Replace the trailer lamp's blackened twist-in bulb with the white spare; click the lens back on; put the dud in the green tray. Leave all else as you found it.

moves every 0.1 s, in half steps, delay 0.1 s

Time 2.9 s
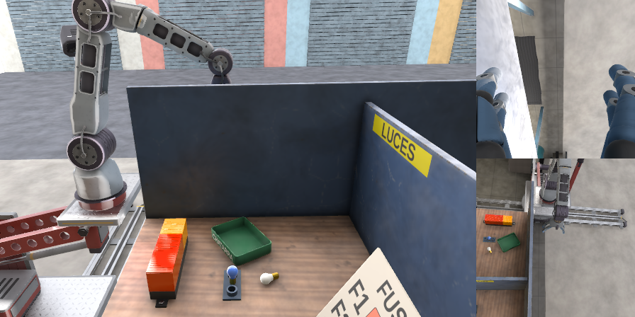C523 R487595511501600500501500600126t518426647i518574647m482574647r482426647e399497511

hold
R500488500500504500500t500504500i500496500m500496500r500504500
R499470502500508500500t500507500i500495500m500495500r500505500
R498442503500516500500t500505500
R496414507500524500500t500503500i500496500m500496500r500504500
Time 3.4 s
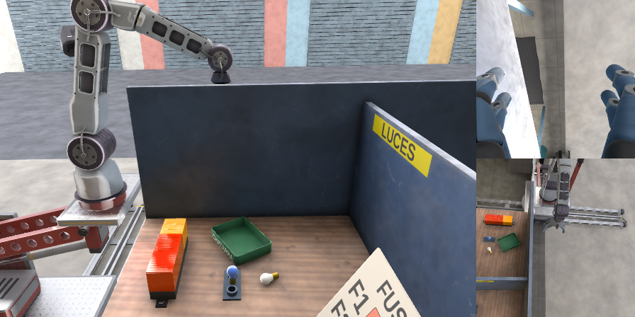C523 R486591511501600500505500600122t518431647i518569647m482569647r482431647e398497511

R496392510500530500500t500502500i500496500m500496500r500504500
R496382510500532500500t500503500i500496500m500496500r500504500
R498380508500532500500
R496378507502532501500t500503501i500494501m500494501r500506501
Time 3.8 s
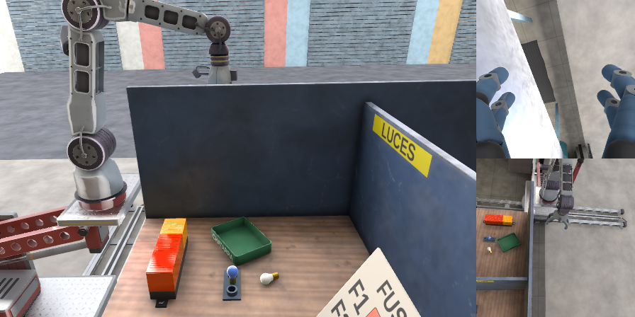C523 R486569513501600500526500597114t518435647i518564647m482564647r482436647e392496512

R494378506501534503500t500512502i500480502m500480502r500520502
R493380503499536502500t500500499i500501499m500501499r500499499
R490382489500538500500
R483388471500542500500i500511498m500511498r500489498
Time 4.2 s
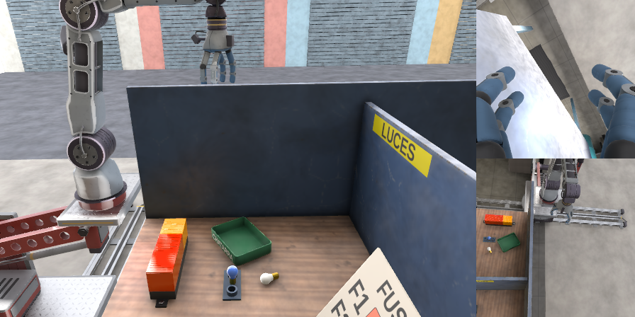C523 R484544513501600500548500588100t518440648i518556648m482556648r482444648e390495512

R474404442502546501500t500498500
R468426417501548503500
R464454398501546503500
R460478389499540502500
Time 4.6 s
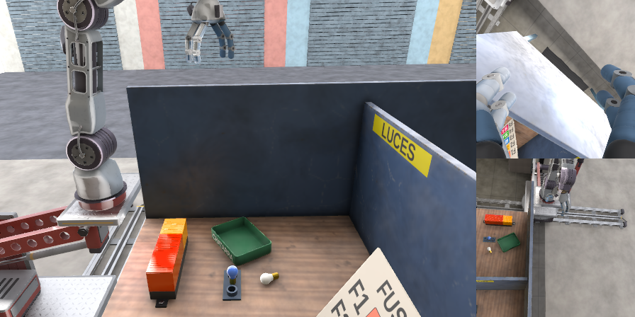C523 R478526501500600500574499568112t518436647i518564647m482564647r482436647e390495510

R458496385499536502500
R459504383497534501500
R460506389497534501500
R461506394498530499500
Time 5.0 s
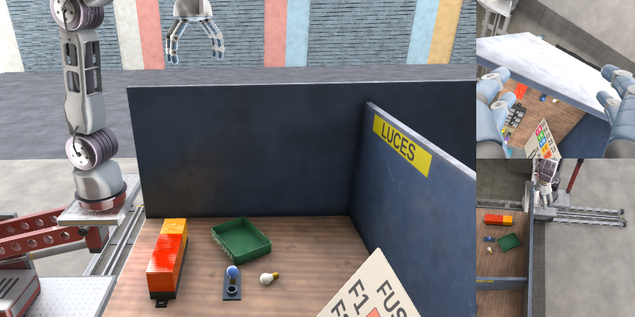C523 R470524477500600500589500546112t518436647i518564647m482564647r482436647e387495508

R470506414500524500500
R479504438499518502500
R489502468
R496500488
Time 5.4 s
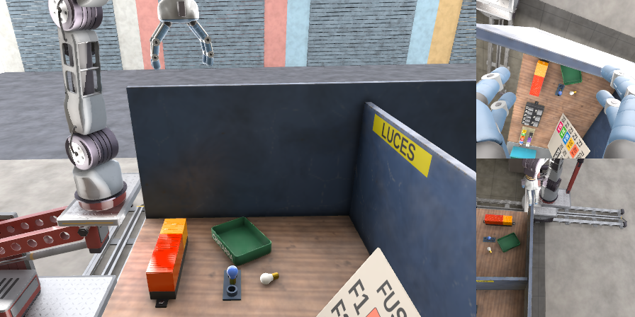C523 R464525462500600501595500531112t518436647i518564647m482564647r482436647e387495505

hold
hold
hold
B500496500
B500486500
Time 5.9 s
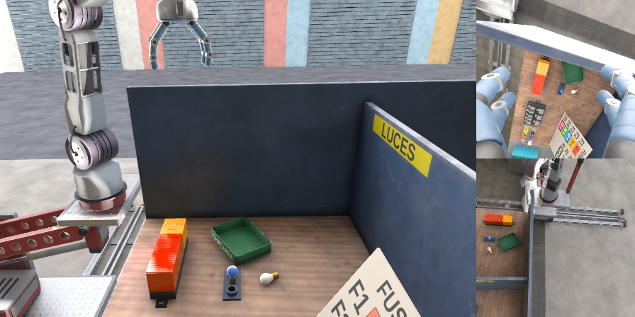C523 R464525461500600500595500531112t518436647i518564647m482564647r482436647e387495505

B500472500
B500458500
B500447500
B500440500
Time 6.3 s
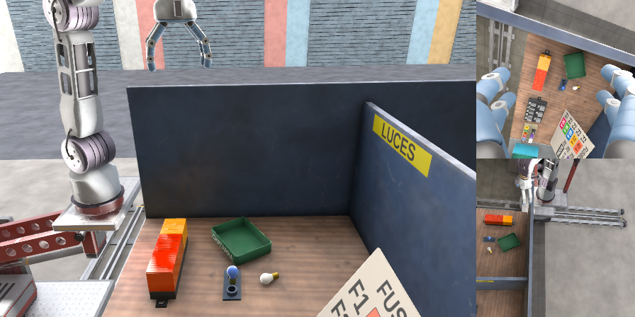C523 R464525451500600500595500531112t518436647i518564647m482564647r482436647e387495495

B500435500
B500434500
B500436499
B500443499
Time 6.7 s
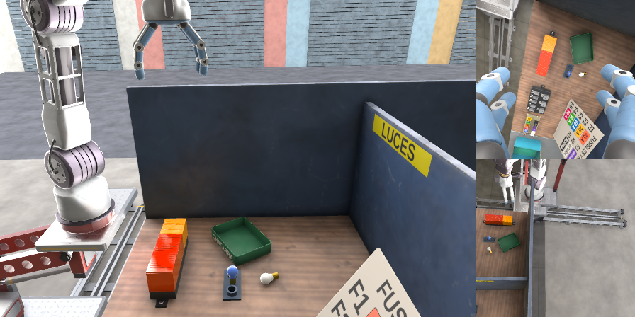C523 R463525425500600500595500531112t518436647i518564647m482564647r482436647e387495469

B500452500
B500464500
B500477500
hold
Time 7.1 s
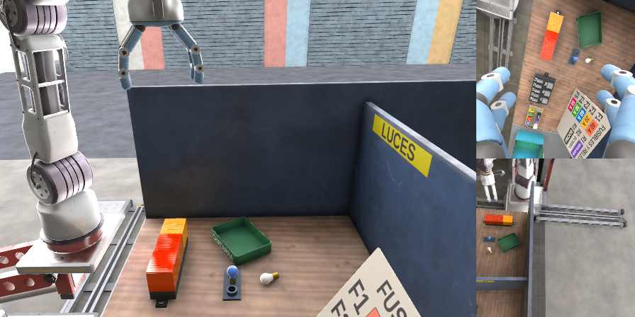C523 R463525404500600500595500531112t518436647i518564647m482564647r482436647e387495449

hold
hold
hold
hold
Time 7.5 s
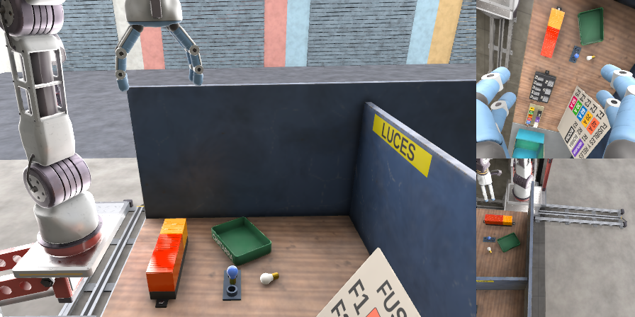C523 R463525402500600500595500531112t518436647i518564647m482564647r482436647e387495447

R500504500t500501500i500499500m500499500r500501500
R499520502500502500500t500505500i500496500m500496500r500504500
R495542504500504500500t500508500i500493500m500493500r500507500
R493576508500508500500t500510500i500490500m500490500r500510500
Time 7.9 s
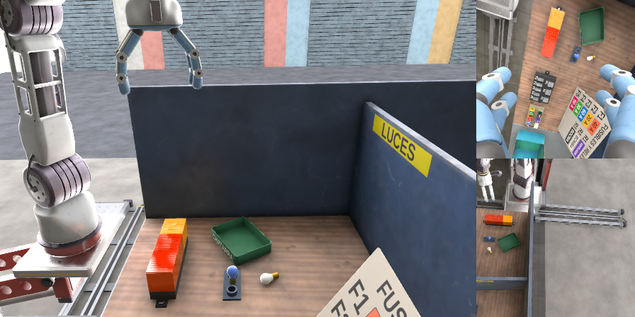C523 R463528403500600500595500530107t518439647i518561647m482561647r482439647e386495447

R490602508500512500500t500509500i500489500m500489500r500511500
R489620510500514500500t500506500i500488500m500488500r500512500
R489626510500514500500t500505500i500495500m500495500r500505500
R488628512500514500500t500505500i500495500m500495500r500505500
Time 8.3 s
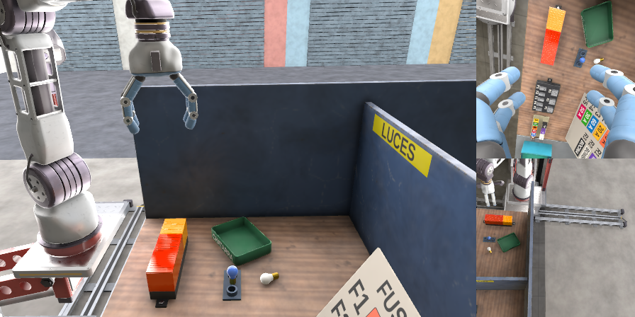C523 R461549404500600500597500522084t518449647i518549647m482549647r482451647e381495450

R488628512500514500500t500498500i500498500m500498500r500502500
R488628512498514499500t500504500i500483499m500483499r500517499
R489628510498514499500t500498500i500499500m500499500r500501500
R488626509500514500500t500503500r500499500
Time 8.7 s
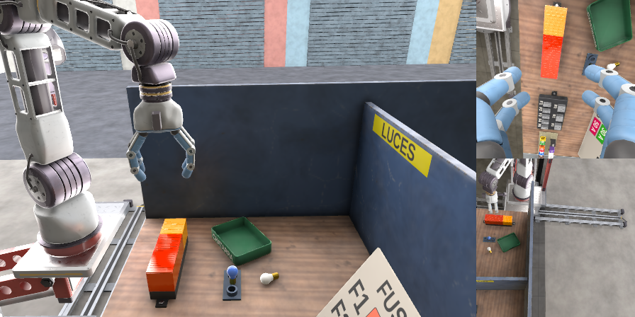C523 R459576406500600500599500513072t518452647i518540646m482540646r482460646e379494451

R489626510500514500500t500502499
R489622510500514500500t500503500i500503500m500503500r500497500
R489610510501512498500t500502500
R491584506501510498500
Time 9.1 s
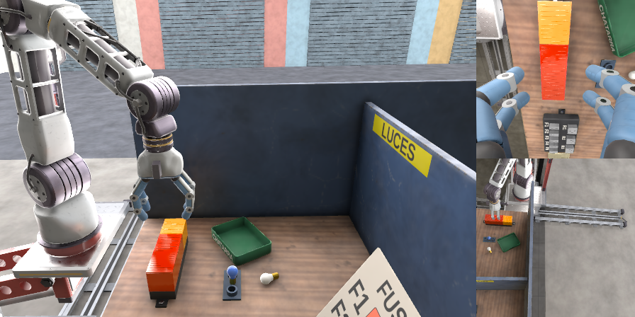C523 R457601408499600500600501503075t518454647i518545647m482545647r482456647e383495449

R494554506498506499500
R498526503
hold
R500500500
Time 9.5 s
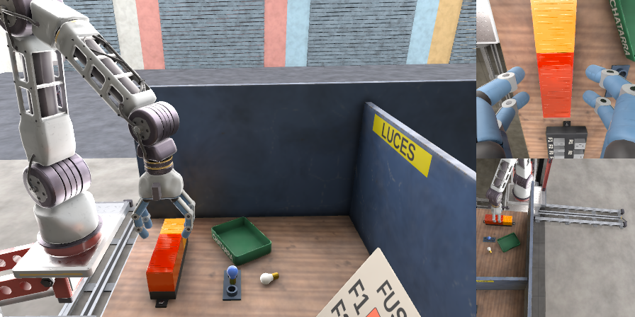C523 R456611409500600500600500499074t518455647i518545647m482545647r482455647e388495446

hold
R500502500
R500518500
R500536500
R500556500
R500564500
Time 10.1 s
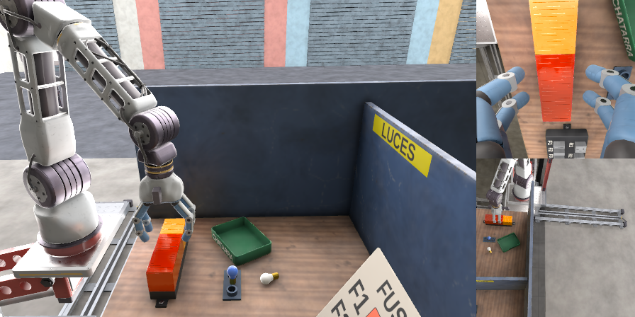C523 R456615409500600500600500499074t518455647i518545647m482545647r482455647e390496445

R500560500
R500544500
R499522502
R500508500
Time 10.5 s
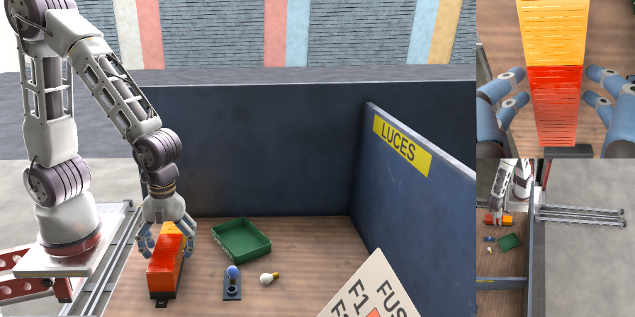C523 R456627409500600500600500499074t518455647i518545647m482545647r482455647e398498441

hold
Rt500502500i500498500m500498500r500502500
Rt500505500i500495500m500495500r500505500
Rt500508500i500491500m500491500r500509500
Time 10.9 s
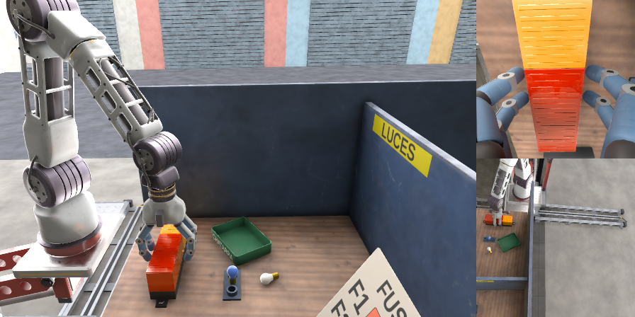C523 R456628409500600500600500499074t518455647i518545647m482545647r482456647e398498441

Rt500510500i500489500m500489500r500511500
Rt500511500i500488500m500488500r500512500
Rt500511500i500488500m500488500r500512500
Rt500506498i500491498m500491498r500509498
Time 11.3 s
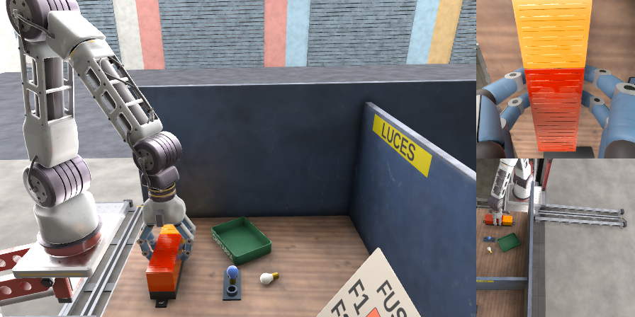C523 R456627409500600500600500499053t518465647i518535647m482535647r482465647e398498441

Rt500519494i500472491m500472491r500528491
Rt500532488i500455480m500455480r500545480
Rt500535486i500452477m500452477r500549476
Rr500548477
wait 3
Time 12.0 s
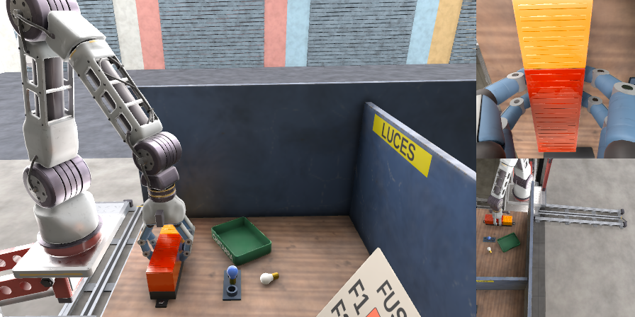C523 R456628409500600500600500499049t518468646i518533646m482532646r482467646e398498441

hold
R502496501
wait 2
R502490501
R502484501
R502480501
R500488500
R500492500
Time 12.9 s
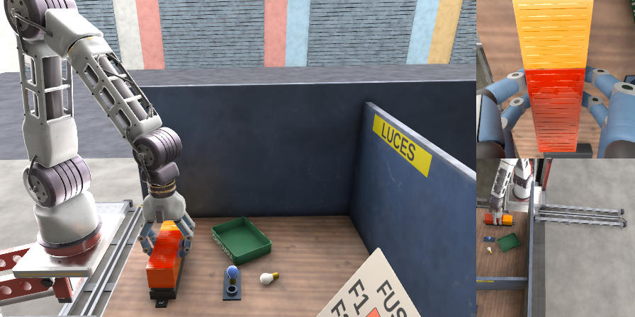C523 R457625409500600500600500499049t518468646i518533646m482533646r482468646e397497442

R500492500
R500486500
R500478500
R500464500
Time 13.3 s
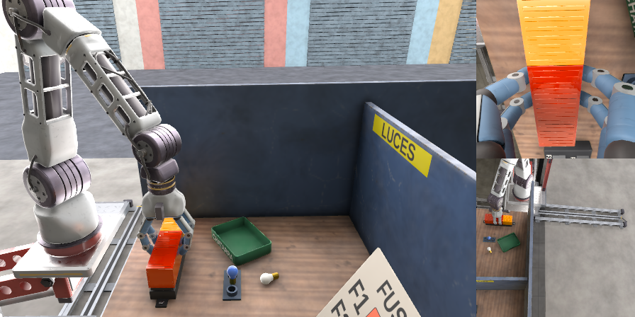C523 R457623409500600500600500499049t518468646i518533646m482533646r482468646e395497442

R500454500
R500450500
R500456500
R500474500
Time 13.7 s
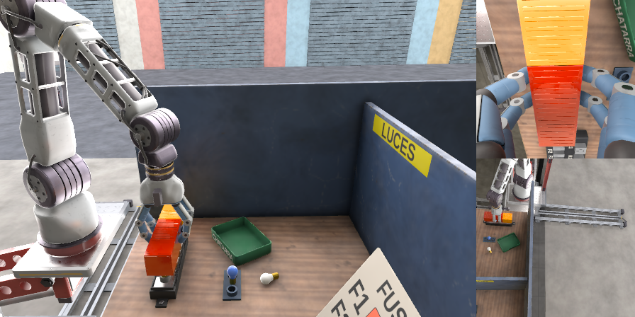C523 R457614409500600500600500499049t518468646i518533646m482533646r482468646e390496445

R500490500
hold
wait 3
R500502500
hold
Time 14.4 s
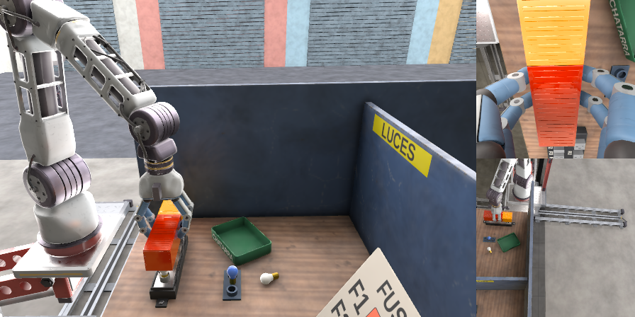C523 R456612409500600500600500499049t518468646i518533646m482533646r482468646e388495446

hold
hold
R512492500
R531486500
R563488501
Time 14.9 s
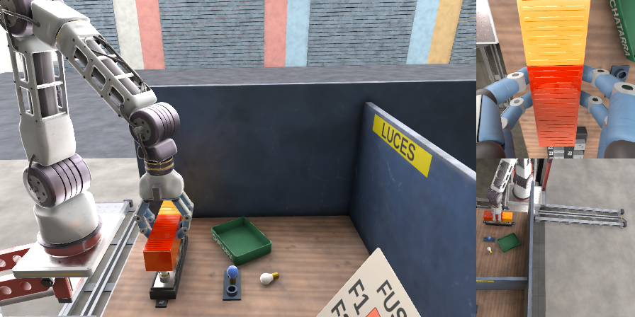C523 R457611409500600500600500499049t518468646i518533646m482533646r482468646e389495446

R592494500
R613498499
R618498499
R622498499
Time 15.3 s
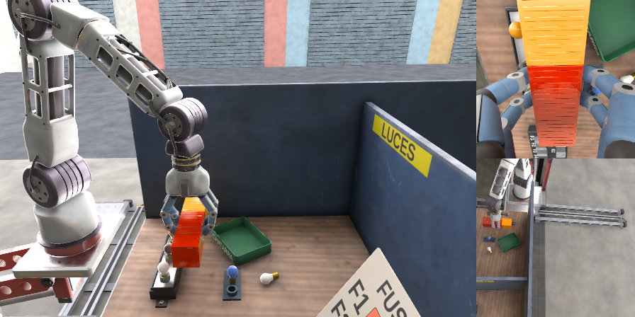C523 R474610409500600500600500499049t518468646i518533646m482533646r482468646e401498442

R620498498
R622500499
R622498499
R622498499
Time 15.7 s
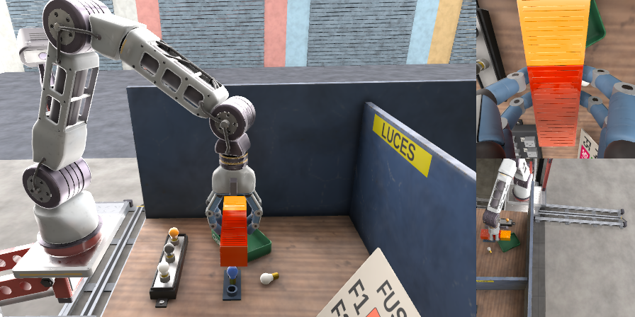C523 R499609409499600500600501499049t518468646i518533646m482533646r482468646e419505438

R620498498
R620500498
R618506499
R596530500
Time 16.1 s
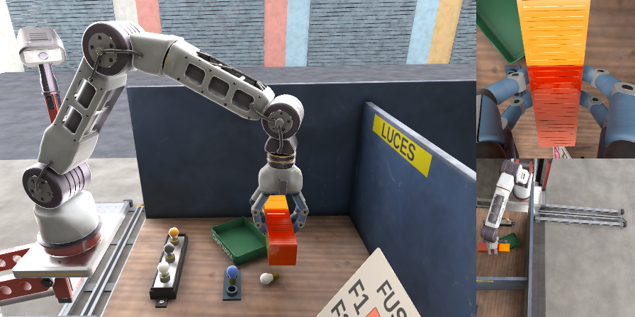C523 R524609409499600500600501499049t518468646i518533646m482533646r482468646e438517435

R568558499
R535578500
R512586500
R500574500
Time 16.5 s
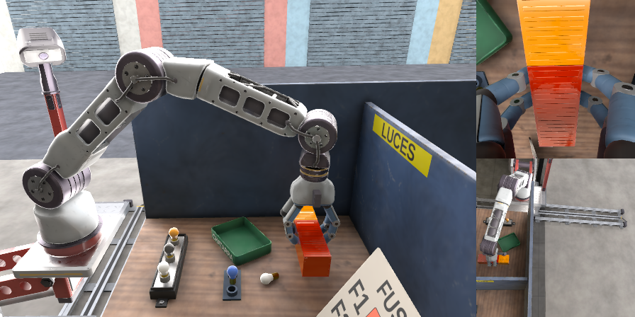C523 R539619409500600500600500499049t518468646i518533646m482533646r482468646e452530433

R498558499
R498536499
R500520500
hold
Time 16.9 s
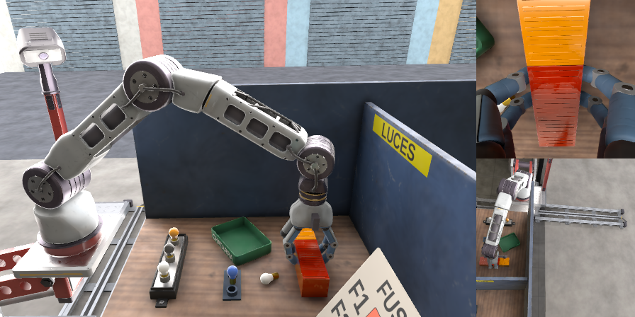C523 R539631409500600500600500499049t518468646i518533646m482532646r482467646e455533432

R499508502
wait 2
R500506500
Rt500525492i500462486m500462486r500538486
R500504500t500509498i500486497m500486497r500514497
Rt500499500i500500501m500500501r500500501
Rm500501500r500500501
Ri500501500r500501500
Rt500500499m500501500r500500499
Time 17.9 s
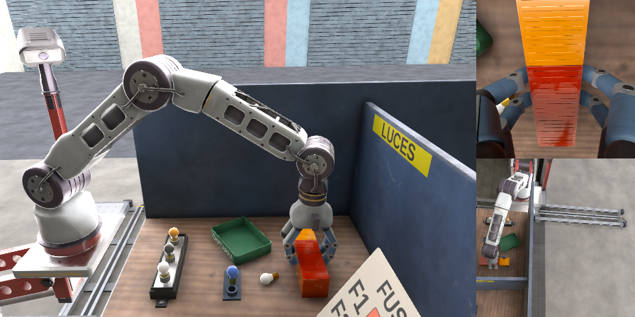C523 R539631409500600500600500499053t518465646i518535647m482535647r482465647e455533432

Rt500498500i500502499m500502500r500498499
Rt500493500i500506500m500507500r500493500
Rt500491501i500509500m500509500r500491500
Rt500494500i500506500m500506500r500494500
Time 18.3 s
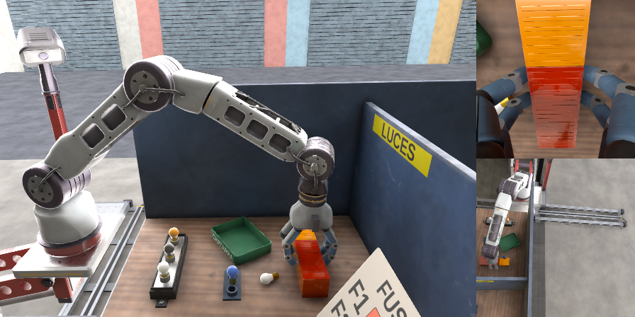C523 R539632409500600500600500499061t518461646i518538646m482538646r482461646e455533432

Rt500498500
hold
R500496500
R500482500
R497460501t500502500i500498500m500498500r500502500
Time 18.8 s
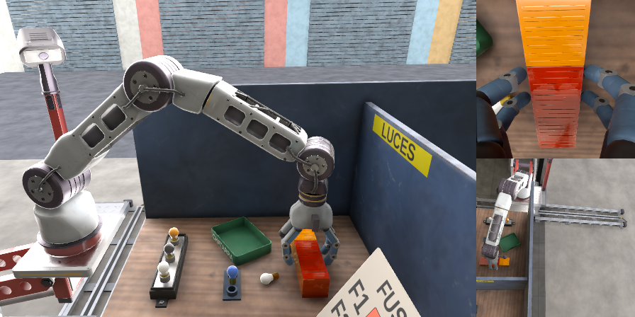C523 R539631409500600500600500499070t518457646i518543646m482543646r482457646e455533432

R486434501t500506500i500494500m500495500r500506500
R468418499t500509500i500491500m500491500r500509500
R432432496497500501500t500511500i500489500m500489500r500511500
R398460494t500511500i500489500m500488500r500511500
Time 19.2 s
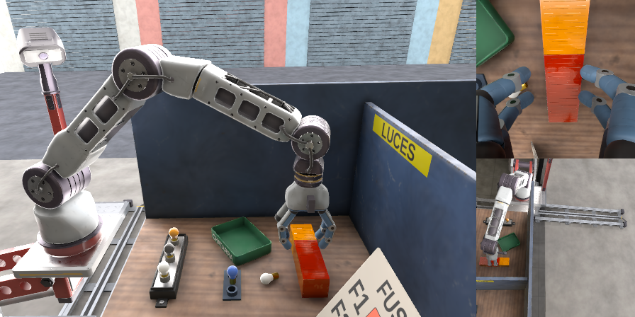C523 R534618409500600500600500499057t518464646i518537646m482537647r482463646e450527433

R378482493497500501500t500503500i500495500m500495500r500505500
R373494493497500501500t500514497i500479495m500479495r500521495
R374498496t500501500i500499500m500499500r500501500
R375498494497500501500t500502501i500499501m500499501r500501501
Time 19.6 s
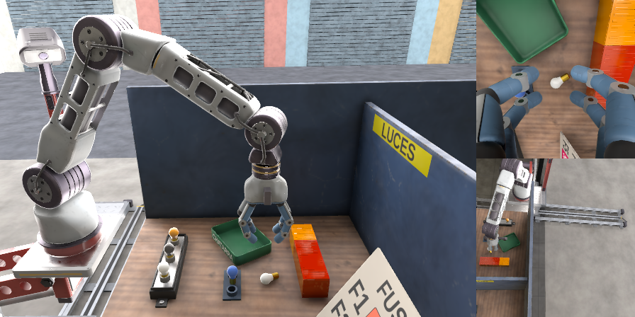C523 R510615407501600497600499500030t518476645i518522645m482522645r482478645e431512435

R375498494497500501500
R375500494496500502500
R375500494
R377500495497500501500
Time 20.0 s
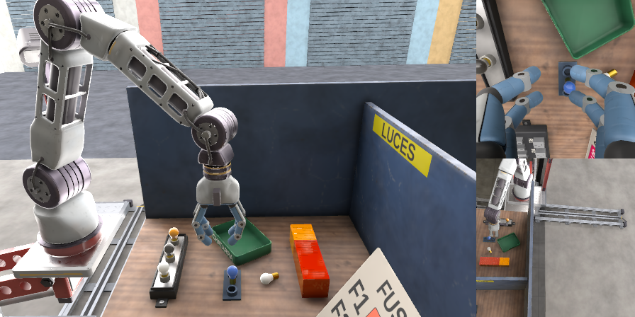C523 R484615406500600495600499499035t518475647i518526647m482526647r482474647e413502439

R384504495497500501500
R394510497
R420512496
R447508498499500502500
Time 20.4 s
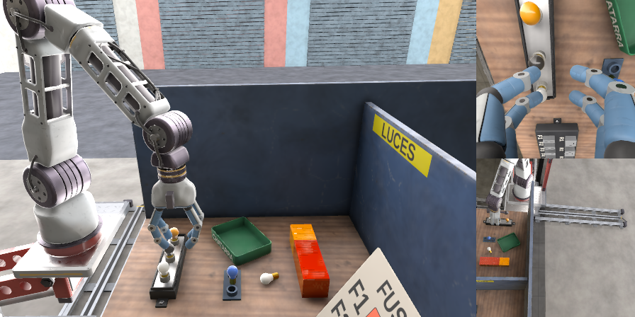C523 R461616405501600494600499500035t518475647i518526647m482526647r482474647e396497443

R475506499
hold
hold
hold
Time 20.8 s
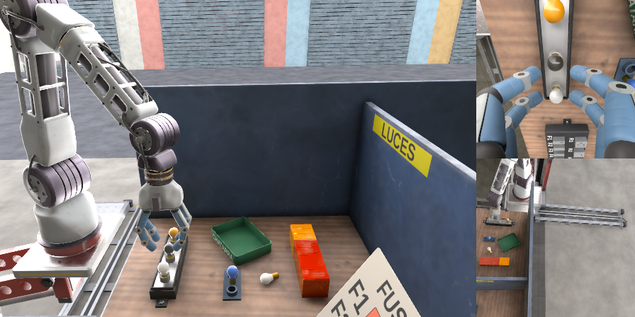C523 R456617405500600494600500499035t518475647i518526647m482526647r482474647e391496444

R500516500
R500532500
R500542500
R500536500
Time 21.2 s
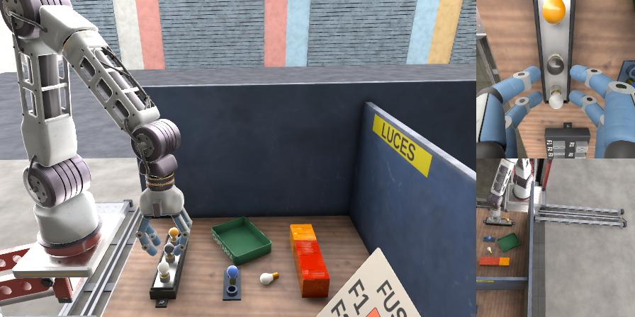C523 R456621405500600494600500500035t518475647i518526647m482526647r482474647e393496443

R499522502
hold
hold
Rt500502500i500498500m500498500r500502500
Rt500505500i500495500m500494500r500505500
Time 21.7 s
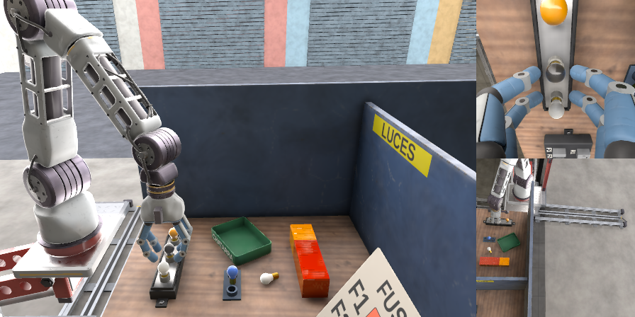C523 R456625405500600493600500500035t518475647i518526647m482526647r482474647e397497442

Rt500505500i500495500r500505500
Rt500505500i500495500m500494500r500505500
Rt500505500i500495500m500494500r500505500
Rt500505500i500495500m500494500r500505500
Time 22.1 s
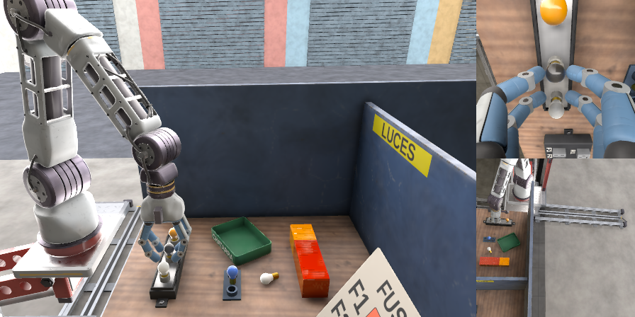C523 R456625405500600493600500500024t518480647i518520647m482519647r482480647e397497442

Rt500501500i500498500m500494500r500505500
Ri500500499m500494500r500505500
Rm500495500r500505500
Rr500505500
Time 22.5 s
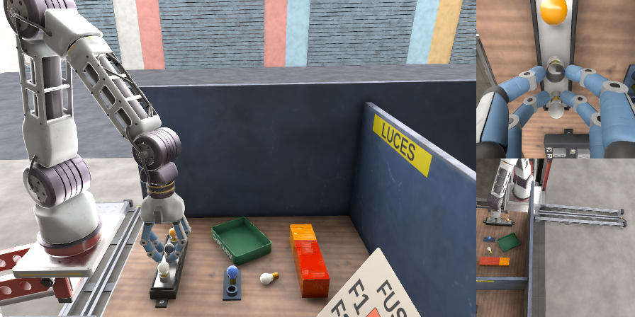C523 R456625405500600494600500500023t518481647i518520647m482513647r482485647e396497442

Rt500513495i500483494m500485492r500515493
Rt500524489i500467484m500471482r500528483
Rt500532482i500457474m500463472r500536473
Rt500531483m500467476r500532477
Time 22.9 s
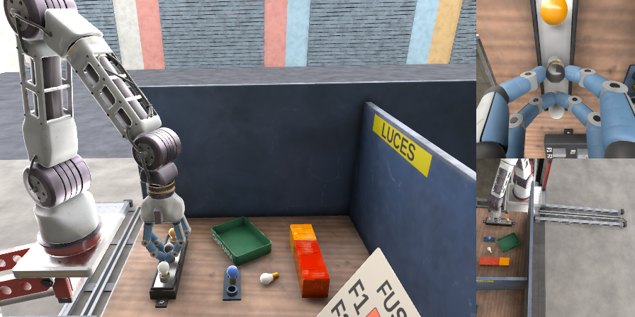C523 R456625405500600493600500500018t519484646i518517646m482504643r482494643e397497442

hold
Rt500528486i500462479m500471481r500528482
Rt500525488i500466482m500474484r500525485
Rt500529484i500460476m500470479r500530480
R503500499498488499500t500530483i500459474m500468477r500532478
R505500499498474499500
R507500500500458500500
R509500501502444501500
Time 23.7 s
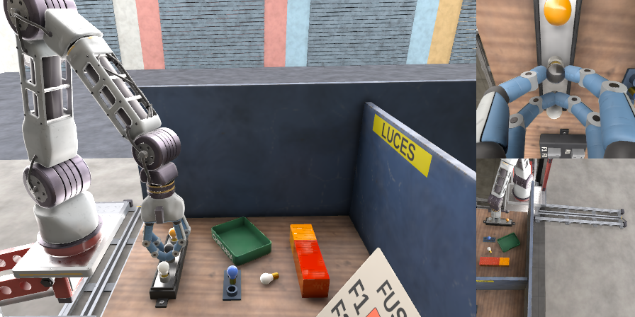C523 R457625405501600493600500508017t519484646i518517646m482504643r482494643e396497442

R512498503500428500500
R511498505501418498500
R512498507501410498500
R511500509501406498500
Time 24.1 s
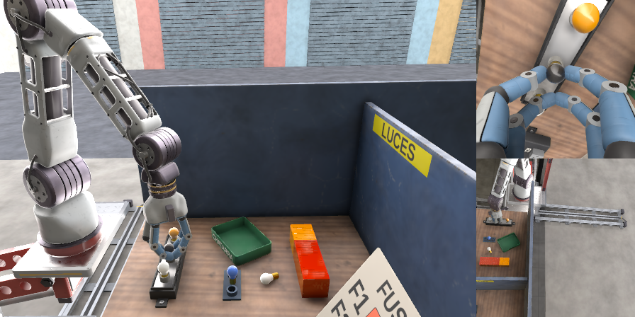C523 R458625406504600494586500552017t519484646i518517646m482504643r482494643e396497442

R510498511500404500500
R509498512500404500500
R506500513500408500500
R504498512501414498500
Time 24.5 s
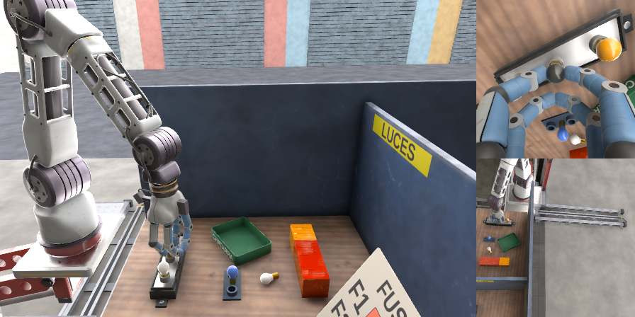C523 R460625408506600497535500594017t519484646i518517646m482504643r482494643e396497442

R503498511503424499500
R501500510502432501500
R499500509500448500500
R497498505500462500500
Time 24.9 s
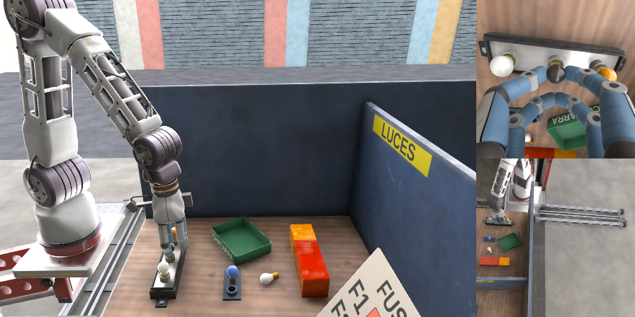C523 R461625410507600501481500598017t519484646i518517646m482504643r482494643e397497442

R498488503500480500500t499527486i501461477m500471480r500529481
R499478502t499521491i501469485m500478487r500521488
R500472500t499515494i501477491m500486493r500513494
R500476500t500514495i501479492m500488494r500512495
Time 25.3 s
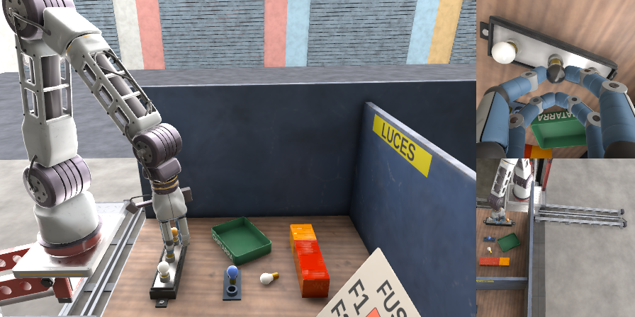C523 R461622411506600502463500593018t518484646i518517646m482504643r482494643e395497443

R500486500i501479491r500512494
Ri501478491
hold
hold
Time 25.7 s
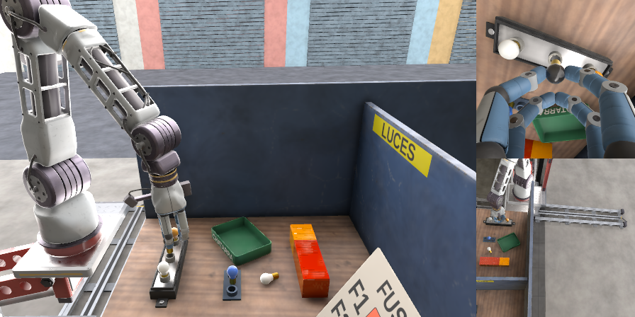C523 R461619411506600502464500593019t518483647i518518646m482504644r482493644e393496444

R508484502t500513495i501482493m500490495r500510495
R518470509500498500500t500511496i501484494m500492497r500507497
R543458522t500510497i501486495m500494498r500506498
R567462532500496500500t500509497i501487496m500495498r500505498
R589474542t500509497i501488496m500495498r500504498
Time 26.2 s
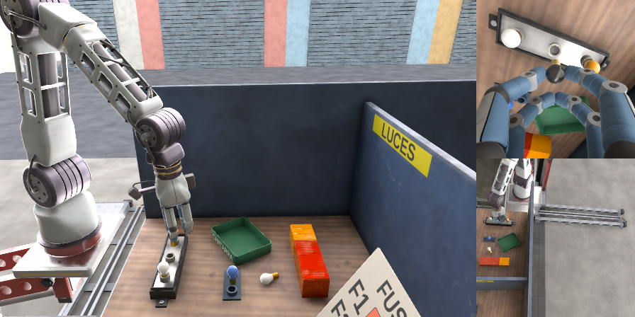C523 R465614413506600502463500593019t518483647i518518646m482505644r482493644e392496445

R599492549502496501500i501489496m500496498r500504498
R604508552502496501500i501488496m500495498
R603520551501496498500t500508497i501489496m500497498r500503498
R592534544501496498500t500509497i501487496m500495498r500505498
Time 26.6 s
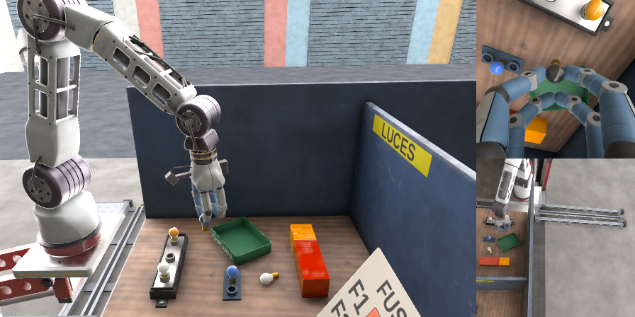C523 R484611422505600503460500592020t518482647i518518646m482505644r482492644e404499444

R576546537t500511496i501485495m500493497r500507497
R553544525501498498500t500512495i501484493m500491495r500509496
R530532516t500510496i501486495m500494497r500507497
R514516508t500507497i501490496m500498499r500502499
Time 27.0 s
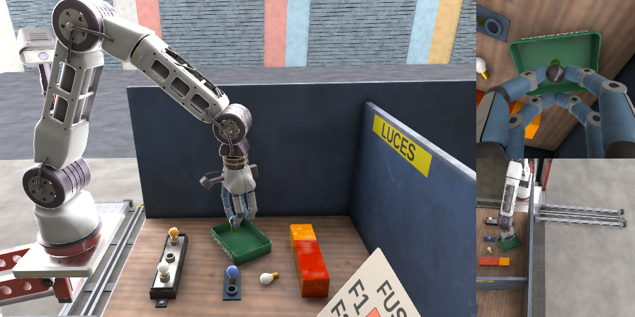C523 R500619430506600503459500591019t518483647i518518646m482505644r482493644e420504444

Ri501490496
Ri501490497
Ri501490497
hold
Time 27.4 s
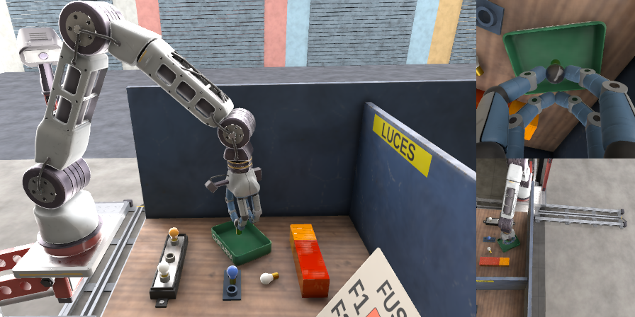C523 R502621431506600503458500591020t518482647i518518646m482505644r482492644e422505444

hold
R498518499
R498536499
R500546500
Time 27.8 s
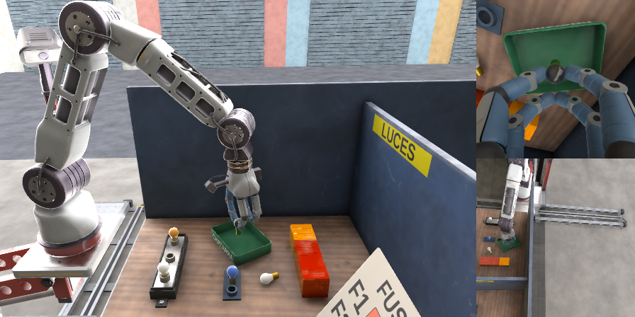C523 R502622431507600503458500591020t518482647i518518646m482505644r482492644e422506444

R500538500
R500528500
R500516500
Ri501489496m500496499r500504499
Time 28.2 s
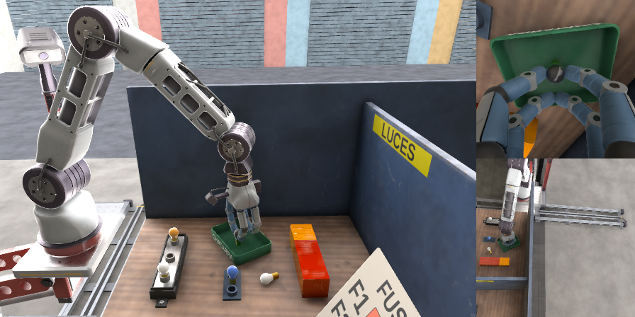C523 R502630431506600503458500591020t518483646i518518646m482505644r482492644e426508443

Rt500508498i501486496m500495498r500506498
Rt500510497i501484495m500493497r500508497
Rt500511496i501483493m500491495r500509495
Rt500513495i501480492m500488494r500512494
R500504500t500514495i501479492m500487494r500512494
R500502500t500511496i501484494m500491495r500509496
Rt500504499i500495499m500497499r500503499
Rt500499500i500501500m500501500r500499500
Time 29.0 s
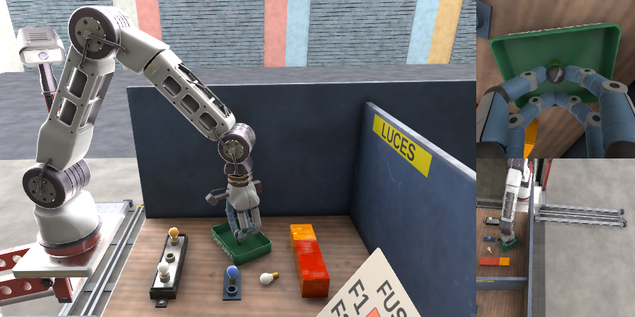C523 R502630431506600503458500591019t518483646i518517646m482504644r482493644e426508443

hold
Rt500499500m500501500r500499500
Rt500499500i500501500m500501500r500499500
Rt500497500i500503500m500503500r500497500
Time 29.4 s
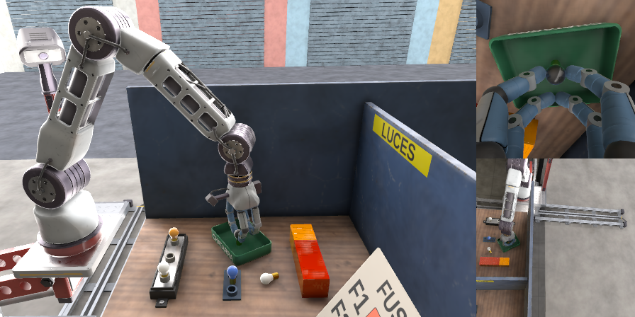C523 R502630431506600503458500591022t518481647i518519646m482506644r482491644e426508443

Rt500493500i500507500m500510501r500490501
Rt500492500i500508501m500516502r500486502
Rt500495500i500505501m500515502r500488502
Rt500499500i500502500m500511501r500492501
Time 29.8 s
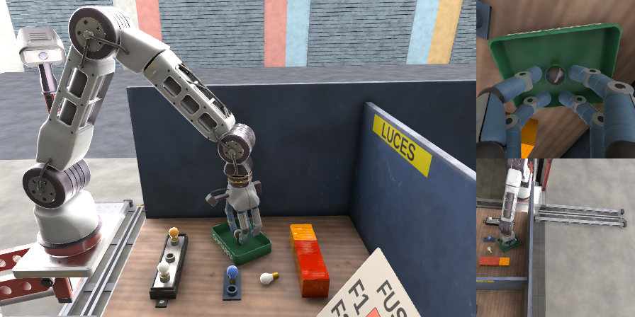C523 R502630431506600503458500591034t518475647i518525646m482514645r482483645e427508443

Rt500501500i500499500
R500496500r500497500
R500480500
R501462494
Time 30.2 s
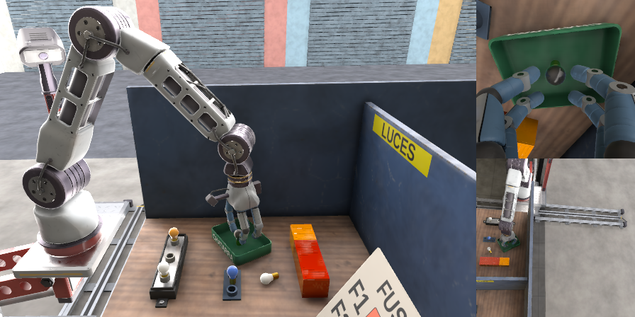C523 R502630431506600503458500591036t518474647i518526647m482525646r482476646e426508443

R509456461499498502500
R516464423499496502500
R522486394498494503500
R524506384
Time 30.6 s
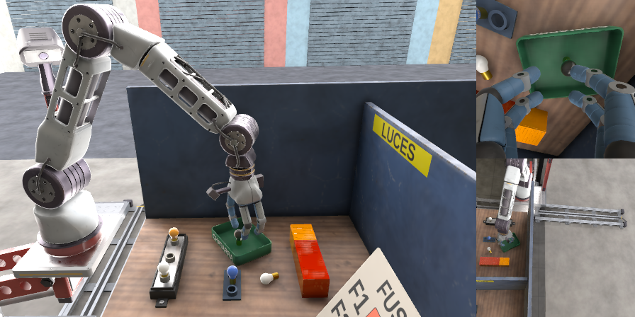C523 R503623424506600503457500590036t518474647i518526647m482525646r482475646e424507441

R525522382498496503500
R523520390498496503500
R518516417
R512510446497498501500
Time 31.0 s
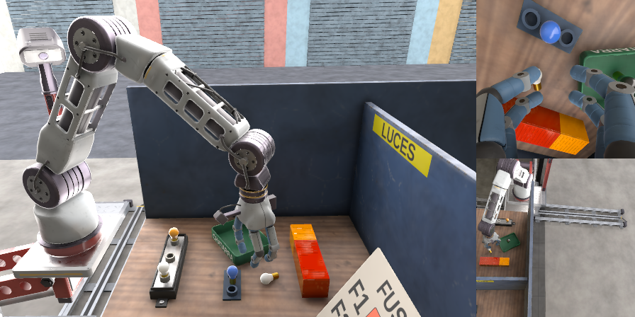C523 R508625400503600502454499589036t518474647i518526647m482525646r482474646e432514430

R504506474
hold
R500500500
hold
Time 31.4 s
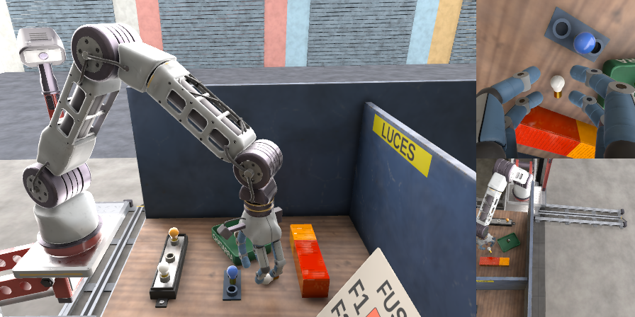C523 R509627393503600501454500589036t518474647i518526647m482525646r482474646e434516426

hold
R501510503500498500500
R500524504
R498538503
R498542503
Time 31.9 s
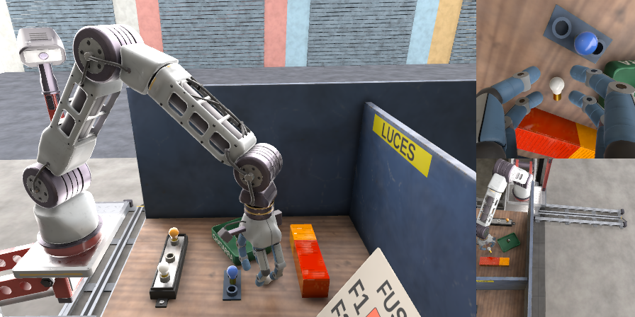C523 R509630393503600501453500588036t518474647i518526647m482525646r482474646e435517426

R499538502
R499528502
R500514500
hold
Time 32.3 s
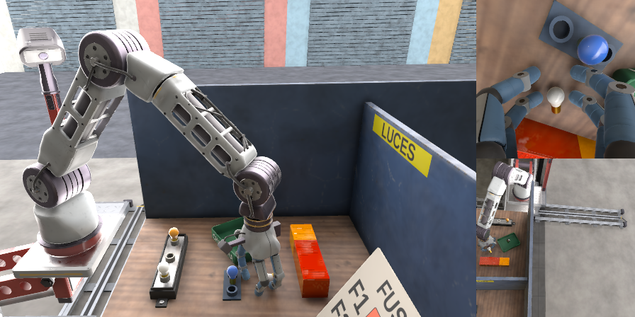C523 R509637394503600501453500588036t518474647i518526647m482525646r482474646e437519425

hold
Rt500502500i500498500m500499500r500501500
Rt500505500i500495500m500496500r500504500
Rt500505500i500495500r500508500
Rt500505500i500495500m500496500r500504500
Rt500505500i500495500m500496500r500504500
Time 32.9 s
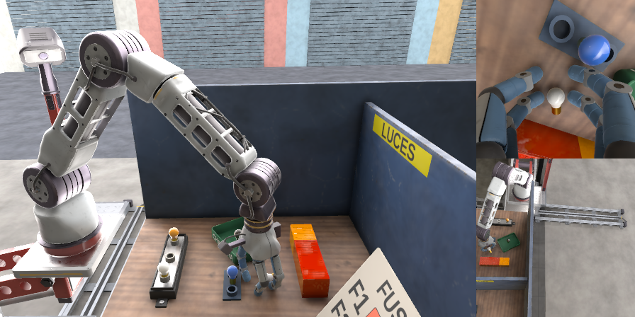C523 R509637394503600501453500588028t518478647i518522647m482523646r482478646e438519425

Rt500505500i500495500m500496500r500504500
Ri500496500m500496500
Rt500502499i500497499m500497499r500502499
Rt500506497i500490496m500490496r500510496
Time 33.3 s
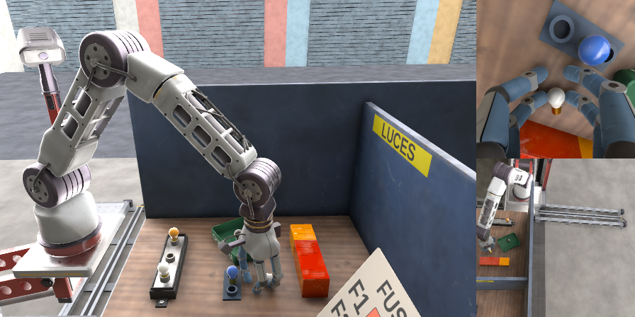C523 R509637394503600501453500588017t518484647i518517647m482519647r482482647e438519425

Rt500511495i500484493m500483493r500517493
Rt500511495i500483492m500481492r500519492
Rt500508497m500480492r500520492
Rt500502500i500497499m500485495r500515495
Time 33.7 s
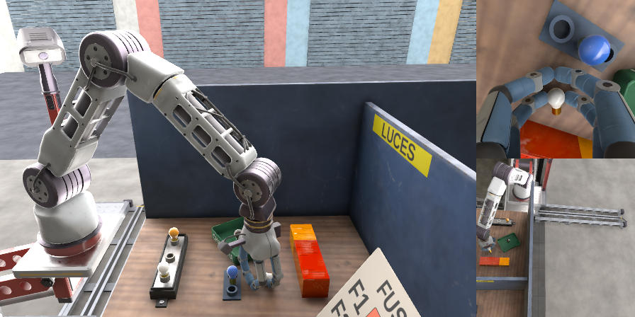C523 R509637394503600501453500588000t518492643i518505642m482517646r482483646e438519425

R500498500t500495502i500507503m500495499r500505499
R500482500t500492504i500511505m500498501r500501501
R497462501504506500500t500493503r500502501
R482440506521530504500
R466430510540558508500m500496500r500504500
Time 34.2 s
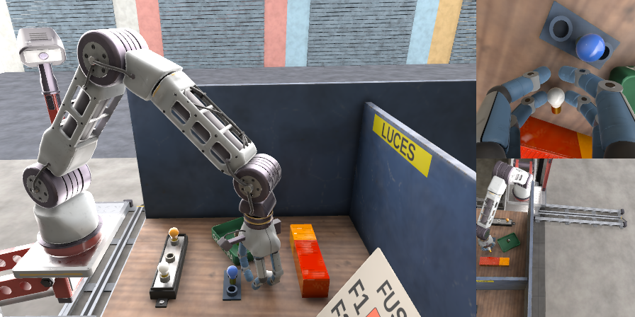C523 R509633394503600502454499589012t518486646i518513646m482518647r482481647e436518425

R452432513552576515500m500495499r500505499
R445444518558582524500
R436460520560582532500r500506498
R429470520562578540500m500494498
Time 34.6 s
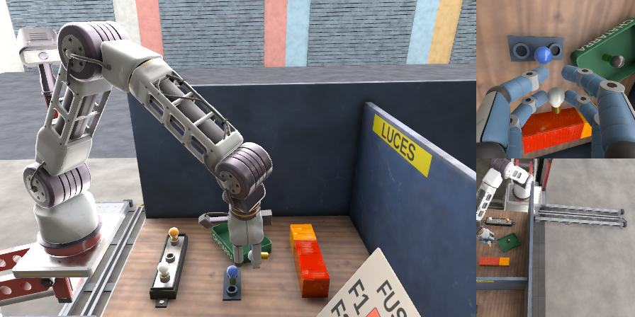C523 R500620398502594533500467594015t518485647i518515646m482518648r482482648e429515420

R425482520561574549500r500507498
R423490519561570558500m500493498r500507498
R421494518561562565500
R422494516561554570500m500493498r500508497
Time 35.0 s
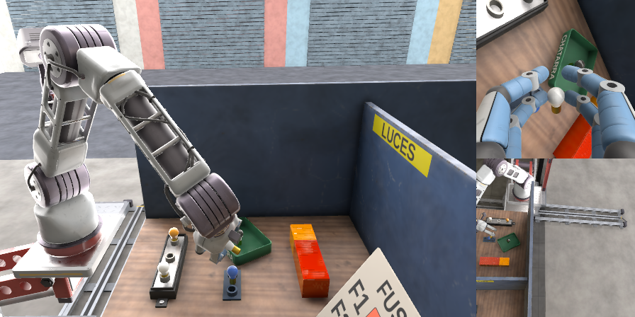C523 R485615403502573568558444559015t518485647i518515646m482518648r482482648e425517411

R424496513559546576500m500492497
R427498512558538578500r500509497
R426508511555528575500m500491497r500509497
R427514512547520566500
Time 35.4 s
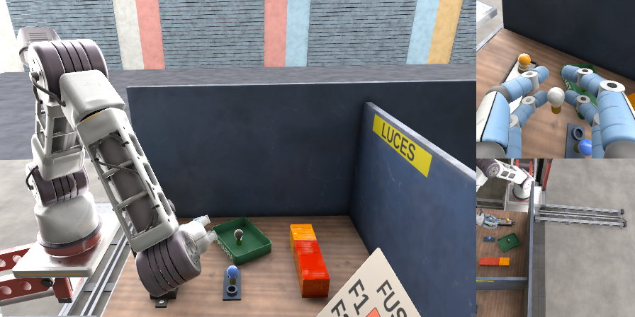C523 R470613406501539592595470512015t518485647i518515646m482518647r482482647e424523399

R440518510528510543500m500491497r500509496
R457516509512504519500m500490497r500510496
R478512505
Rm500490496
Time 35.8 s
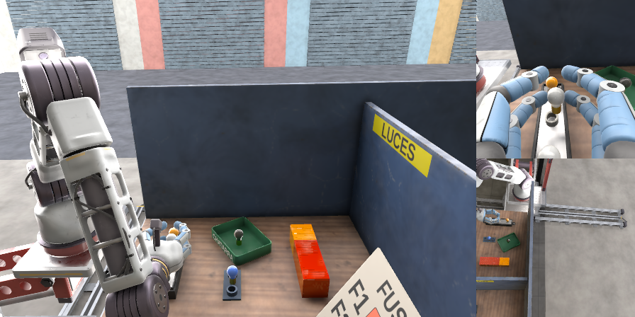C523 R457616409501518598600501498015t518485647i518515646m482518647r482483647e423529391

Rm500489496r500511496
hold
Rm500489496
R499504497m500488496
R500508496r500512496
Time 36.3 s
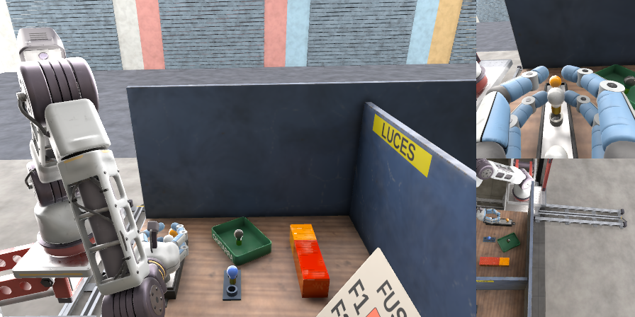C523 R456617409501518598600501499015t518485647i518515646m482518647r482483647e423529391

R500510496
R499512497m500487495
R498512499r500513496
R500512500
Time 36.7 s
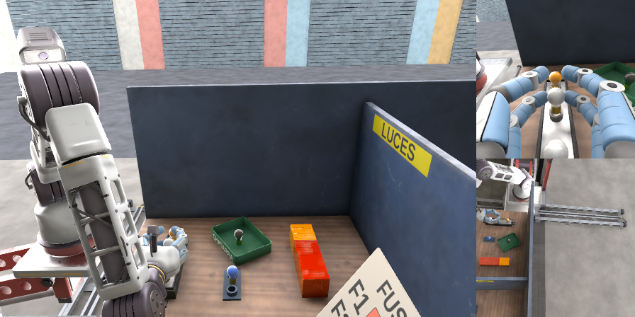C523 R456619408501518598600501499015t518485647i518515646m482517647r482483647e423530390

R500512500m500487495
R500512500r500514495
R500512500m500486495
R500512500r500515495
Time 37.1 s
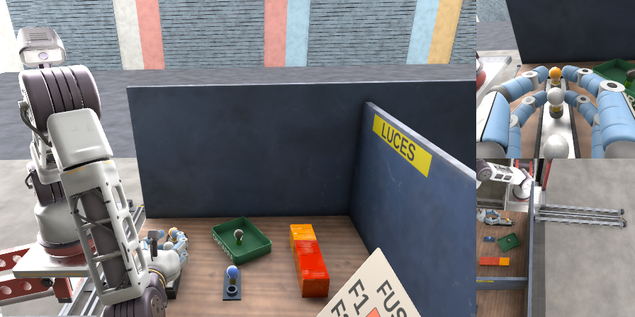C523 R456621408501518598600501499015t518485647i518515646m482517647r482482647e424532389

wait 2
R501500498m500485495r500516494
hold
Rm500485494
Rr500517493
Rm500485494
Rr500518493
Rt500497500i500503500m500487494r500515493
Rt500494500i500507500m500491495r500511494
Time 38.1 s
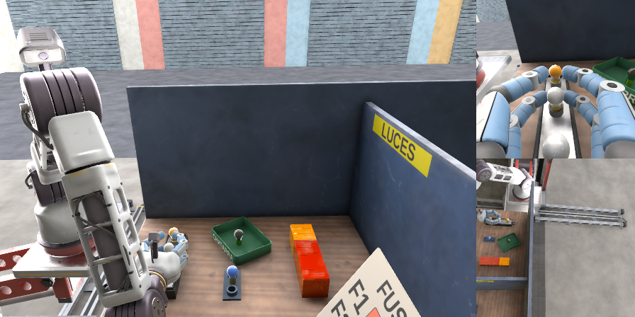C523 R456622409501518598600501499016t518484647i518516646m482517647r482482647e425533388

Rt500491500i500510500m500496495r500507494
Rm500498496r500505495
Rm500499497r500504496
Rt500498500m500500498r500503497
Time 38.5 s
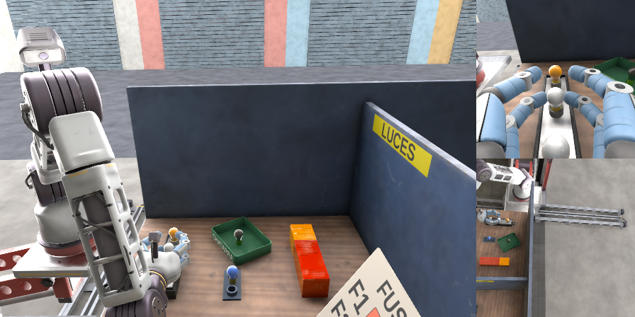C523 R456623409501518598600501499033t518476647i518524646m482518644r482481645e425533388

R501498498496500500500m500501499r500502498
R500498500488500500500m500502500r500501499
R501498503479500499500m500505502r500499500
R501498503472500499500m500506503r500498501
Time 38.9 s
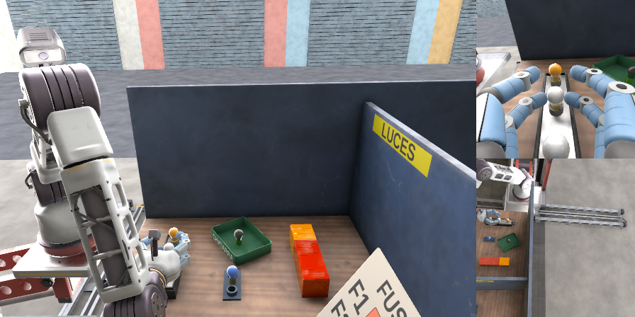C523 R456623409501523597600501499035t518474647i518526646m482519643r482481643e424531389

R501496503465498500500m500505503r500497502
R500496504460498501500r500497502
R500498504455500501500r500496502
R499498502452500499500
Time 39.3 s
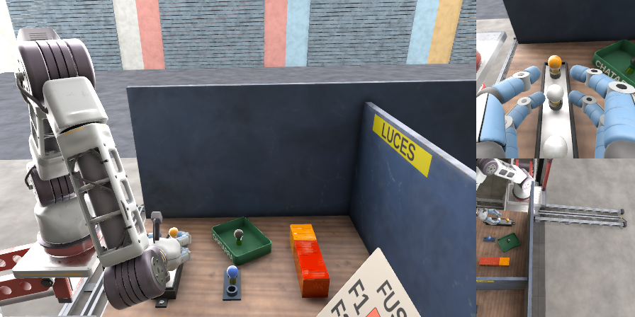C523 R456623409500546589600501499035t518474647i518526646m482525647r482477645e420522398

R500498500449500499500
R500498500448500501500
R500500500448500501500r500499500
R500502500446498500500
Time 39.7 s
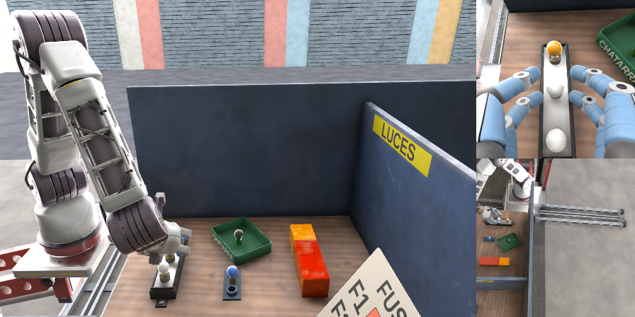C523 R456623408501574567600500499035t518474647i518526646m482525647r482475646e413510412

R499502497446498500500
R499500497448500501500
R499500497449500499500
R499502497451500500500
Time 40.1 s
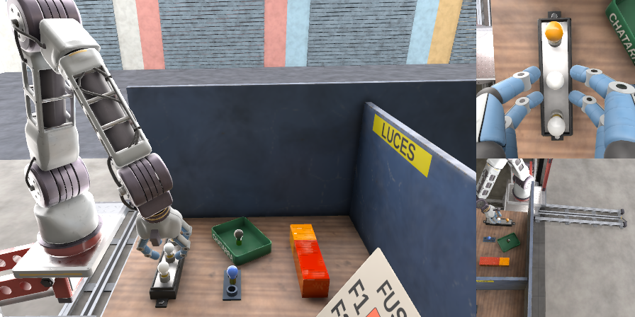C523 R456624407500594535600500499035t518474647i518526646m482525647r482475646e405502428

R499502497455500501500
R499500497460500501500
R501500498465500500500
R501500498472500499500
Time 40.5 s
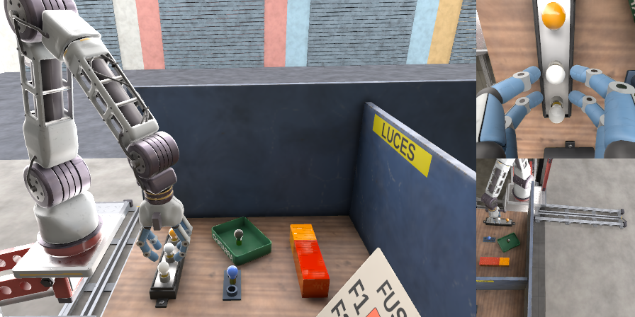C523 R456624406500600505600500499035t518474647i518526646m482525647r482475646e398498438

R501500498479500499500
R500498500
hold
R500500500
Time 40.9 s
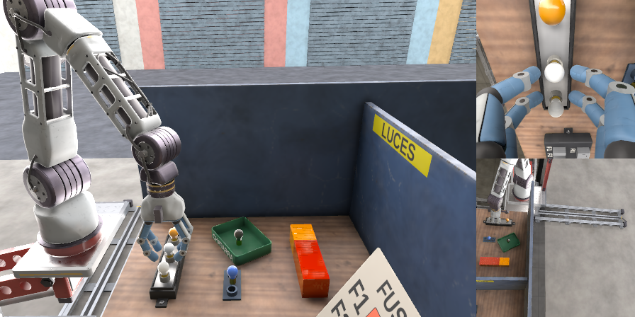C523 R457624405500600493600500499035t518474647i518526646m482525647r482475646e396497442

hold
hold
hold
R498500499
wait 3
Rt500503500i500498500m500497500r500502500
Rt500505500i500495500m500495500r500504500
Rt500505500m500495500r500504500
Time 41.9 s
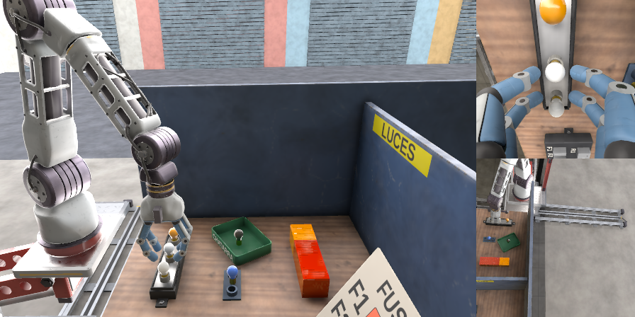C523 R456624405500600494600500499035t518475647i518525646m482525647r482475646e396497442

Rt500505500i500495500m500495500r500504500
Rt500505500i500495500m500495500r500504500
Rt500505500i500495500m500495500r500504500
Rt500500499i500495500m500495500r500504500
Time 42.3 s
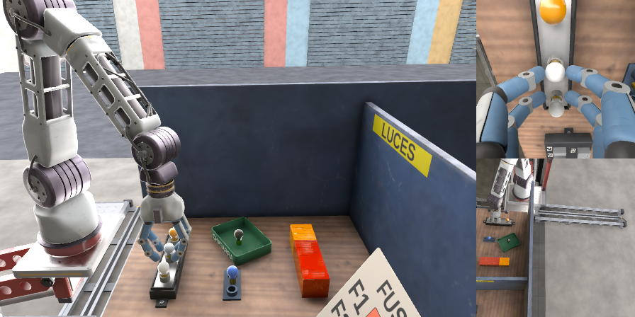C523 R456624405500600494600500499023t518481647i518520646m482519647r482480646e396497442

Rt500499499i500501500m500495500r500504500
Rm500495500r500504501
Ri500501500m500495500r500504500
Rm500497500r500505500
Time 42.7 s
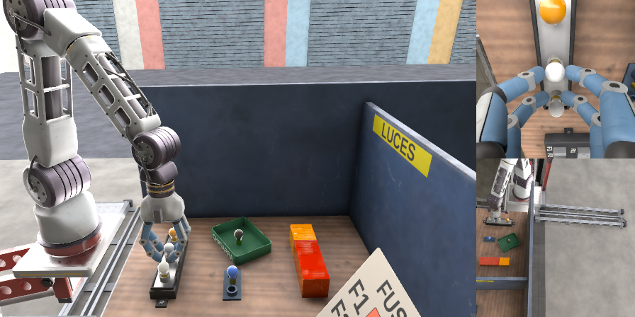C523 R456624405500600494600500499023t518480646i518519647m482513647r482484647e396497442

Rt500503499i500494498m500495498r500506498
Rt500516494i500475489m500478488r500523489
Rt500528487i500461478m500464476r500535477
Rt500531483i500456472m500463472r500537473
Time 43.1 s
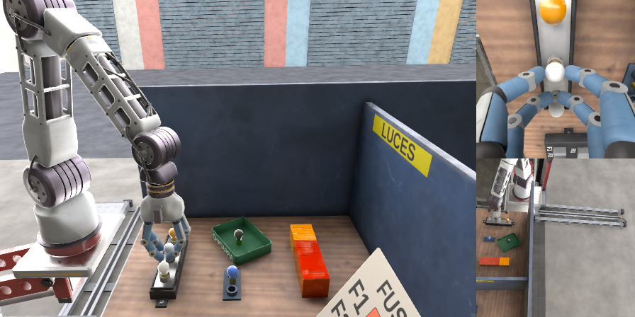C523 R456624405500600494600500499019t518482646i518517646m482505644r482493644e396497442

Ri500457472m500465473r500535474
Rt500531483r500536474
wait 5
R500498500
hold
hold
R500498500499510502500
R497500501499524502500
R495500501500542500500
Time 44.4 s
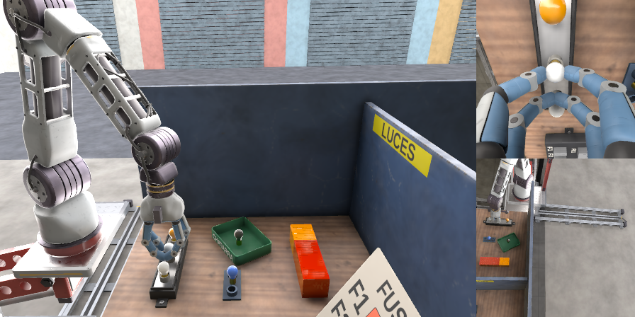C523 R456624405500600493600500497017t518484645i518516646m482503643r482494643e396497442

R492502502500556500500
R491500504500568500500
R491500504500576500500
R491500506498584499500
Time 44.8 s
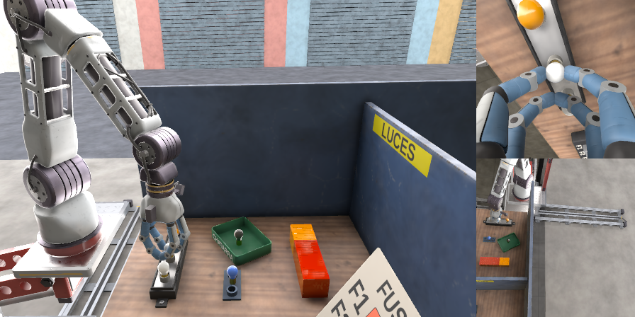C523 R455625405497600494592500461017t518484646i518516646m482503643r482494643e396497442

R492500509499588502500
R494500510499590502500
R495500511500592500500
R498500511498588499500
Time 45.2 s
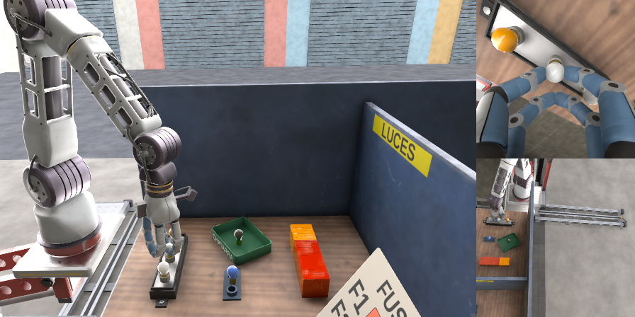C523 R453625407494600496553500415017t518483646i518516646m482503643r482494643e396497442

R498500511500582500500
R501500510500574500500
R502500508500566500500
R503500507500550500500
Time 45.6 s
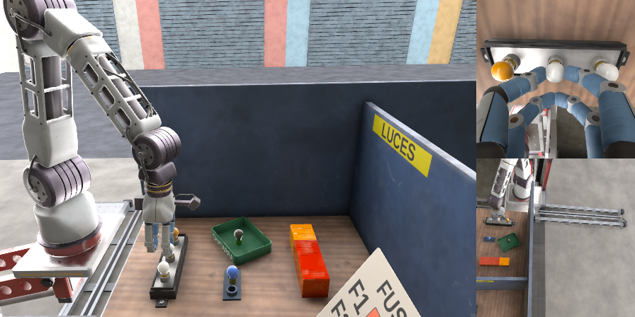C523 R452625410493600500498500400017t518484646i518516646m482503643r482494643e396497442

R502500504500536500500
R502498501500520500500
R503496499
R501494498
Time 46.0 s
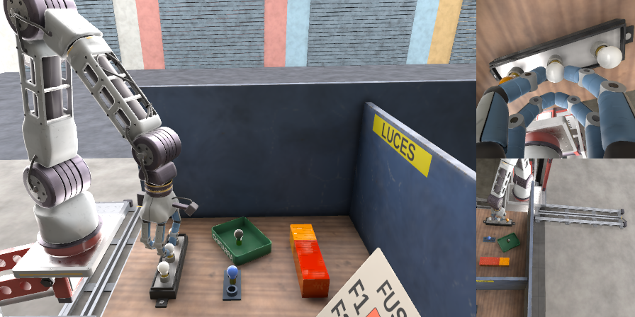C523 R452625411493600502471500404017t518484646i518516646m482503643r482494643e396497442

R501492498
hold
hold
R502496501498512499500
R503498502498526499500
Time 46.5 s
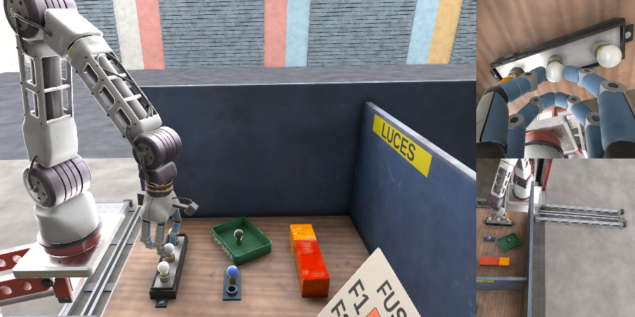C523 R452625411493600503470500404017t518483646i518516646m482503643r482494643e396497442

R503498502498536499500
R503498502498534499500
R503496502500522500500
R502492501
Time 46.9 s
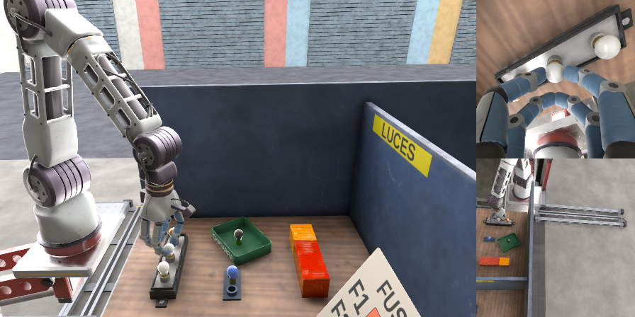C523 R452625412494600503452500412017t517483646i518516646m482503643r482494643e396497442

hold
hold
R500500500500500500500
hold
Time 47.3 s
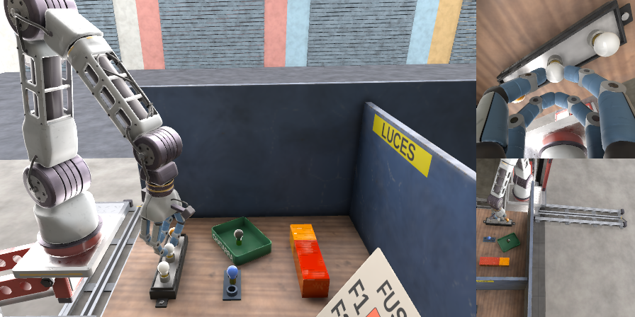C523 R453625412493600504449500414017t517483646i518516646m482503643r482494643e397497442

hold
Rt502531482i499457472
Rt502527486i499462478m500469479r500531479
Rt501512495i499482493m500486493r500514493
Rt499500500i500499500m500501500r500499500
Rt500499500i500501500m500501500r500498500
Rm500502500r500498500
Rt501500499
Rt500498500i500501500m500502500r500498500
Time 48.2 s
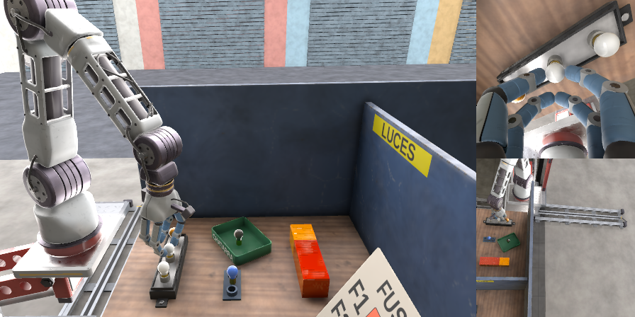C523 R453624412493600504449500414022t517481646i518519646m482506644r482491644e397497442

Rt501494500i500505500m500508501r500493501
Rt501490501i500509500m500516502r500486502
Rt501493501i500507500m500517502r500486502
Rt501498500i500503500
hold
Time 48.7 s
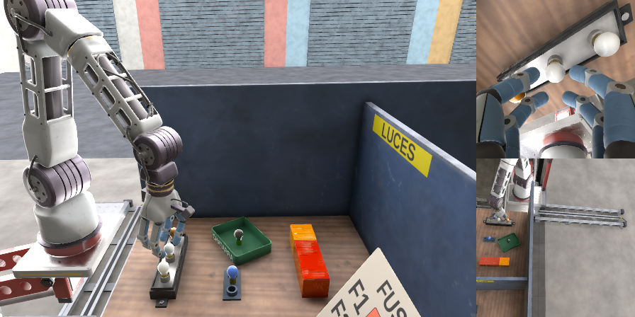C523 R453625412493600504449500414037t518472647i518526647m482519646r482480646e397497442

R500498500t501502500i500499500
R500482500498502499500
R503462499t500499500i500501500m500503500r500497500
R527446498499484497500t500495500i500505500m500506500r500494500
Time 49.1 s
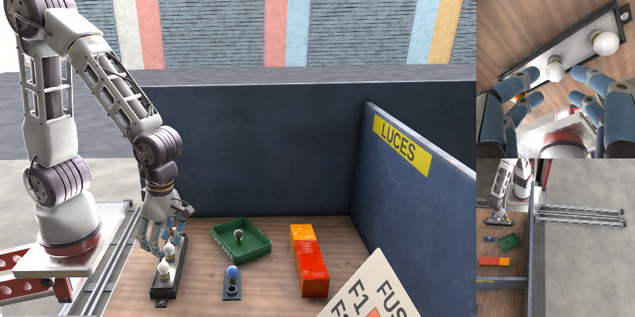C523 R453623412493600504449500414036t519474647i518526647m482525646r482475646e396497442

R558446498502458497500t500492500i500509500m500509500r500491500
R591462497505436496500t500490500i500511500m500511500r500489500
R610482497505422496500t500489500i500512500m500512500r500488500
R622498495503416495500t500488500i500512500m500512500r500488500
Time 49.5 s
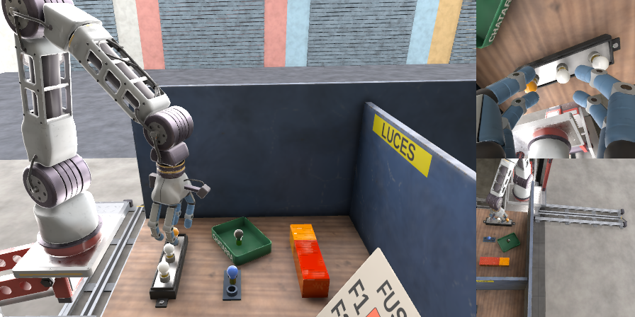C523 R463613411495600503471501404051t519467647i518533647m482533646r482467646e396497443

R624500496503414495500t500492500
R626502497503414495500r500495500
R624500496503414495500
R624500496501414494500
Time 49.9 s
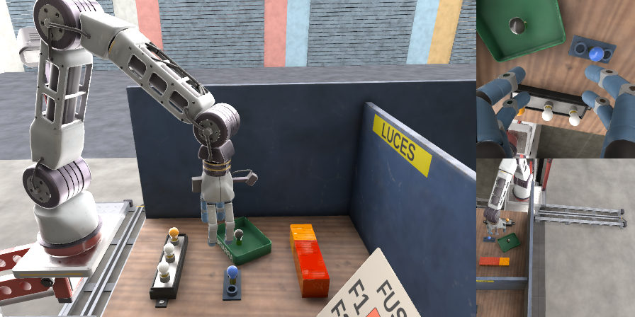C523 R488613410496600502531504405073t519455647i518544647m482544646r482456646e415503438

R624502496501414494500
R623504498501412494500
R622506495501414494500
R617512496500416496500
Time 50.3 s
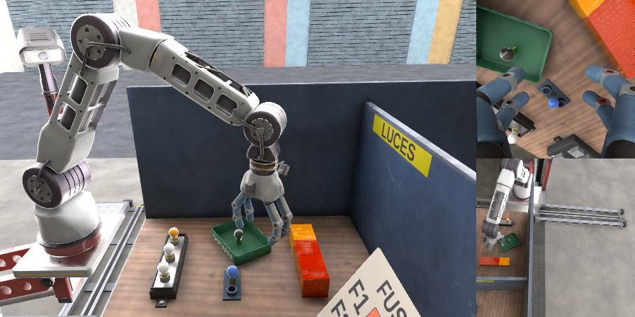C523 R514613410498600501580503440074t519455647i518545647m482544646r482456646e433513435

R608518496500422496500
R584520497499438497500
R555518498499458497500
R528512501499478497500
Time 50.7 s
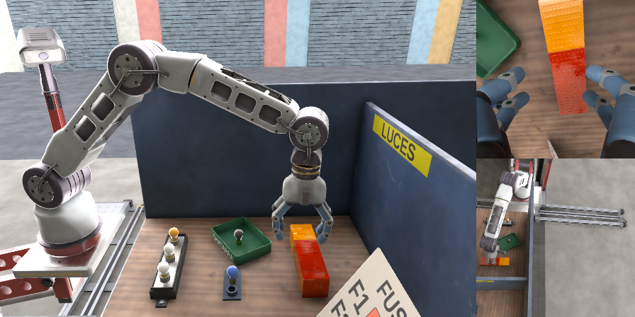C523 R535616409499600500599501489074t519455647i518545647m482545646r482455646e449527433

hold
hold
hold
hold
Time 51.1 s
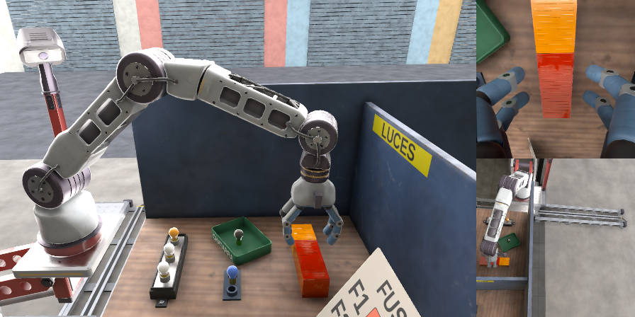C523 R539617409500600500600500499074t519455647i518545647m482545646r482455646e451529433

R500500500
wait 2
R500518500
R500536500
R500556500
R500562500
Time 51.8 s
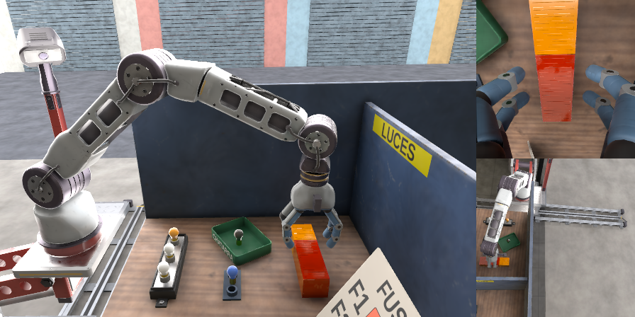C523 R539621409500600500600500499074t519455647i518545647m482545646r482455646e452530433

R500558500
R500542500
R500520500
hold
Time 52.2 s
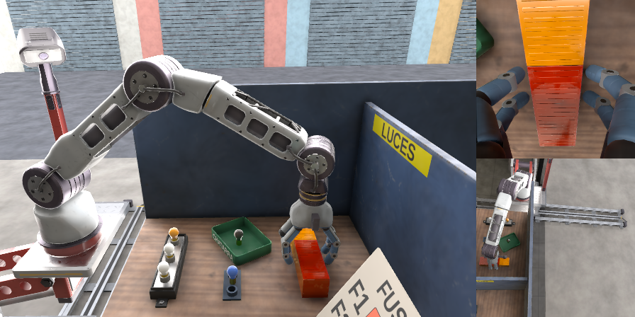C523 R539632409500600500600500499074t519455647i518545647m482545646r482455646e455533432

hold
R500500500t500502500i500498500m500498500r500502500
Rt500505500i500495500m500494500r500505500
Rt500509500i500491500m500491500r500509500
Rt500511500i500489500m500489500r500511500
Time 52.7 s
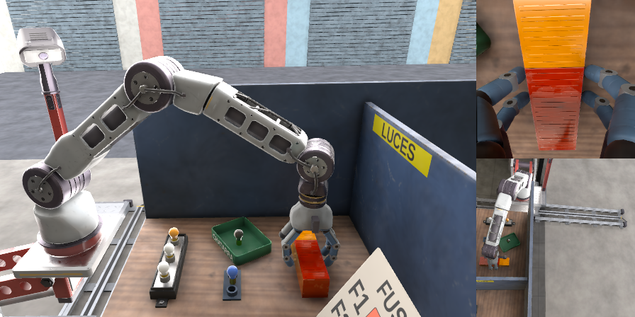C523 R539633409500600500600500499068t519458647i518542647m482541646r482458646e455534432

Rt500511500i500488500m500488500r500512500
Rt500511500i500488500m500488500r500512500
Rt500506498i500491498m500491498r500509498
Rt500520494i500472491m500471491r500528491
Rt500532487i500455480m500455480r500544480
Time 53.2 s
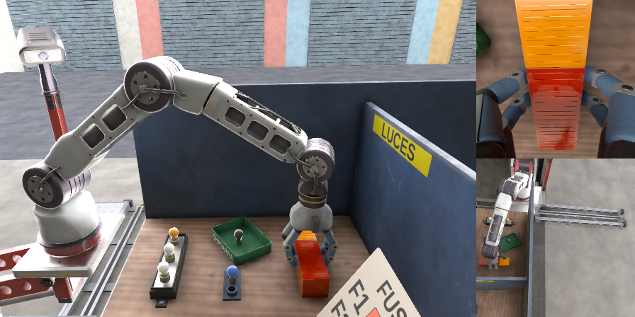C523 R539633409500600500600500499052t519467647i518534647m482534647r482467647e455534432

Rt500535486i500451477m500451477r500548477
Ri500452477
Rm500452477
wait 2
R500482500
R500460500
R500428500
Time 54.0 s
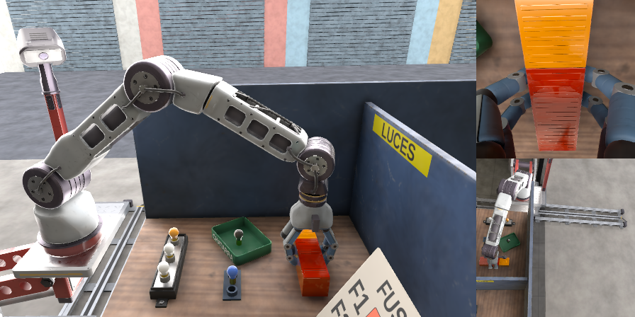C523 R539631409500600500600500499049t519468646i518533646m482533646r482468646e455533432

R496408500
R474404501
R446418500
R411450500
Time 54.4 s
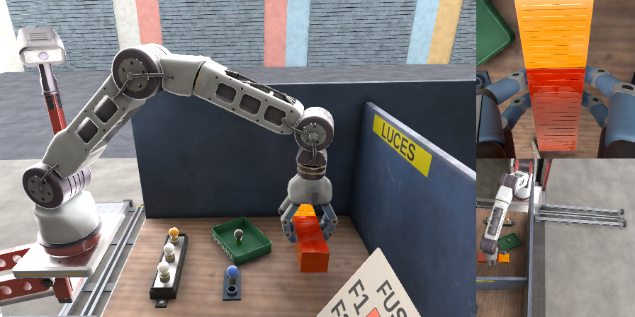C523 R535613409500600500600500499049t519468646i518533646m482533646r482468646e449527433

R391482499
R381500500
R381502500
R380502502
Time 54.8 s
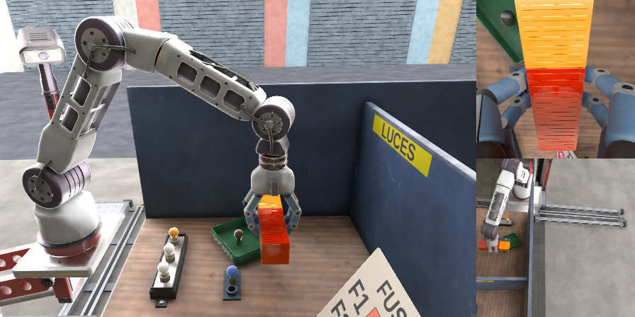C523 R513610409501600500600499499049t519468646i518533646m482533646r482468646e432513435

R379502499
R378502501
R381502500499498502500
R381502500
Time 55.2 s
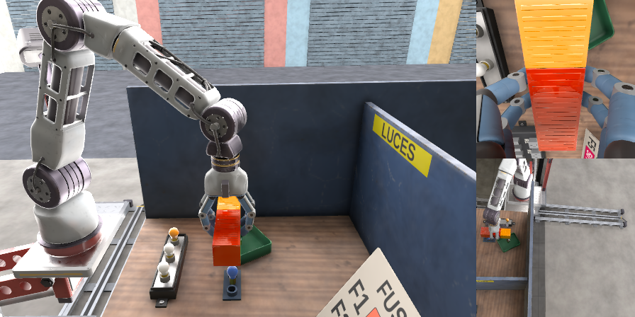C523 R489610409501600500600499499049t519468646i518533646m482533646r482468646e414503438

R382500501
R387500501502500501500
R398502501
R424502498
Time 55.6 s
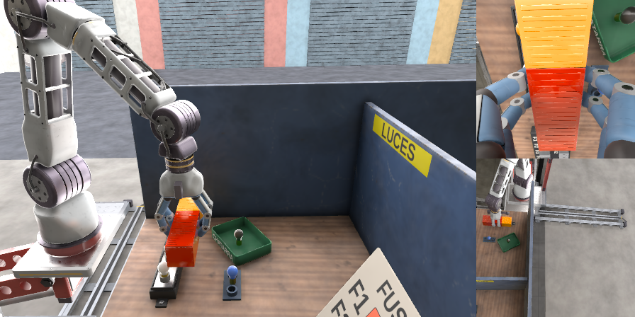C523 R465611409501600500600499500049t519468646i518533646m482533646r482468646e396497443

R451500500
R477500500
hold
hold
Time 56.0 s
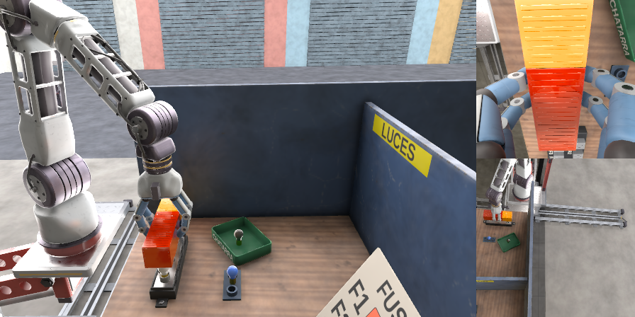C523 R456611409500600500600500500049t519468646i518533646m482533646r482468646e388495446

hold
hold
R500514500
R500530500
R500548500
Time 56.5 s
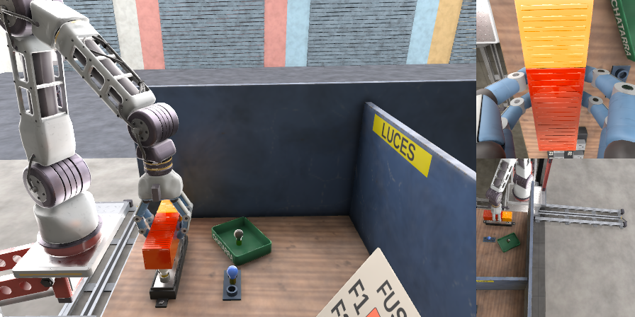C523 R456613409500600500600500500049t519468646i518533646m482533646r482468646e388495446

R500554500
R499548502
R500532500
R500520500
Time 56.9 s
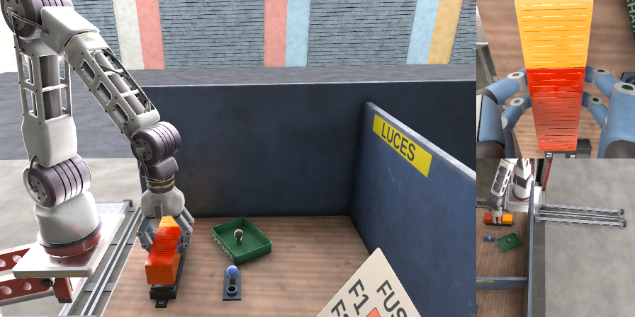C523 R456623409500600500600500500049t519468646i518533646m482533646r482468646e394497443

R500514500
R500510500
R500508500
hold
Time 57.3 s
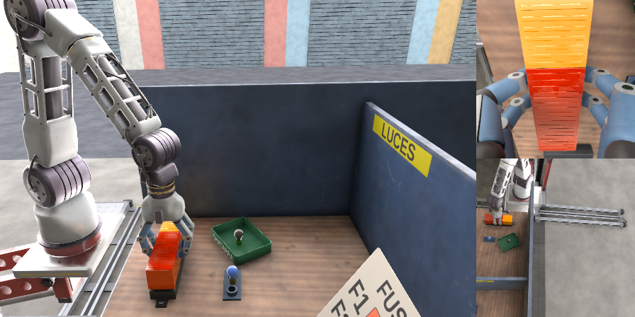C523 R456626409500600500600500500049t519468646i518533646m482533646r482468646e397497441

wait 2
R500502500
R500508500
R500512500
R500512500
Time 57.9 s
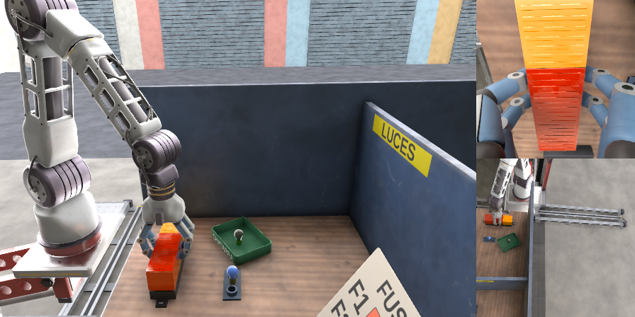C523 R456627409500600500600500500049t519468646i518533646m482533646r482468646e398497441

R500516500
R500520500
R498524499
R498528499
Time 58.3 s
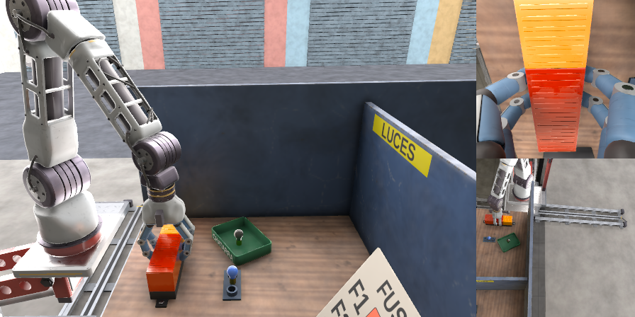C523 R456628409500600500600500500049t519468646i518533646m482533646r482468646e398498441

hold
hold
R498520499
R498512499
R498506499
R498500499
R498498499
R498496499
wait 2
Rt500518495i500473492m500474492r500526492
Rt500499500i500499500m500499500r500501500
R500480500i500500501m500500501r500499500
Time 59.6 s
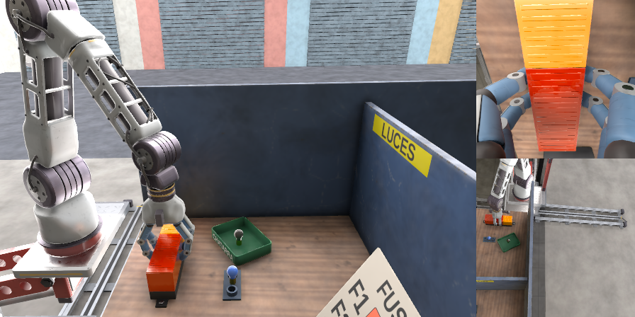C523 R456627409500600500600500500049t519468646i518533646m482533646r482468646e398498441

R501460498t500499500i500499500
R505430496i500499500m500499500
R509408494t500499500i500500499m500500499r500500499
R515398490t500496500i500504500m500504499r500496500
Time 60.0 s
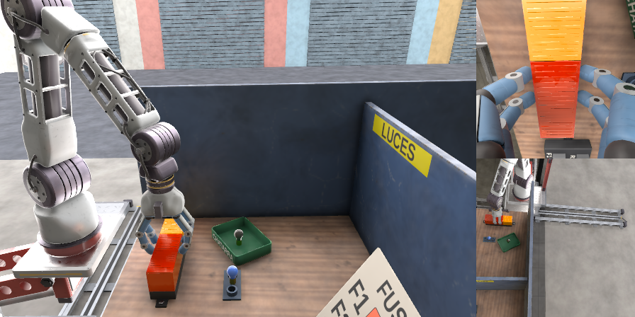C523 R456620409500600500600500500054t519465646i518535647m482535647r482465646e393496443

R516404489t500492501i500508500m500508500r500491501
R515428490t500489500i500511500m500511500r500488501
R509452494t500488500i500512500m500512500r500488500
R505478496t500491500i500509500m500510500r500491500
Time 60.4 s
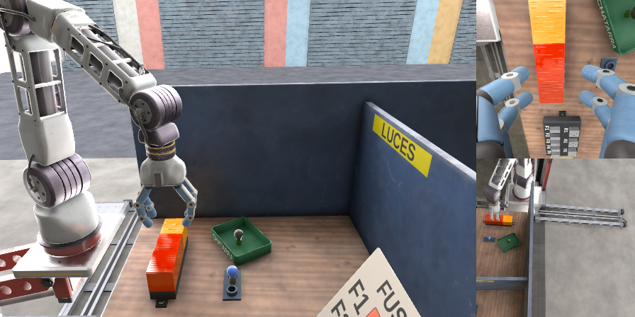C523 R459600407500600500600500500071t519457646i518543647m482543646r482457647e385495447

Ri500506500r500494500
hold
Rm500501500
hold
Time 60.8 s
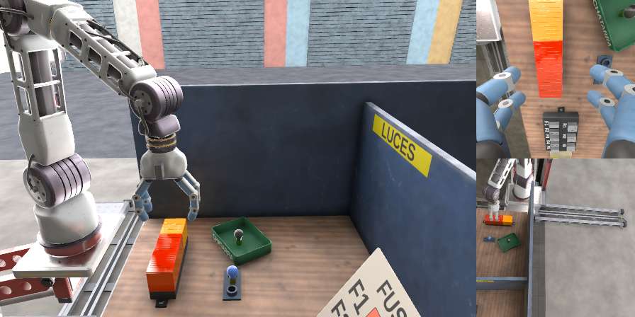C523 R460598407500600500600500500085t519450647i518550647m482551646r482450647e385495448

hold
hold
hold
hold
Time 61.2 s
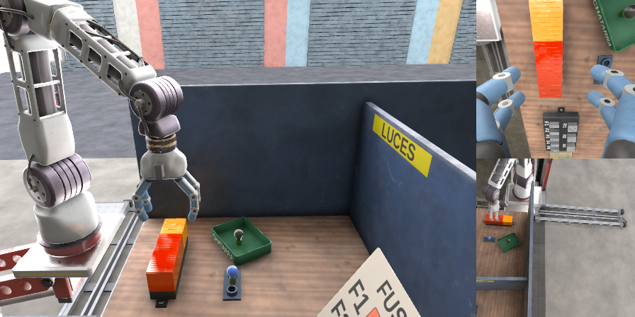C523 R460598407500600500600500500085t519450647i518551647m482551646r482449647e385495448

hold
hold
hold
hold
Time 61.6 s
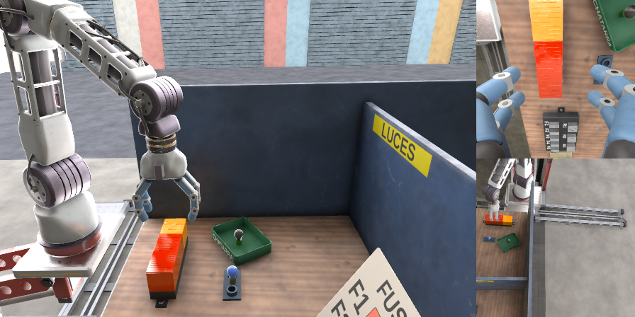C523 R460598407500600500600500500085t519450647i518551647m482551646r482449647e385495448

done
